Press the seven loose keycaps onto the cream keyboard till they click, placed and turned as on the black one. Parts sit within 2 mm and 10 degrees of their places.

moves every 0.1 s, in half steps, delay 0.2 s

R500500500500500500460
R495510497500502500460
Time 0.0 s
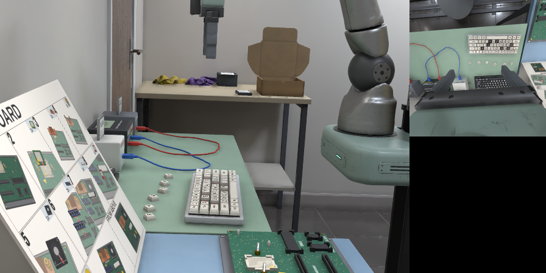C512 R502513545500600500505500400110e576432591

R491524494500506500460
R479550486500514500460
R464578477500522500475
R455598473500528500500
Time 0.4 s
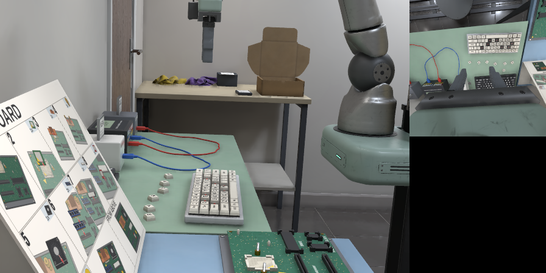C512 R500517544500600500501500400039e575432590

R455604473500530500500
R459604472500530500500
R460606474500530502500
R462608475498528502500
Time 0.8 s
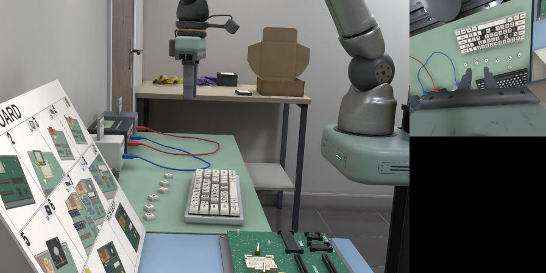C512 R490541537501600500477501403028e557443582

R466606476498528502500
R470604482500530500500
R474600483500528500500
R481582488498522502500
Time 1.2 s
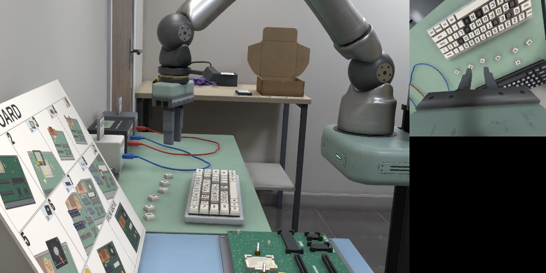C512 R482565532501600500456501410028e545456573

R491554494498516502500
R495526497
R498512498500502500500
R500506500
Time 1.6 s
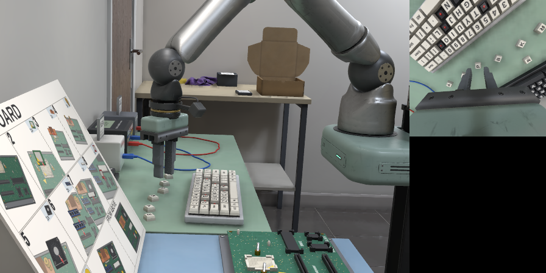C512 R480578530500600500445500416028e540463569

hold
hold
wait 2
R500518500500504500500
R500534502500506500500
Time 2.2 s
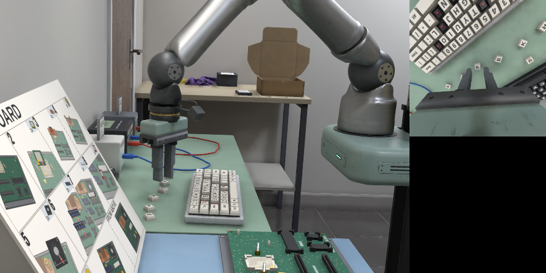C512 R480579530500600500445500416028e539464569

R500536500
R502524500
R500514500
hold
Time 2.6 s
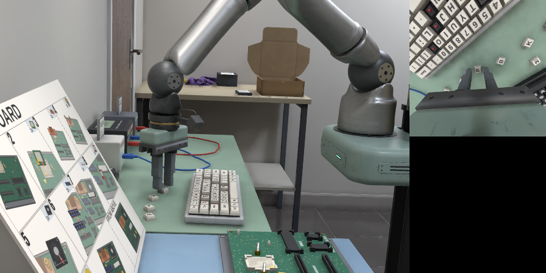C512 R480584531500600500443500418028e538467568

R500500500
R500500500500500500482
hold
hold
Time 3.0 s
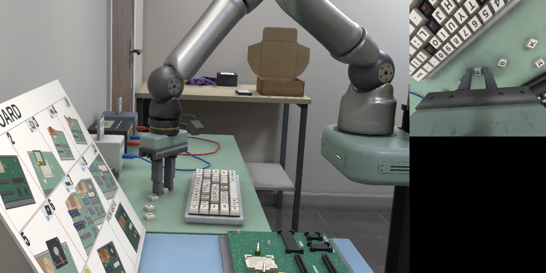C512 R480586531500600500443500418028e537468567

hold
hold
hold
R502472500
R502446500500498500500
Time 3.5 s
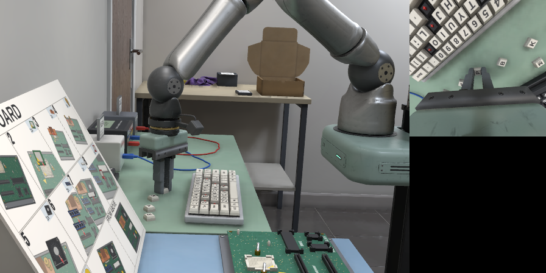C512 R480586531500600500443500418017e537468567

R504444501500486500500
R511458504500470500500
R522476508500442500500
R533490511500418500500e502480536
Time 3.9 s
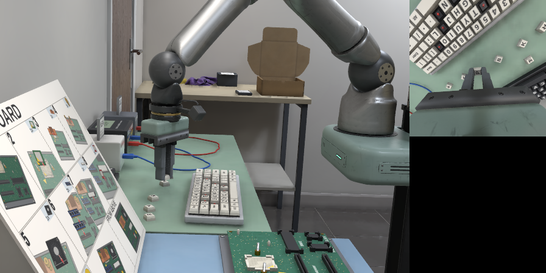C512 R480577531500600500447500415017e540463569

R535500513500404500500e499484541
R539500512500400500500e498486539
R539500510502400500500
R539502512500400500500
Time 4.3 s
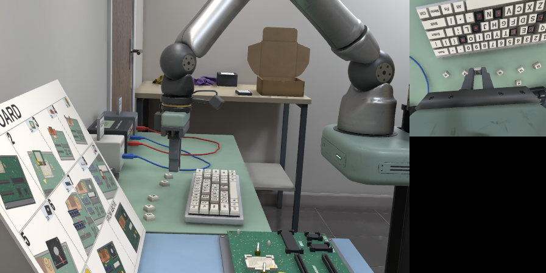C512 R488574533500600500511500401017e541457579

R539504512500398498500
R538502514500398500500
R537504513500400500500
R537504511500408500500
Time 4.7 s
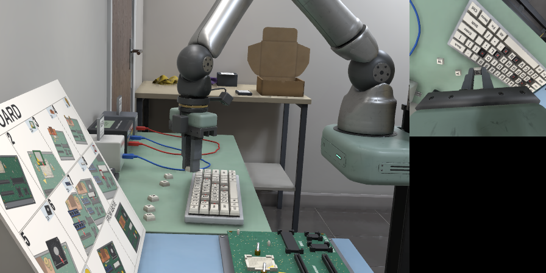C512 R496575536500600500578500437017e541455587

R526504507502434500500
R515504505502460500500
R507508503500480498500
R502510500
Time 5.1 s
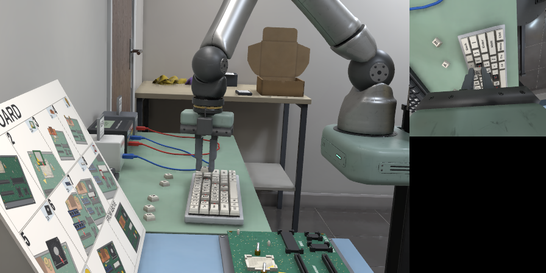C512 R503575538500600500600500491017e541454591

R500508500
hold
hold
hold
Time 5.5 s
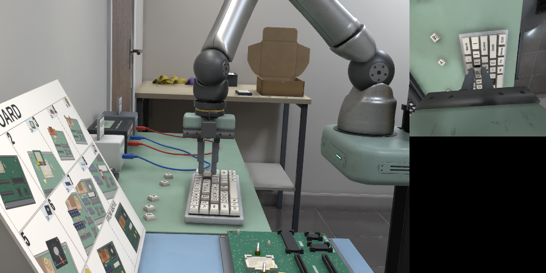C512 R504577538500600500600500497017e540455591

R500508500
R500516500
R500514500
R500506500500500500510
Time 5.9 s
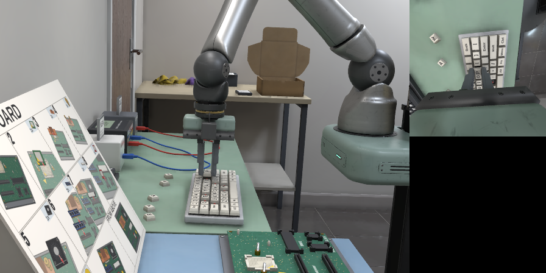C512 R504579538500600500600500497017e540456591

R500502500500500500506
hold
hold
hold
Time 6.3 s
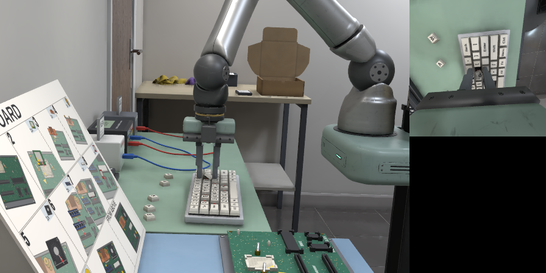C512 R504579538500600500600500497023e539456591

R500498500
R500494500500500500477
R500494500
hold
hold
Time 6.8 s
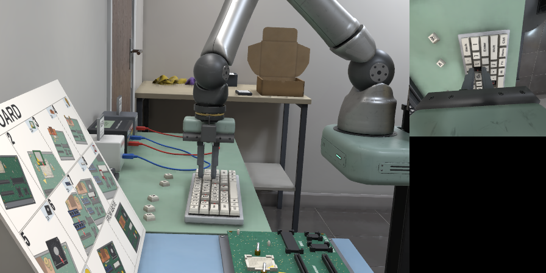C512 R503579538500600500600500497017e540456591

hold
R500508498
R500516498
R500520500
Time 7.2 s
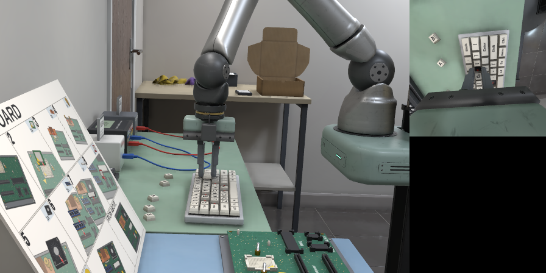C512 R504579538500600500600500497017e539456591

R500526502
R500528502
hold
hold
R500534502
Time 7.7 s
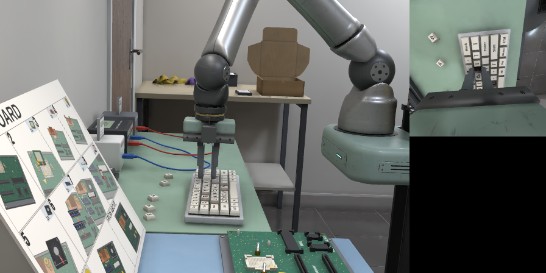C512 R503579538500600500600500497017e539456590

R500540502
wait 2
R500518502e493510504
R500498502e500500510
R500482502
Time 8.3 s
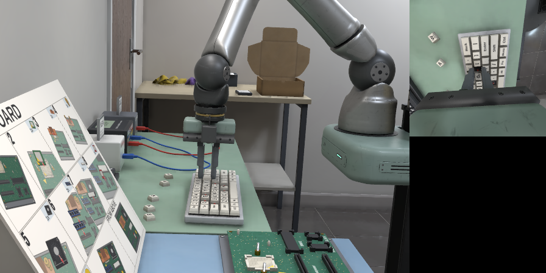C512 R503579538500600500600500497017e539456591

R493472497500508500500
R458474486500544500500
R424482477500582500500
R408506470500600500500
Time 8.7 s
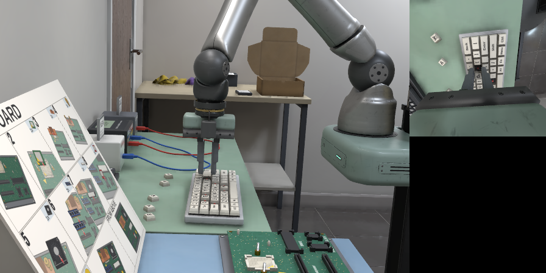C512 R503576538500600500600500494017e540455592

R412528472500596500500
R445528481500558502500
R481518496500518502500
R498522500
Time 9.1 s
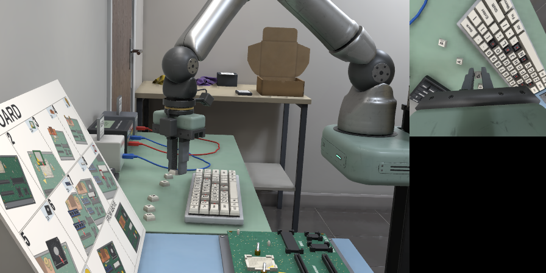C512 R485577532501600500574499433017e535463583

R500534500500500500500
R502532500
R502522500
R500512500
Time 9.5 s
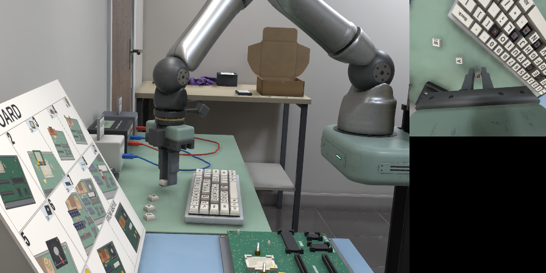C512 R482583531500600500568500427017e533468580

R500506500500500500511
hold
hold
hold
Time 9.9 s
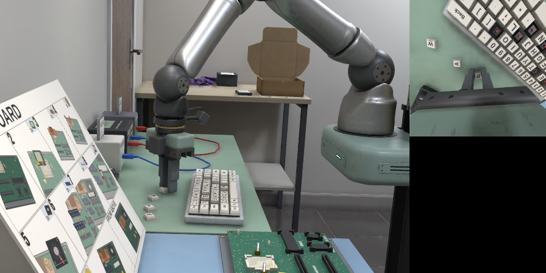C512 R482586531500600500568500427027e532468579

R500496500
R495480497
R490464492
R490466490
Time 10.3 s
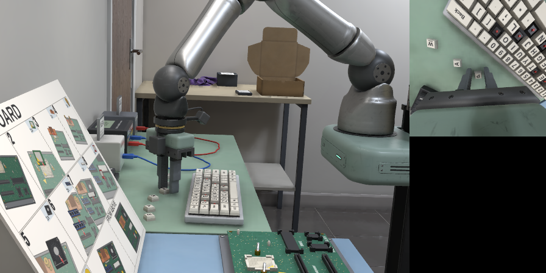C512 R482585531500600500568500427028e533468579

R492480490
R494492493
hold
hold
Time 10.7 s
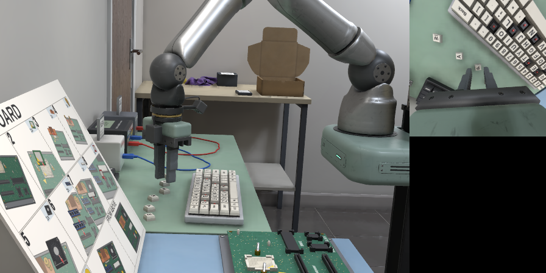C512 R480579529500600500568500427028e533467579

R502518502500496500500
R503534503500492500500
R503536503
R500526502
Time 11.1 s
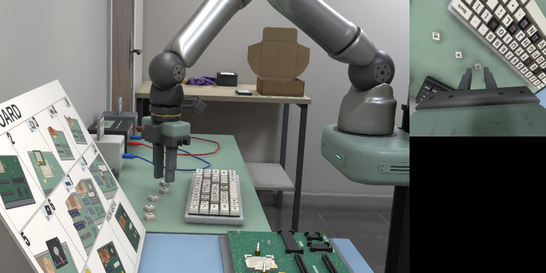C512 R480580529500600500569500427028e533467579

R500514500
hold
hold
R498500500500500500482
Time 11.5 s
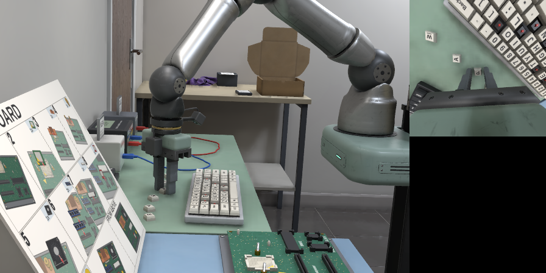C512 R481586530500600500570500429028e531470578

Re495504507
hold
hold
hold
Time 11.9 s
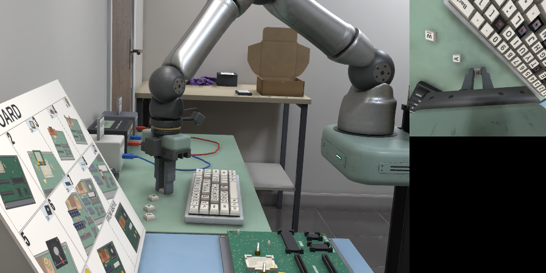C512 R480586530500600500570500429017e531471579

hold
R502472500
R502446502500502500500
R511442506500512500500
R524456509500524500500
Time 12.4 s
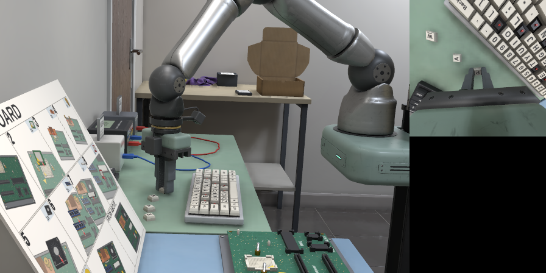C512 R481584530500600500571500429017e531469580

R548474516500548500500
R569492524500570500500
R577502527500578500500
R573504527500576498500
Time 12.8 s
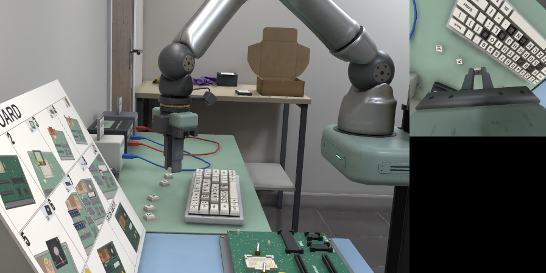C512 R488574533500600500548500412017e542456580

R556506521500556498500
R535508513502534500500
R515510505502516500500
R504510499
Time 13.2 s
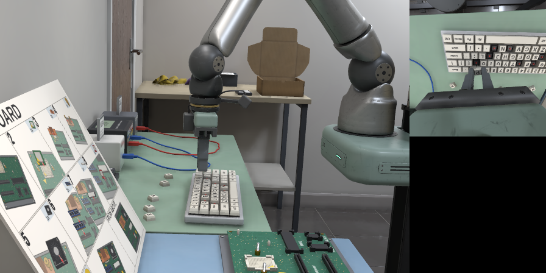C512 R502575538500600500501500400017e550450578

R498508500
hold
hold
hold
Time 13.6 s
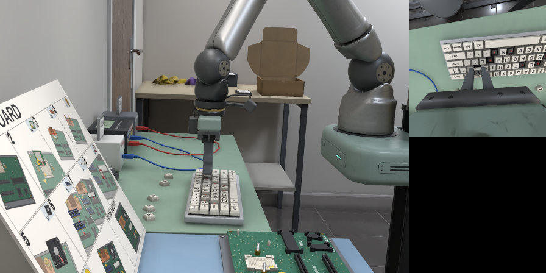C512 R504577538500600500497500400017e549450577

R500508500
R500516500
R500514500
R500506500500500500510
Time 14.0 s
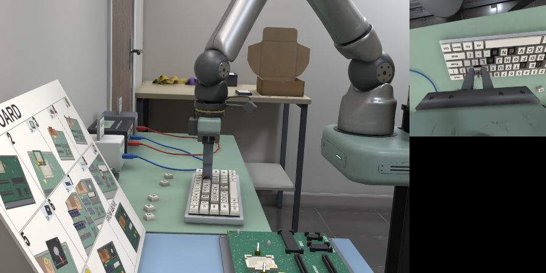C512 R503578538500600500497500400017e548451577

R500502500500500500506
R500500500
R500494500
R500488500
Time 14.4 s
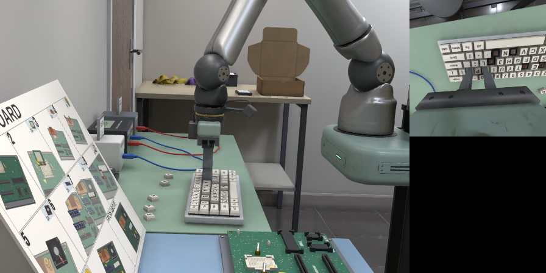C512 R504579538500600500497500400023e548452576

hold
hold
R500500500
hold
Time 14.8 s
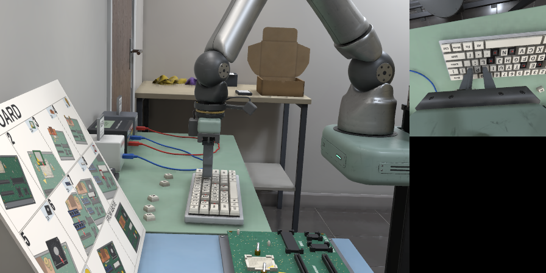C512 R504578538500600500497500400023e549451577

R500500500500500500477
R500500500
hold
hold
hold
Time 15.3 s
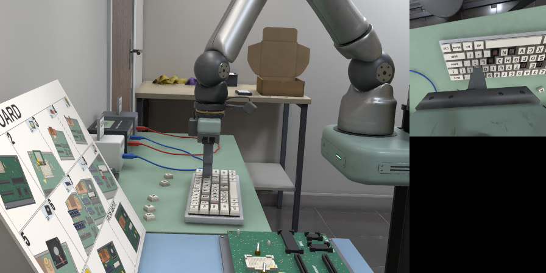C512 R504578538500600500497500400000e549451577

R500502500
R500504500
R500510500
R500516500
R500520500
R500526500
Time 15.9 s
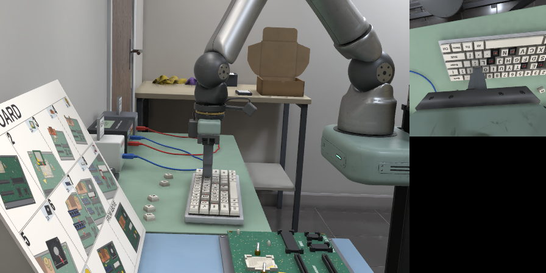C512 R504579538500600500497500400000e548452576

R500526500
R500526500
hold
hold
R500502500
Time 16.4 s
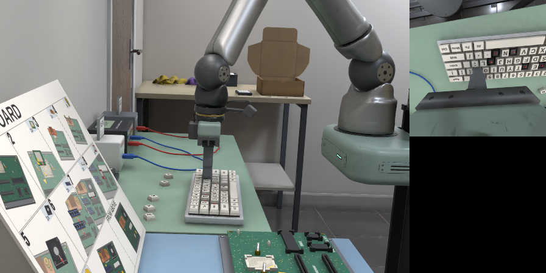C512 R504579538500600500497500400000e548452576

R498482502
R490472510498494500500
R476476521498486500528
R452490543500474500500
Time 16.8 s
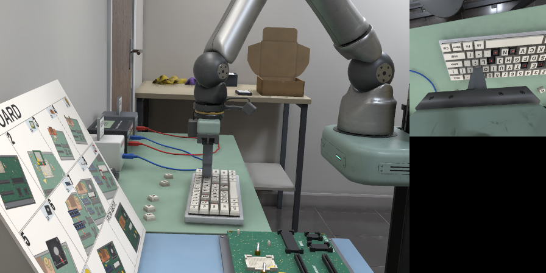C512 R503577538500600500498500400000e549451577

R433498561500462500500
R423504571500456500500
R427508569500456500500
R445512550500468500500e466526544
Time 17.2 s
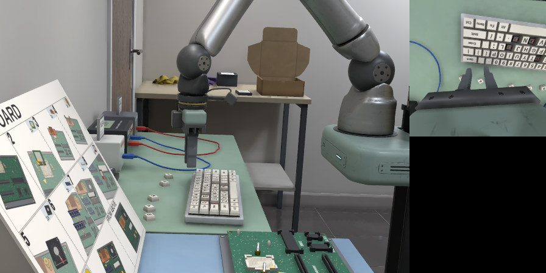C512 R489575551500600500525500403028e543453588

R468514531500482500500e477520527
R484514514500490502500e488512511
R495512503
hold
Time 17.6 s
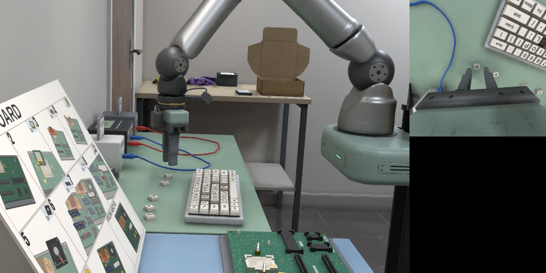C512 R481578559500600500541500409028e538457594

hold
hold
R500518500
R500534500500498500500
R500534500
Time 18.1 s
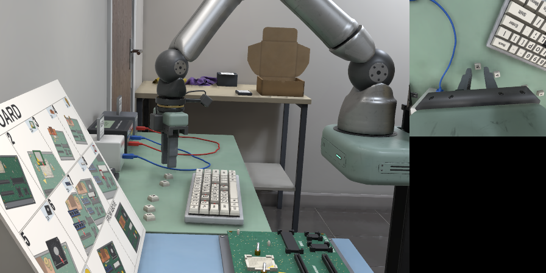C512 R481579559500600500541500409028e536459594

R500524500
R502514500
R500506500500500500482
hold
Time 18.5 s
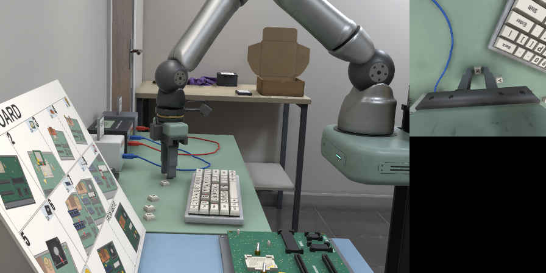C512 R481586559500600500542500409028e534462593

hold
hold
R500496500
R500472500
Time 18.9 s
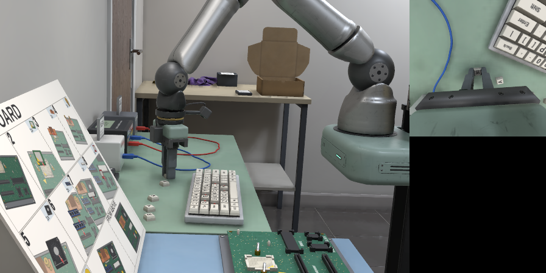C512 R481586559500600500542500409017e534462593

R502448498
R507444484500504500500
R513456465500508500500
R524476431500516498500
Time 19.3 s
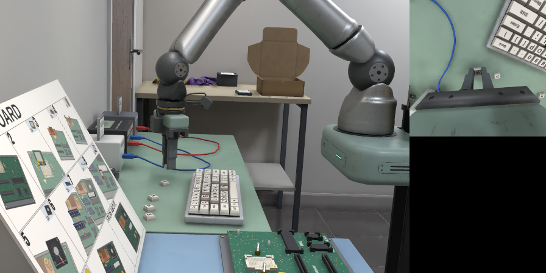C512 R481577557499600500541500409017e538457594

R534492401500522498500
R541500385502526500500
R543500383500526502500
R543502383500526500500
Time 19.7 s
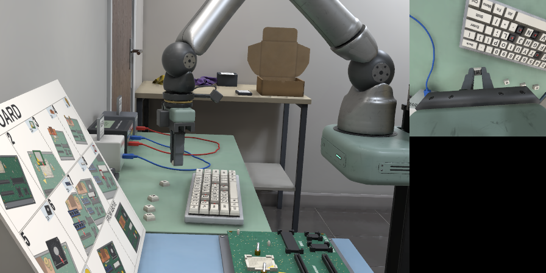C512 R488574538500600500527500404017e541456581

R543504383500526500500
R543504385500526500500e514522432
R540504391498526500500
R529506422498518500500
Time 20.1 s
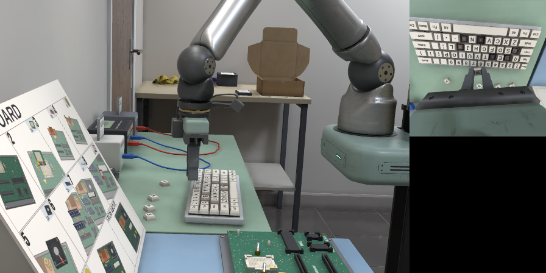C512 R498574512500600501507501400017e545460565

R517506454498510500500
R508508480
R501510494500502500500
hold
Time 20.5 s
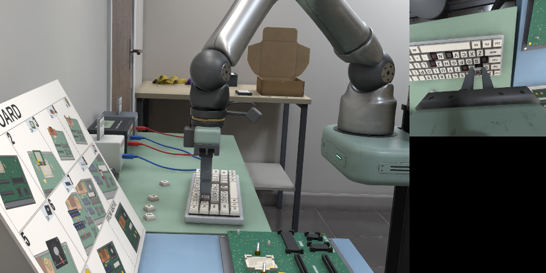C512 R502576500500600500497500400017e547463558

hold
hold
R500510500
R500516500
R500514500
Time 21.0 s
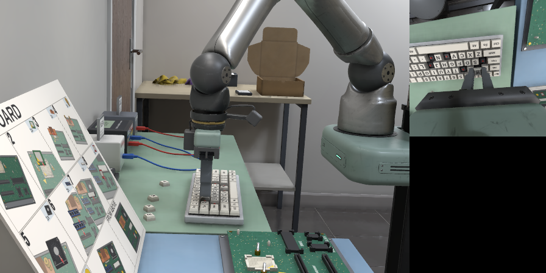C512 R502577500500600500497500400017e546464557

R500506500500500500510
R500502500500500500506
hold
R500494500
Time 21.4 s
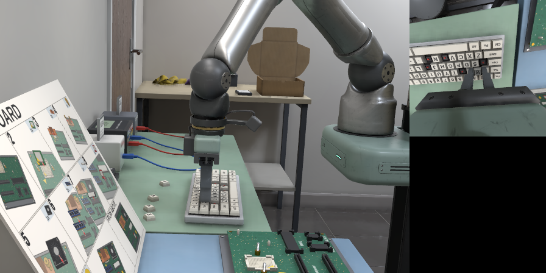C512 R502579500500600500497500400027e546465556

R500490500500500500477
hold
hold
hold
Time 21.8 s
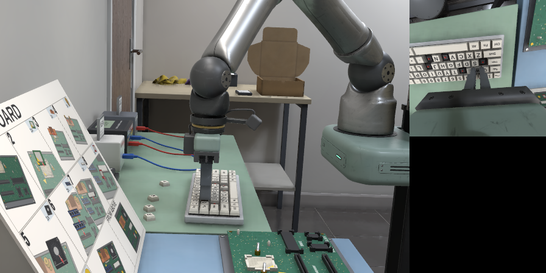C512 R502578500500600500497500400000e546464557

hold
R500508500
R500516500
R500520500
R500526500
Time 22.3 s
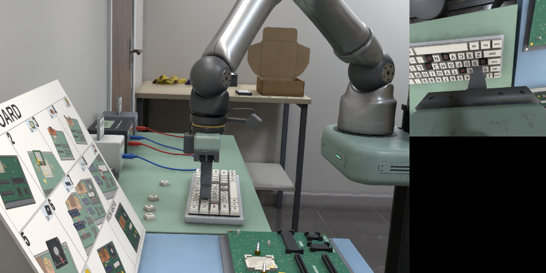C512 R502579500500600500497500400000e546465556

hold
R500526500
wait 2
R500502500
R491482498500496500500
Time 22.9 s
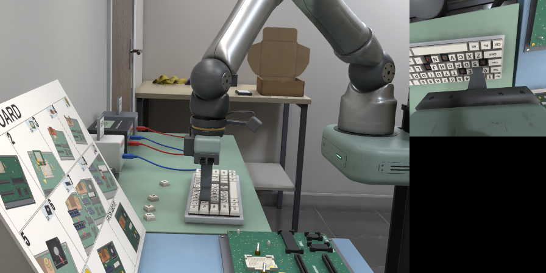C512 R502579500500600500497500400000e546465556

R450472478500472500500
R405478459500446500528
R387502450500436500500
R392514455500438500500
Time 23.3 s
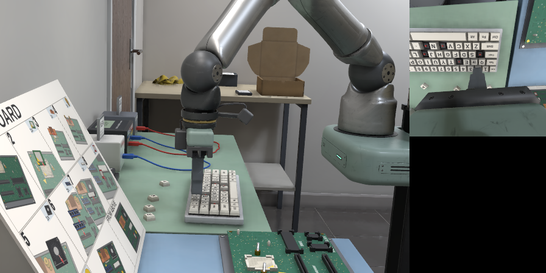C512 R492575495500600500518500402009e541471556

R430518470500460500500
R473516489498484500500
R498506498498496502500
hold
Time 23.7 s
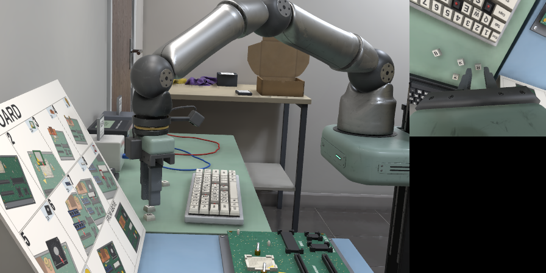C512 R476578489501600500546500411028e534489552

hold
hold
R500518498500502500500
R500534498
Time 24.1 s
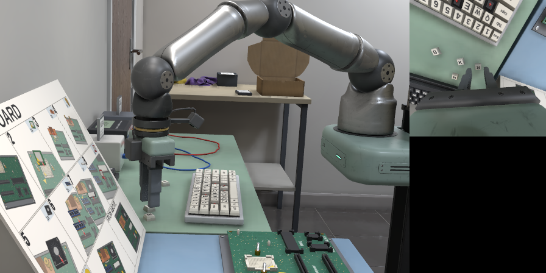C512 R476579489500600500547500412028e534489552

R500536498500502500500
R500524500
R500514500
R500506500500500500482
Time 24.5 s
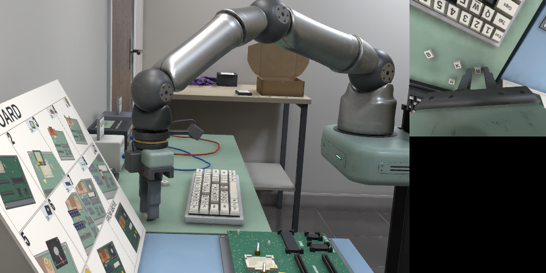C512 R476585488500600500546500411028e533493551

hold
hold
hold
R500496500
R500472500
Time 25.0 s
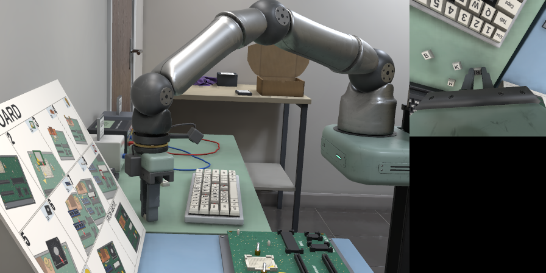C512 R476586488500600500546500411017e533493550

R502448502
R513442512500506500500
R527456523500516500500
R554474544500530500500
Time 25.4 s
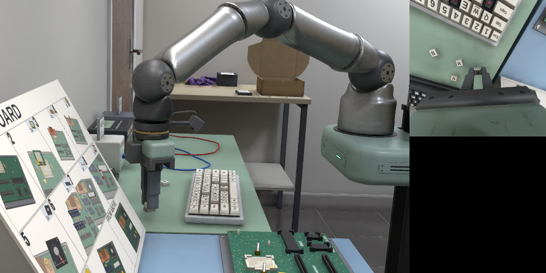C512 R477577489500600500544500410017e534486552

R578492561500544498500e533404542
R589500571500550498500e539410541
R586506570502548498500e544424532
R566508551502536500500e534448517
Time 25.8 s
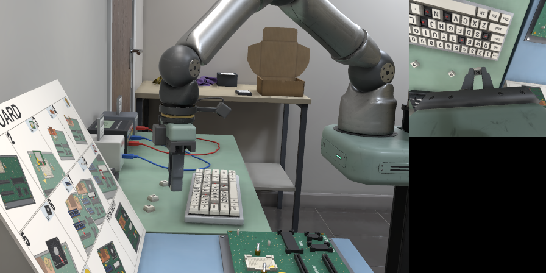C512 R492574501500600499516499401017e542467560

R541508530502522500500
R519510514
R505512505
R500508500
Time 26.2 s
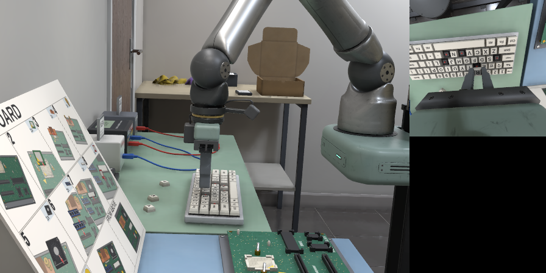C512 R503576509500600500497500400017e547459563

hold
hold
hold
R500508500
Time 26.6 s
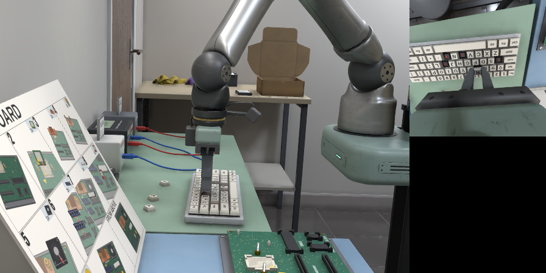C512 R503577509500600500497500400017e547459562

R500516500
R500514500
R500506500500500500510
R500502500500500500506
hold
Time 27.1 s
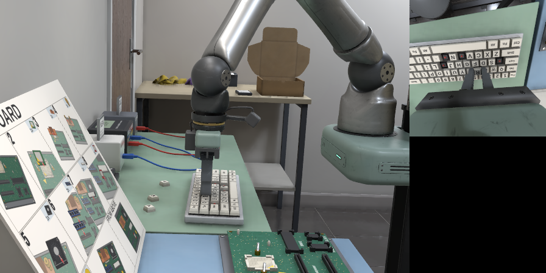C512 R503579509500600500497500400019e546461562

R500496500
R500492500500500500477
R500494500
hold
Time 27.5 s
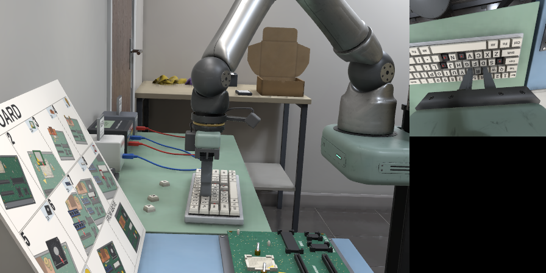C512 R503579509500600500497500400023e546461562

hold
hold
R500508500
R500516500
R500520500
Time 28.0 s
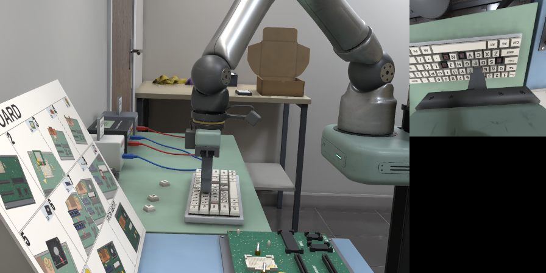C512 R503579509500600500497500400000e546461562

R500524500
R500526500
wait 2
R500502500
R498482500
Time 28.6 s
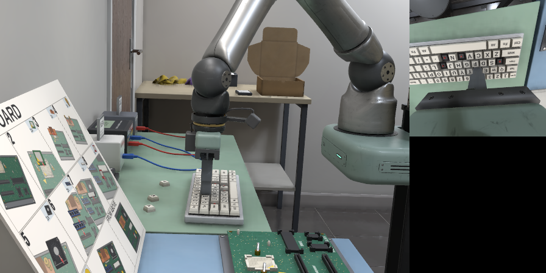C512 R503579509499600500497500400000e546461561

R487472497
R468476494498498500528
R438490489500496500500
R414498481500494500500
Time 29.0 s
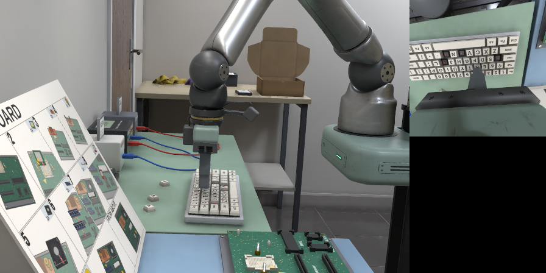C512 R499575509500600500498500400009e546461563

R401502478500492500500
R398504481500492500500
R398506481500494500500
R406510481498494502500
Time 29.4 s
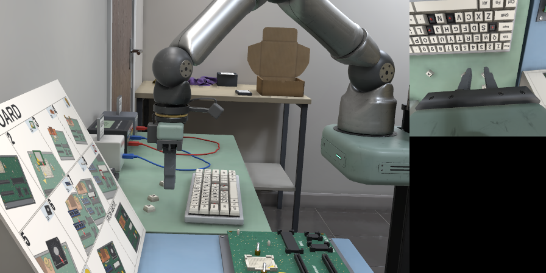C512 R481575505500600500502500400028e539470561

R432510486498494502500
R457510491
R480512494
R493512497
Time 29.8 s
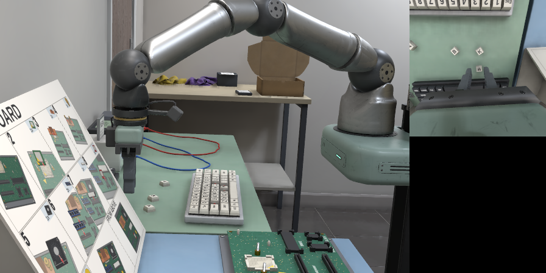C512 R464577502500600500507500400028e531489557

hold
R500502500
hold
hold
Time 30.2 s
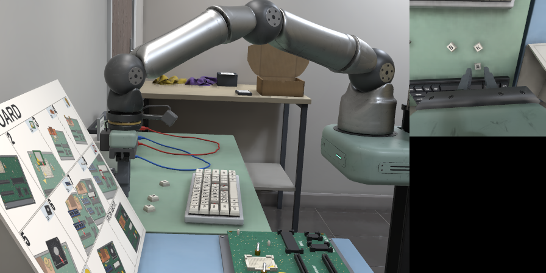C512 R462579501500600500507500400028e529493556

R500518500500498500500
R498534500500496500500
R498536500
R500524498
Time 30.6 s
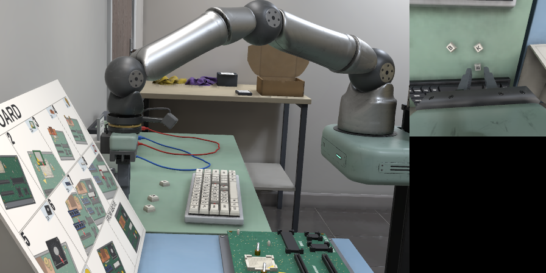C512 R462581501500600500508500400028e529494556

R500514498
R500506500500500500482
hold
hold
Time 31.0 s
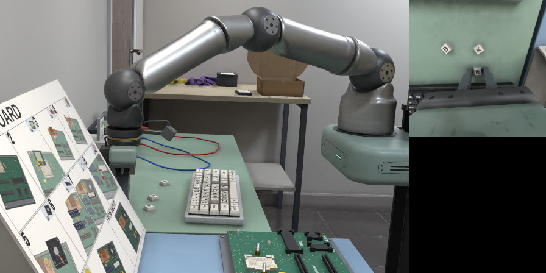C512 R462586501500600500508500400028e529497555

hold
R500494500
R500470500
R502446502
R514444507
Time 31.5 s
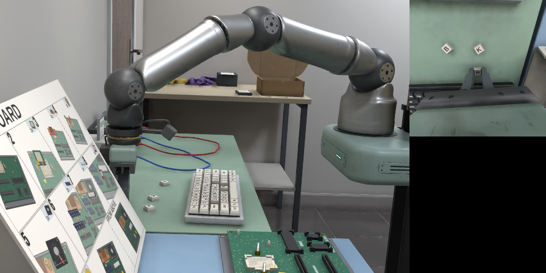C512 R462583501500600500508500400017e529496555

R530458516500502500500
R557476529500504500500e520416535
R584490541502506500500
R598498549500506498500
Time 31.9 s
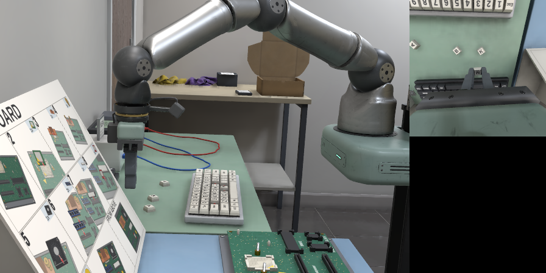C512 R469574505499600500507500400017e532481560

R603500552500506498500
R601502554502508498500
R601504552502508498500
R601506550500506498500
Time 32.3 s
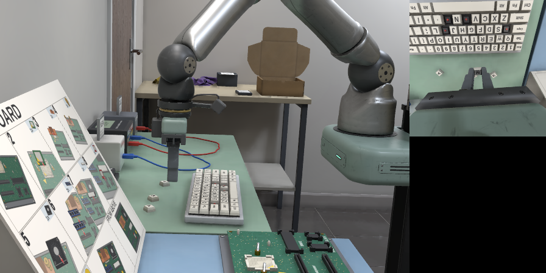C512 R491574516499600500502500400017e542461568

R594506548500506500500
R569506536502504500500
R541506522502502498500
R518508508
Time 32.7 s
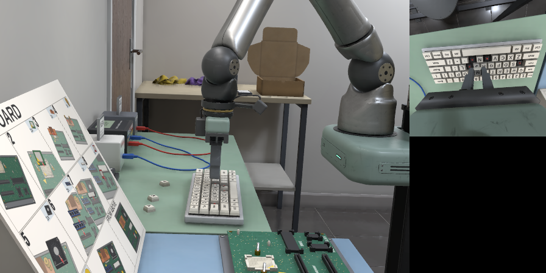C512 R510575526499600500497500400017e552450572

R504508501
R500508500
hold
hold
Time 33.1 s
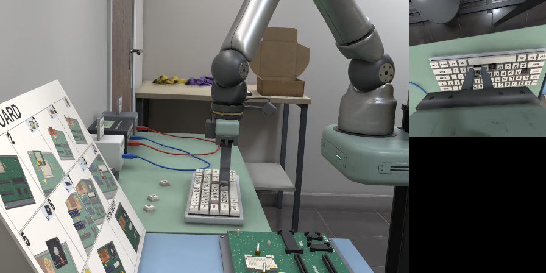C512 R513577527500600500497500400017e552450572

R500508500
R500516500
R500514500
R500506500500500500510
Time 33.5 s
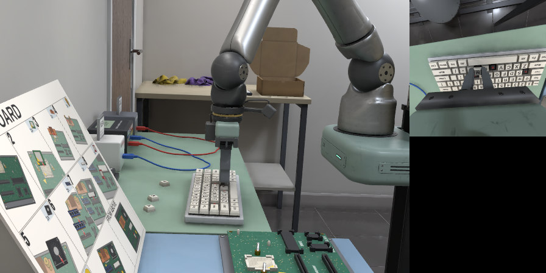C512 R513578527500600500497500400017e552451571

R500502500500500500506
hold
hold
hold
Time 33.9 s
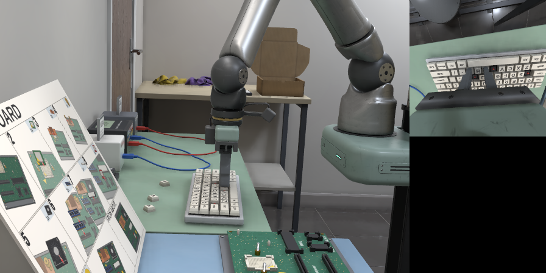C512 R513579527500600500497500400023e551451571

R500494500
R500490500500500500477
hold
hold
hold
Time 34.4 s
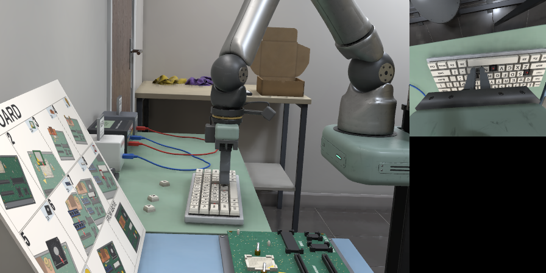C512 R513578527500600500497500400000e552451571

hold
R500508500
R500516500
R500522500
R500524500
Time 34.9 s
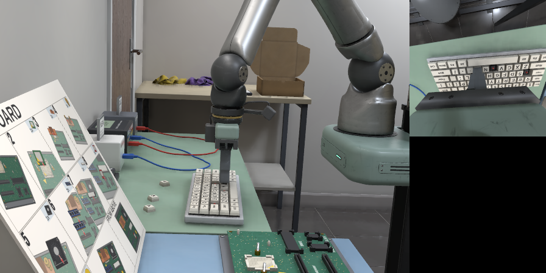C512 R513579527500600500497500400000e551451571

R502526500
hold
hold
R500502500
R498482500500502500500
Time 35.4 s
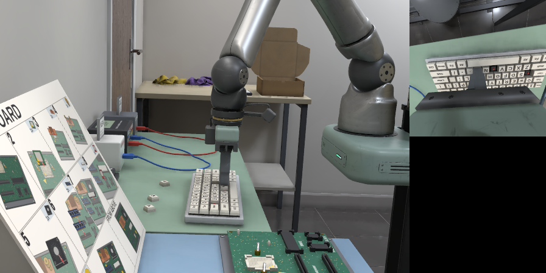C512 R513579527500600500497500400000e551451570

R485472507500514500500
R465476520500530500528
R430490535500556500500
R402498549500580500500
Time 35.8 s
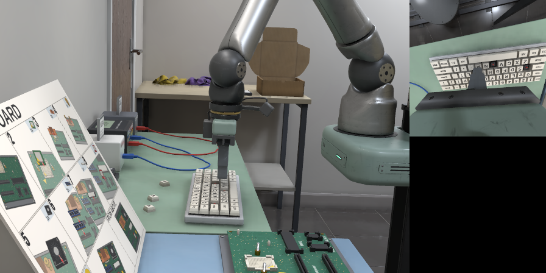C512 R509575529500600500486500401015e552450572

R389504556500590500500e459532509
R391508554500588500500
R418512540500566502500
R452514524500540502500
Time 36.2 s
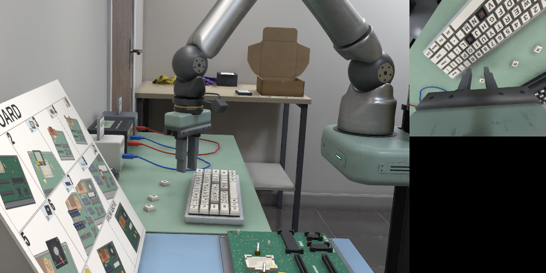C512 R486576540501600500429501430028e544456573

R480512510500518500500
R493510504
R500506498
R502502498
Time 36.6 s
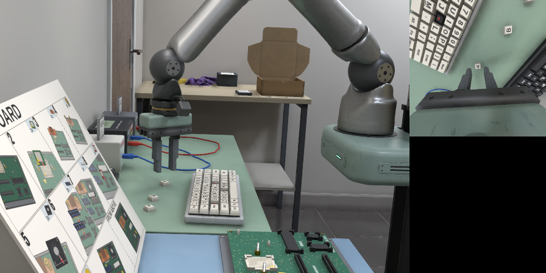C512 R479579544501600500417501444028e541460573

hold
hold
R502518500500496502500
R500534500
R500534500500496500500
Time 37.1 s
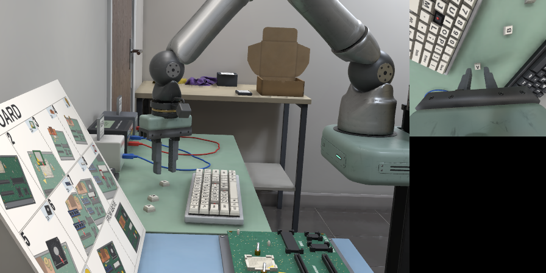C512 R479579544500600500417500444028e540461572

R500524500
R500514500
R500506500500500500482
R500502500
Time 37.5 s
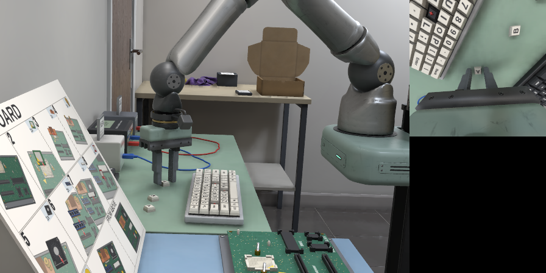C512 R480585544500600500419500442028e538464572

hold
hold
R500496500
R500472500
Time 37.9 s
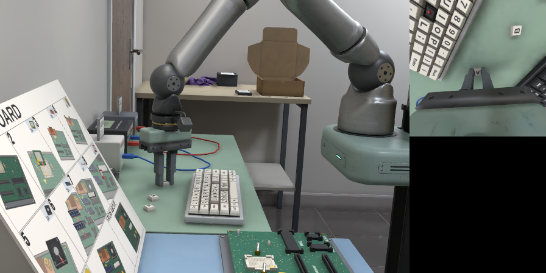C512 R480586544500600500419500442017e538464571

R502446498
R508442488500494500500
R517456472500484500500
R531476444500470500500
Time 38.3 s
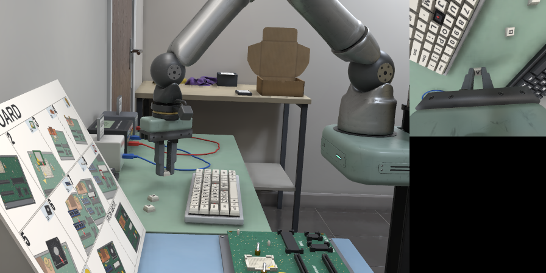C512 R480577542500600500420500440017e542459573

R545492421500456500500
R552500409500450500500
R554502407500448500500
R555502404500448500500
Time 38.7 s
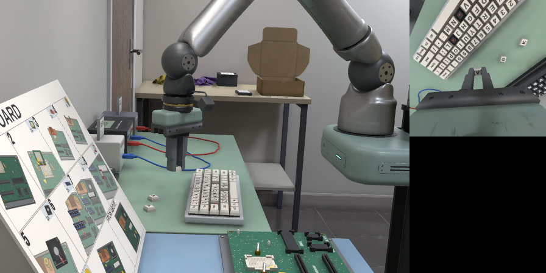C512 R489574527500600500441500419017e546457567

R555504404500448498500
R552504409500448498500
R547504414500452500500e504518469
R537506435498466500500
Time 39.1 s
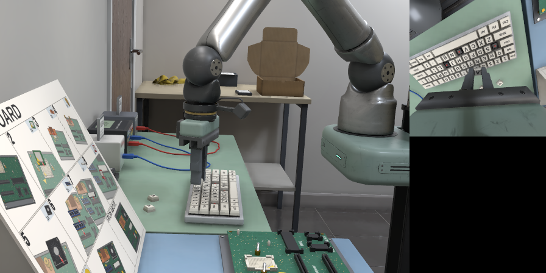C512 R501574506500600500478500402017e549460559

R522506461498480500500
R511508483500490500500
R503508495
R498506500
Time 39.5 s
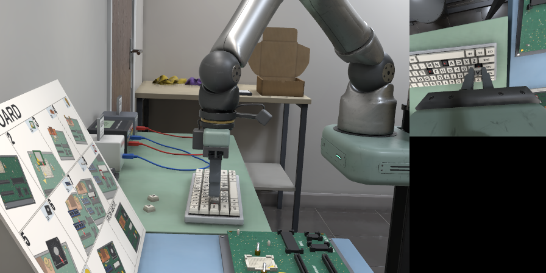C512 R507576496500600500497500400017e549463555

hold
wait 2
R500508500
R500516500
R500514500
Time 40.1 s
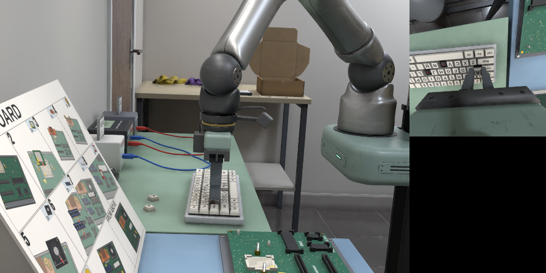C512 R507577496500600500496500400017e548463555

R500508502500500500510
R500502500500500500506
R500500500
hold
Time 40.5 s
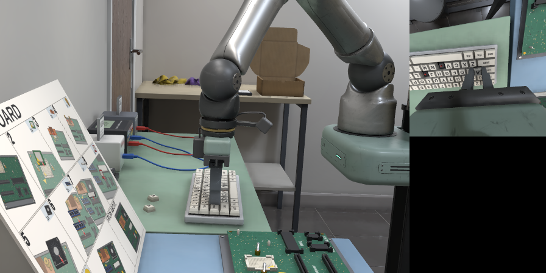C512 R507579496500600500496500400026e548464554

hold
R500496500
R500492500500500500477
R500492500
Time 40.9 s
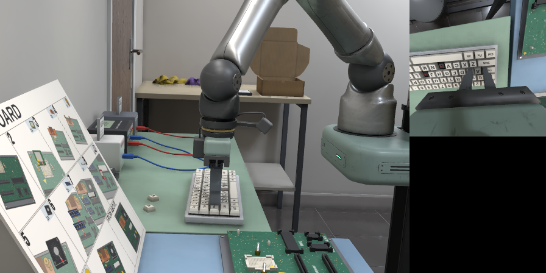C512 R507579496500600500496500400023e548464554

hold
hold
R500502500
R500510500
R500516500
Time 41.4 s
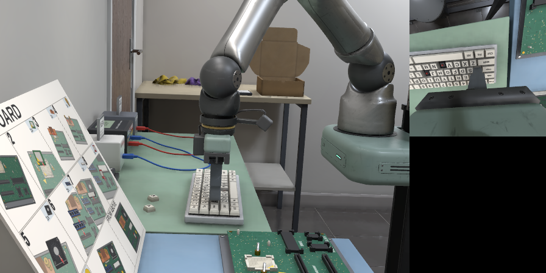C512 R507578496500600500496500400000e548464554

R500520500
R500526500
R500528500
hold
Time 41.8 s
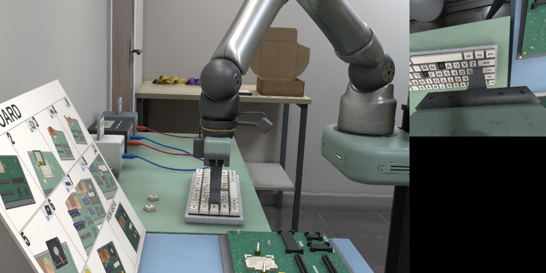C512 R507579496500600500496500400000e548465554

hold
R500502500
R498482500500502500500
R484472503500512500500
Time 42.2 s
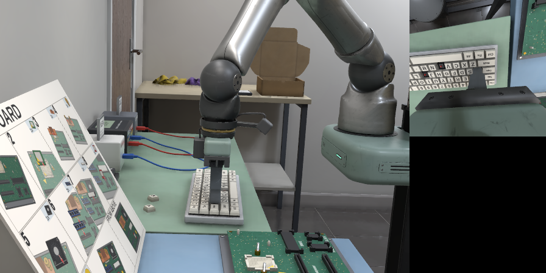C512 R507579496500600500496500400000e548465554

R466476505500528500528
R432490508500556500500
R407498514500580500500
R393504517500588500500
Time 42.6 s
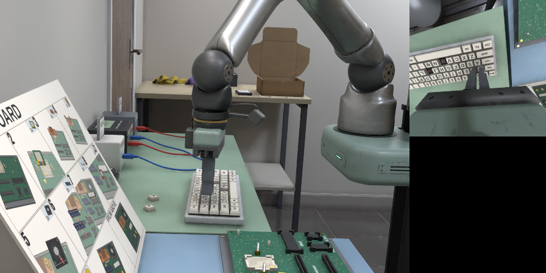C512 R501575497500600500480500402021e548464555

R397510516500586500500
R422512510500564502500
R454514506500538502500
R480512502498518502500
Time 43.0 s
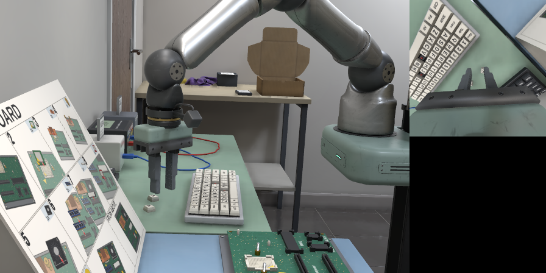C512 R478577500501600501423501436028e540477551

R492510502498506500500
R500506500
hold
hold
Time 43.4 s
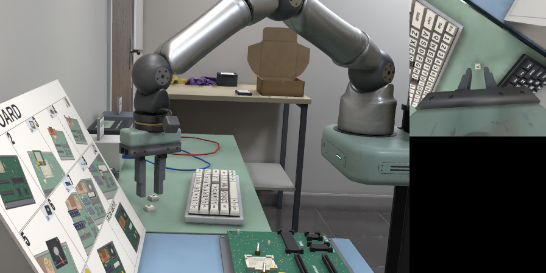C512 R475579501500600500418500443028e539480551

hold
R500518500
R500534500500502500500
R500536500
R500524500
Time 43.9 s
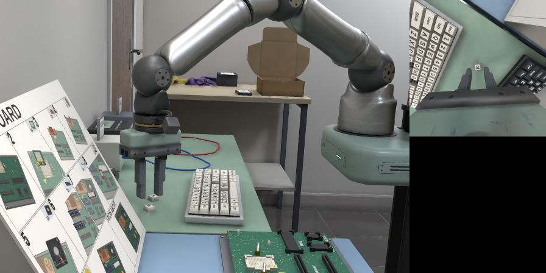C512 R475581501500600500418500443028e538482550

R500514500
R500506500500500500482
hold
hold
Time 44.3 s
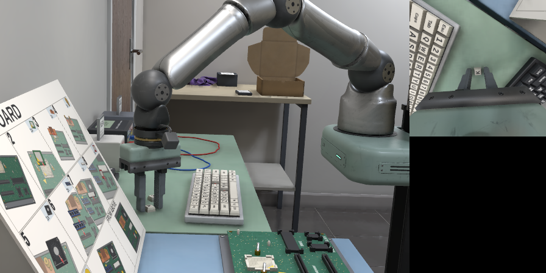C512 R475586501500600500417500444028e538484549

hold
R500494500
R500472500
R500448502500498500500
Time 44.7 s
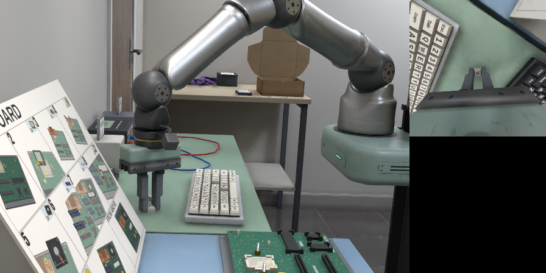C512 R475586501500600500417500444017e538484549

R505444505500488500500
R515456511500470500500e507460523
R527476523500442500500e505456534
R538490535500418500500e505454542
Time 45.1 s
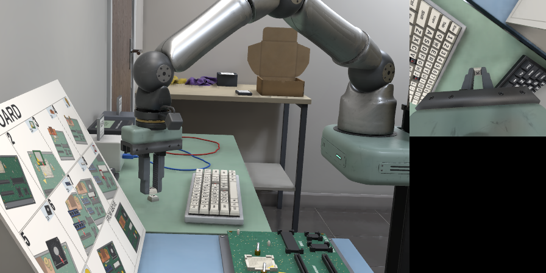C512 R477575502500600500424500435017e540476553

R543500538500406500500e504456546
R545500539500402500500e502460547
R545500539502398500500e502464549
R545500539502398500500
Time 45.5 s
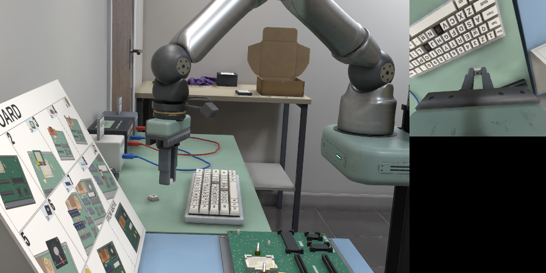C512 R486574510500600500483500402017e541466562

R545500539500400500500
R545502539500400498500
R545502539500400498500
R545504539500400500500
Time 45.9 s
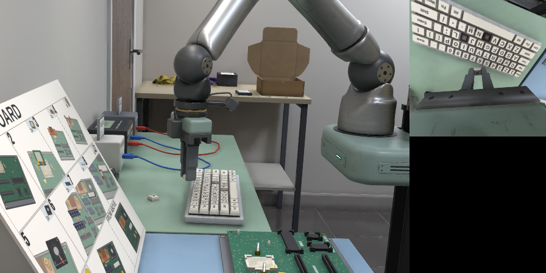C512 R496574519500600500557500418017e541459573

R545504539500402500500
R540504536502408500500
R531504528502432500500
R518504517500460500500
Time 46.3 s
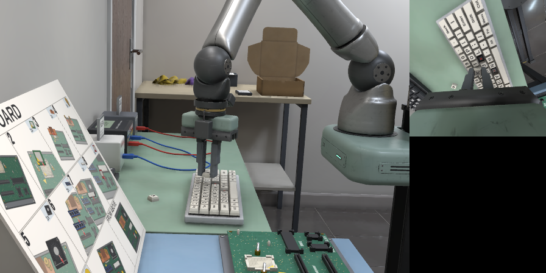C512 R506575527500600500598500478017e542455583

R508508507500482500500
R502510502
hold
R500502500500500500500
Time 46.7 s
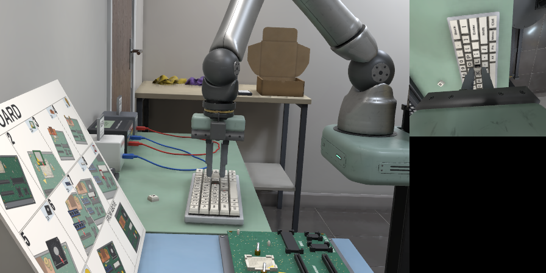C512 R508576529500600500600500497017e542455585

hold
hold
R500508500
R500516500
R500514500
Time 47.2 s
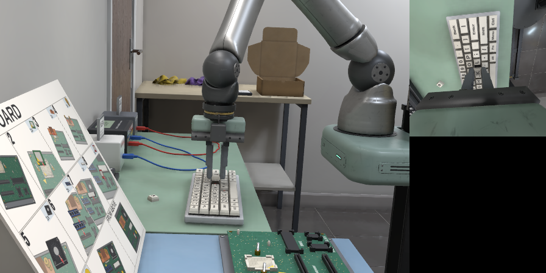C512 R508577529500600500600500497017e541455585

R500506500500500500510
R500502500500500500506
hold
R500496500
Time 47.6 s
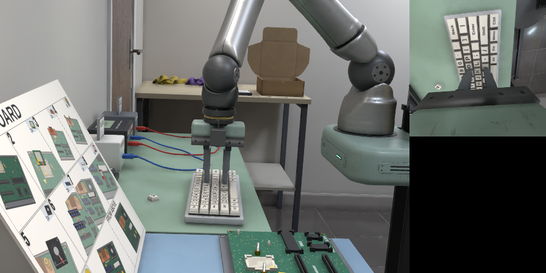C512 R508579529500600500600500497023e540456584

R500490500500500500477
hold
hold
hold
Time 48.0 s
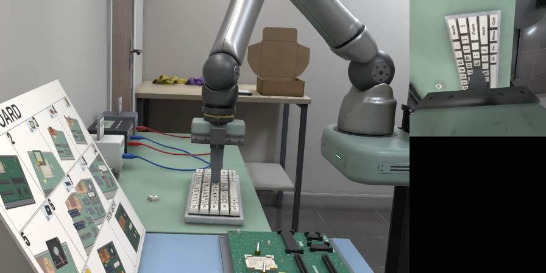C512 R508578529500600500600500497000e541456585

R500502500
R500508500
R500516500
R500520500e488514501
R500524500
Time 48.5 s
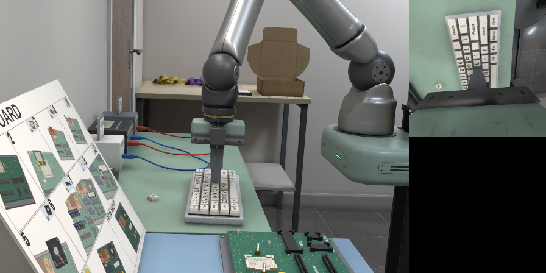C512 R508579529500600500600500497000e540456584

R500526500
hold
hold
R500502500
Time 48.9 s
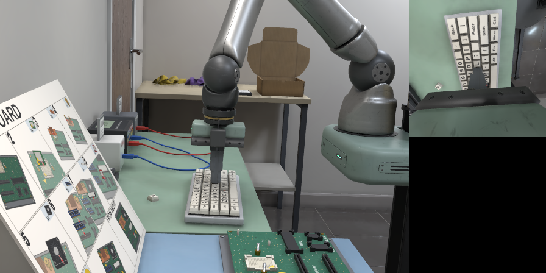C512 R508579529499600500600501497000e540457585

R498482498500502498500
R484472493500512500500
R467476487500528500528
R431490474500554500500
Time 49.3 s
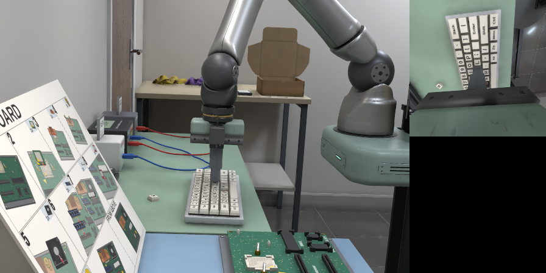C512 R507576529500600500600500493000e541456586

R404498463500576500500
R390504456500584500500
R395508457500582500500
R422512470500562502500
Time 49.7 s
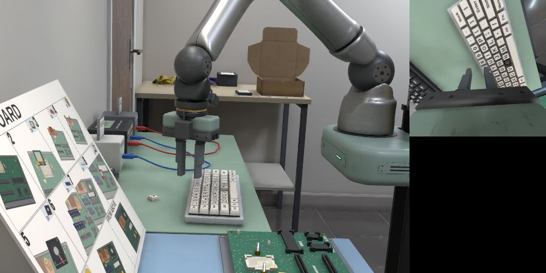C512 R488575521501600500583500444028e536465578

R453514481500538502500
R478512492498518502500
R493512497
R500506500
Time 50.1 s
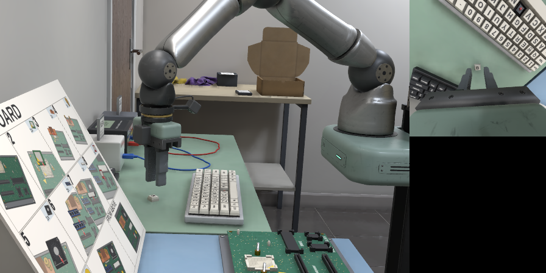C512 R476578517500600500560500420028e532473571

R500502500500500500500
hold
hold
R500518500500496500500
R500534500500492500500
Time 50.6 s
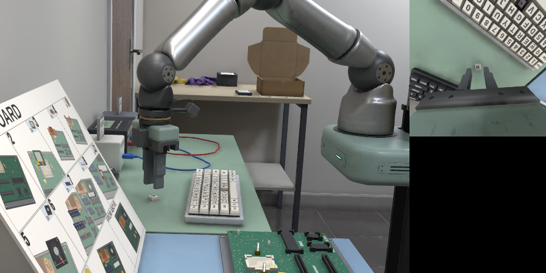C512 R476579517500600500560500420028e532474571

R500536500500494500500
R500524500
R500514500
R500504498500498500482
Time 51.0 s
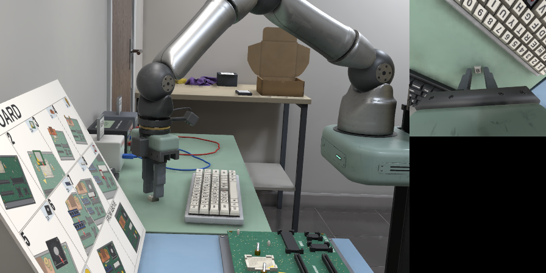C512 R476585517500600500563500422028e530477570

R500500500
R500500500500500500500
hold
R500496500
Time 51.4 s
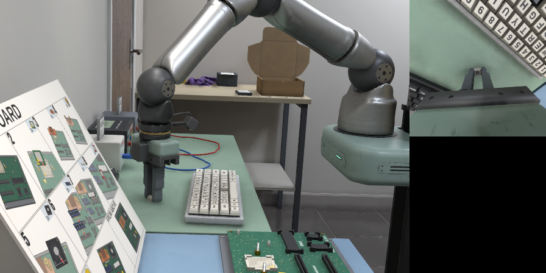C512 R476586517500600500563500423017e530478570

R500472500
R502446500500498500500
R508444500500488500500
R515456501500472500500
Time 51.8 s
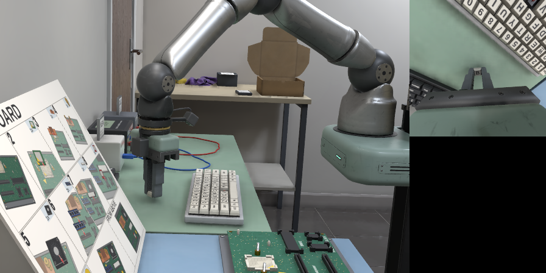C512 R475582517500600500563500423017e530476570

R529476500502444500500e503480526
R541492501500420500500e500482529
R547500502500408500500e502484528
R551500501500406500500
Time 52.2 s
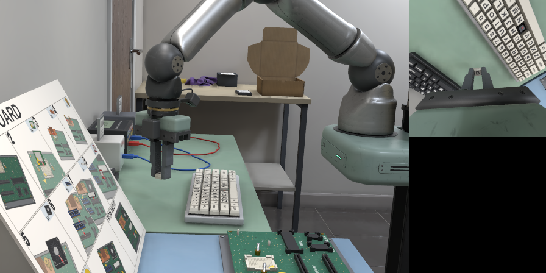C512 R482574517500600500589500454017e533469576

R551500501500404498500
R551500499500402498500
R551500499500402500500
R551502501500404500500
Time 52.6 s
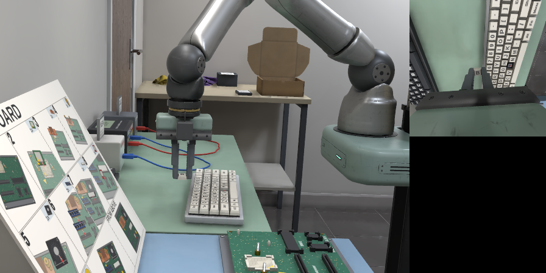C512 R492574517500600500599500517017e533467581

R551504501500404500500
R551504501500404500500
R549504502500406500500e491504524
R545504501500412500500e488508523
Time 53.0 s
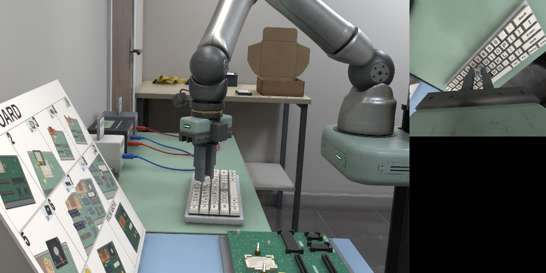C512 R503574517500600500561500579017e533465586

R533504501500436500500
R522504499500460498500
R510508500500482498500
R502510502
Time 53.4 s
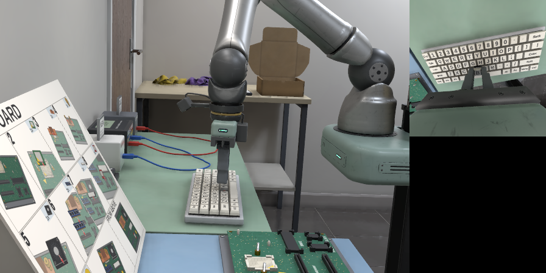C512 R512575517500600500506500600017e531466590

R500506500
hold
R500500500500498502500
hold
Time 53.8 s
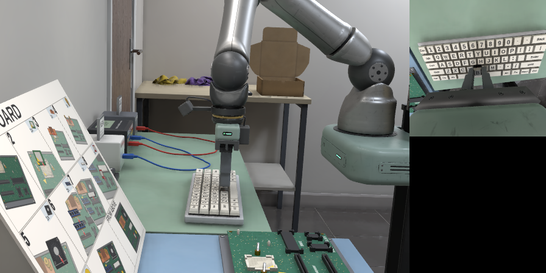C512 R512577517501600500504500600017e531467590

R500500500500500500500
R500502500
R498508500
R498516500
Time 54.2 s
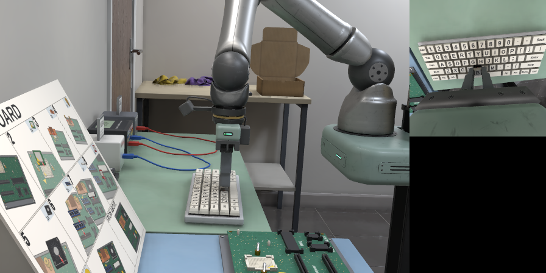C512 R512577517500600500503500600017e531467590

R500514500
R502506500500500500510
R500502500500500500506
hold
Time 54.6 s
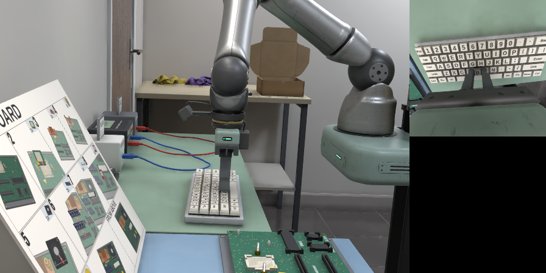C512 R512579517500600500503500600025e530468589

hold
hold
R500494500
R502490500500500500477
hold
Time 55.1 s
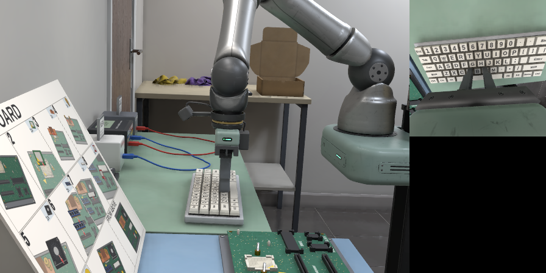C512 R512579517500600500503500600023e530468589

hold
hold
hold
R500508500
R500516500
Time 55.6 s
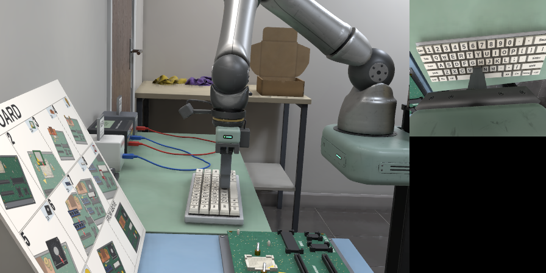C512 R513578517500600500503500600000e530468590

R500522500
R500526500
R500526500
R498526500
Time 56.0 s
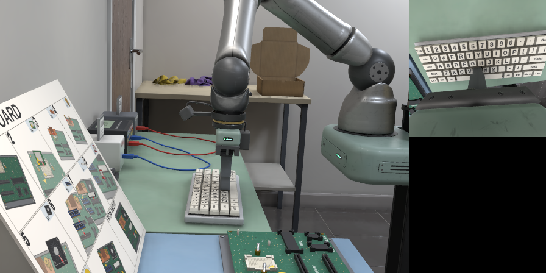C512 R513579517499600500503500600000e530468589

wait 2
R498502500
R498474500
R498436500
R500408500500500500540
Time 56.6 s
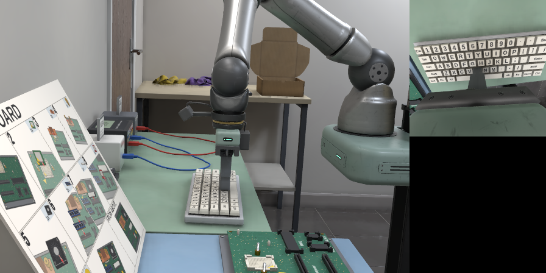C512 R512577517500600500503500600000e531467590

R500402498500500500540
R500402500500500500540e529462522
R500412500500500500540e525470519
R500432500
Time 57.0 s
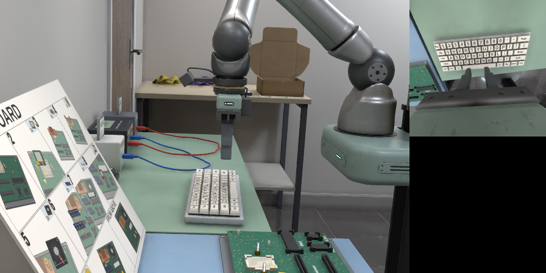C512 R512556517500600500503500600040e538458595

R502464500
R500490500
hold
R500500500
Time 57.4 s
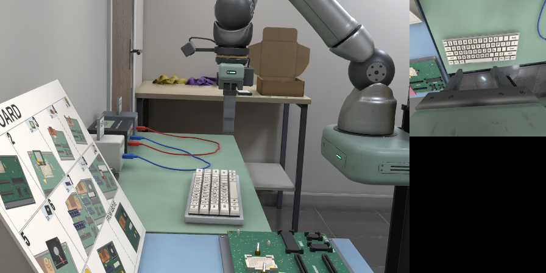C512 R512547517500600500503500600071e541454597

hold
hold
hold
hold
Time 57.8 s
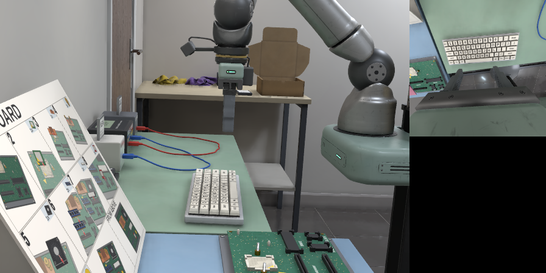C512 R512547517500600500503500600071e541454597

hold
hold
hold
hold
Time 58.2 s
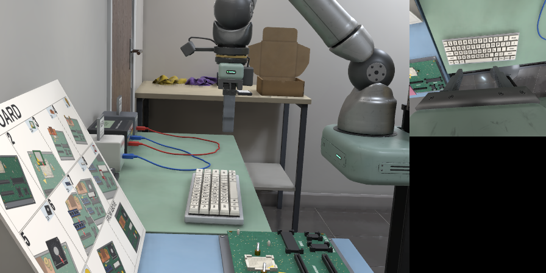C512 R512547517500600500503500600071e541454597

done
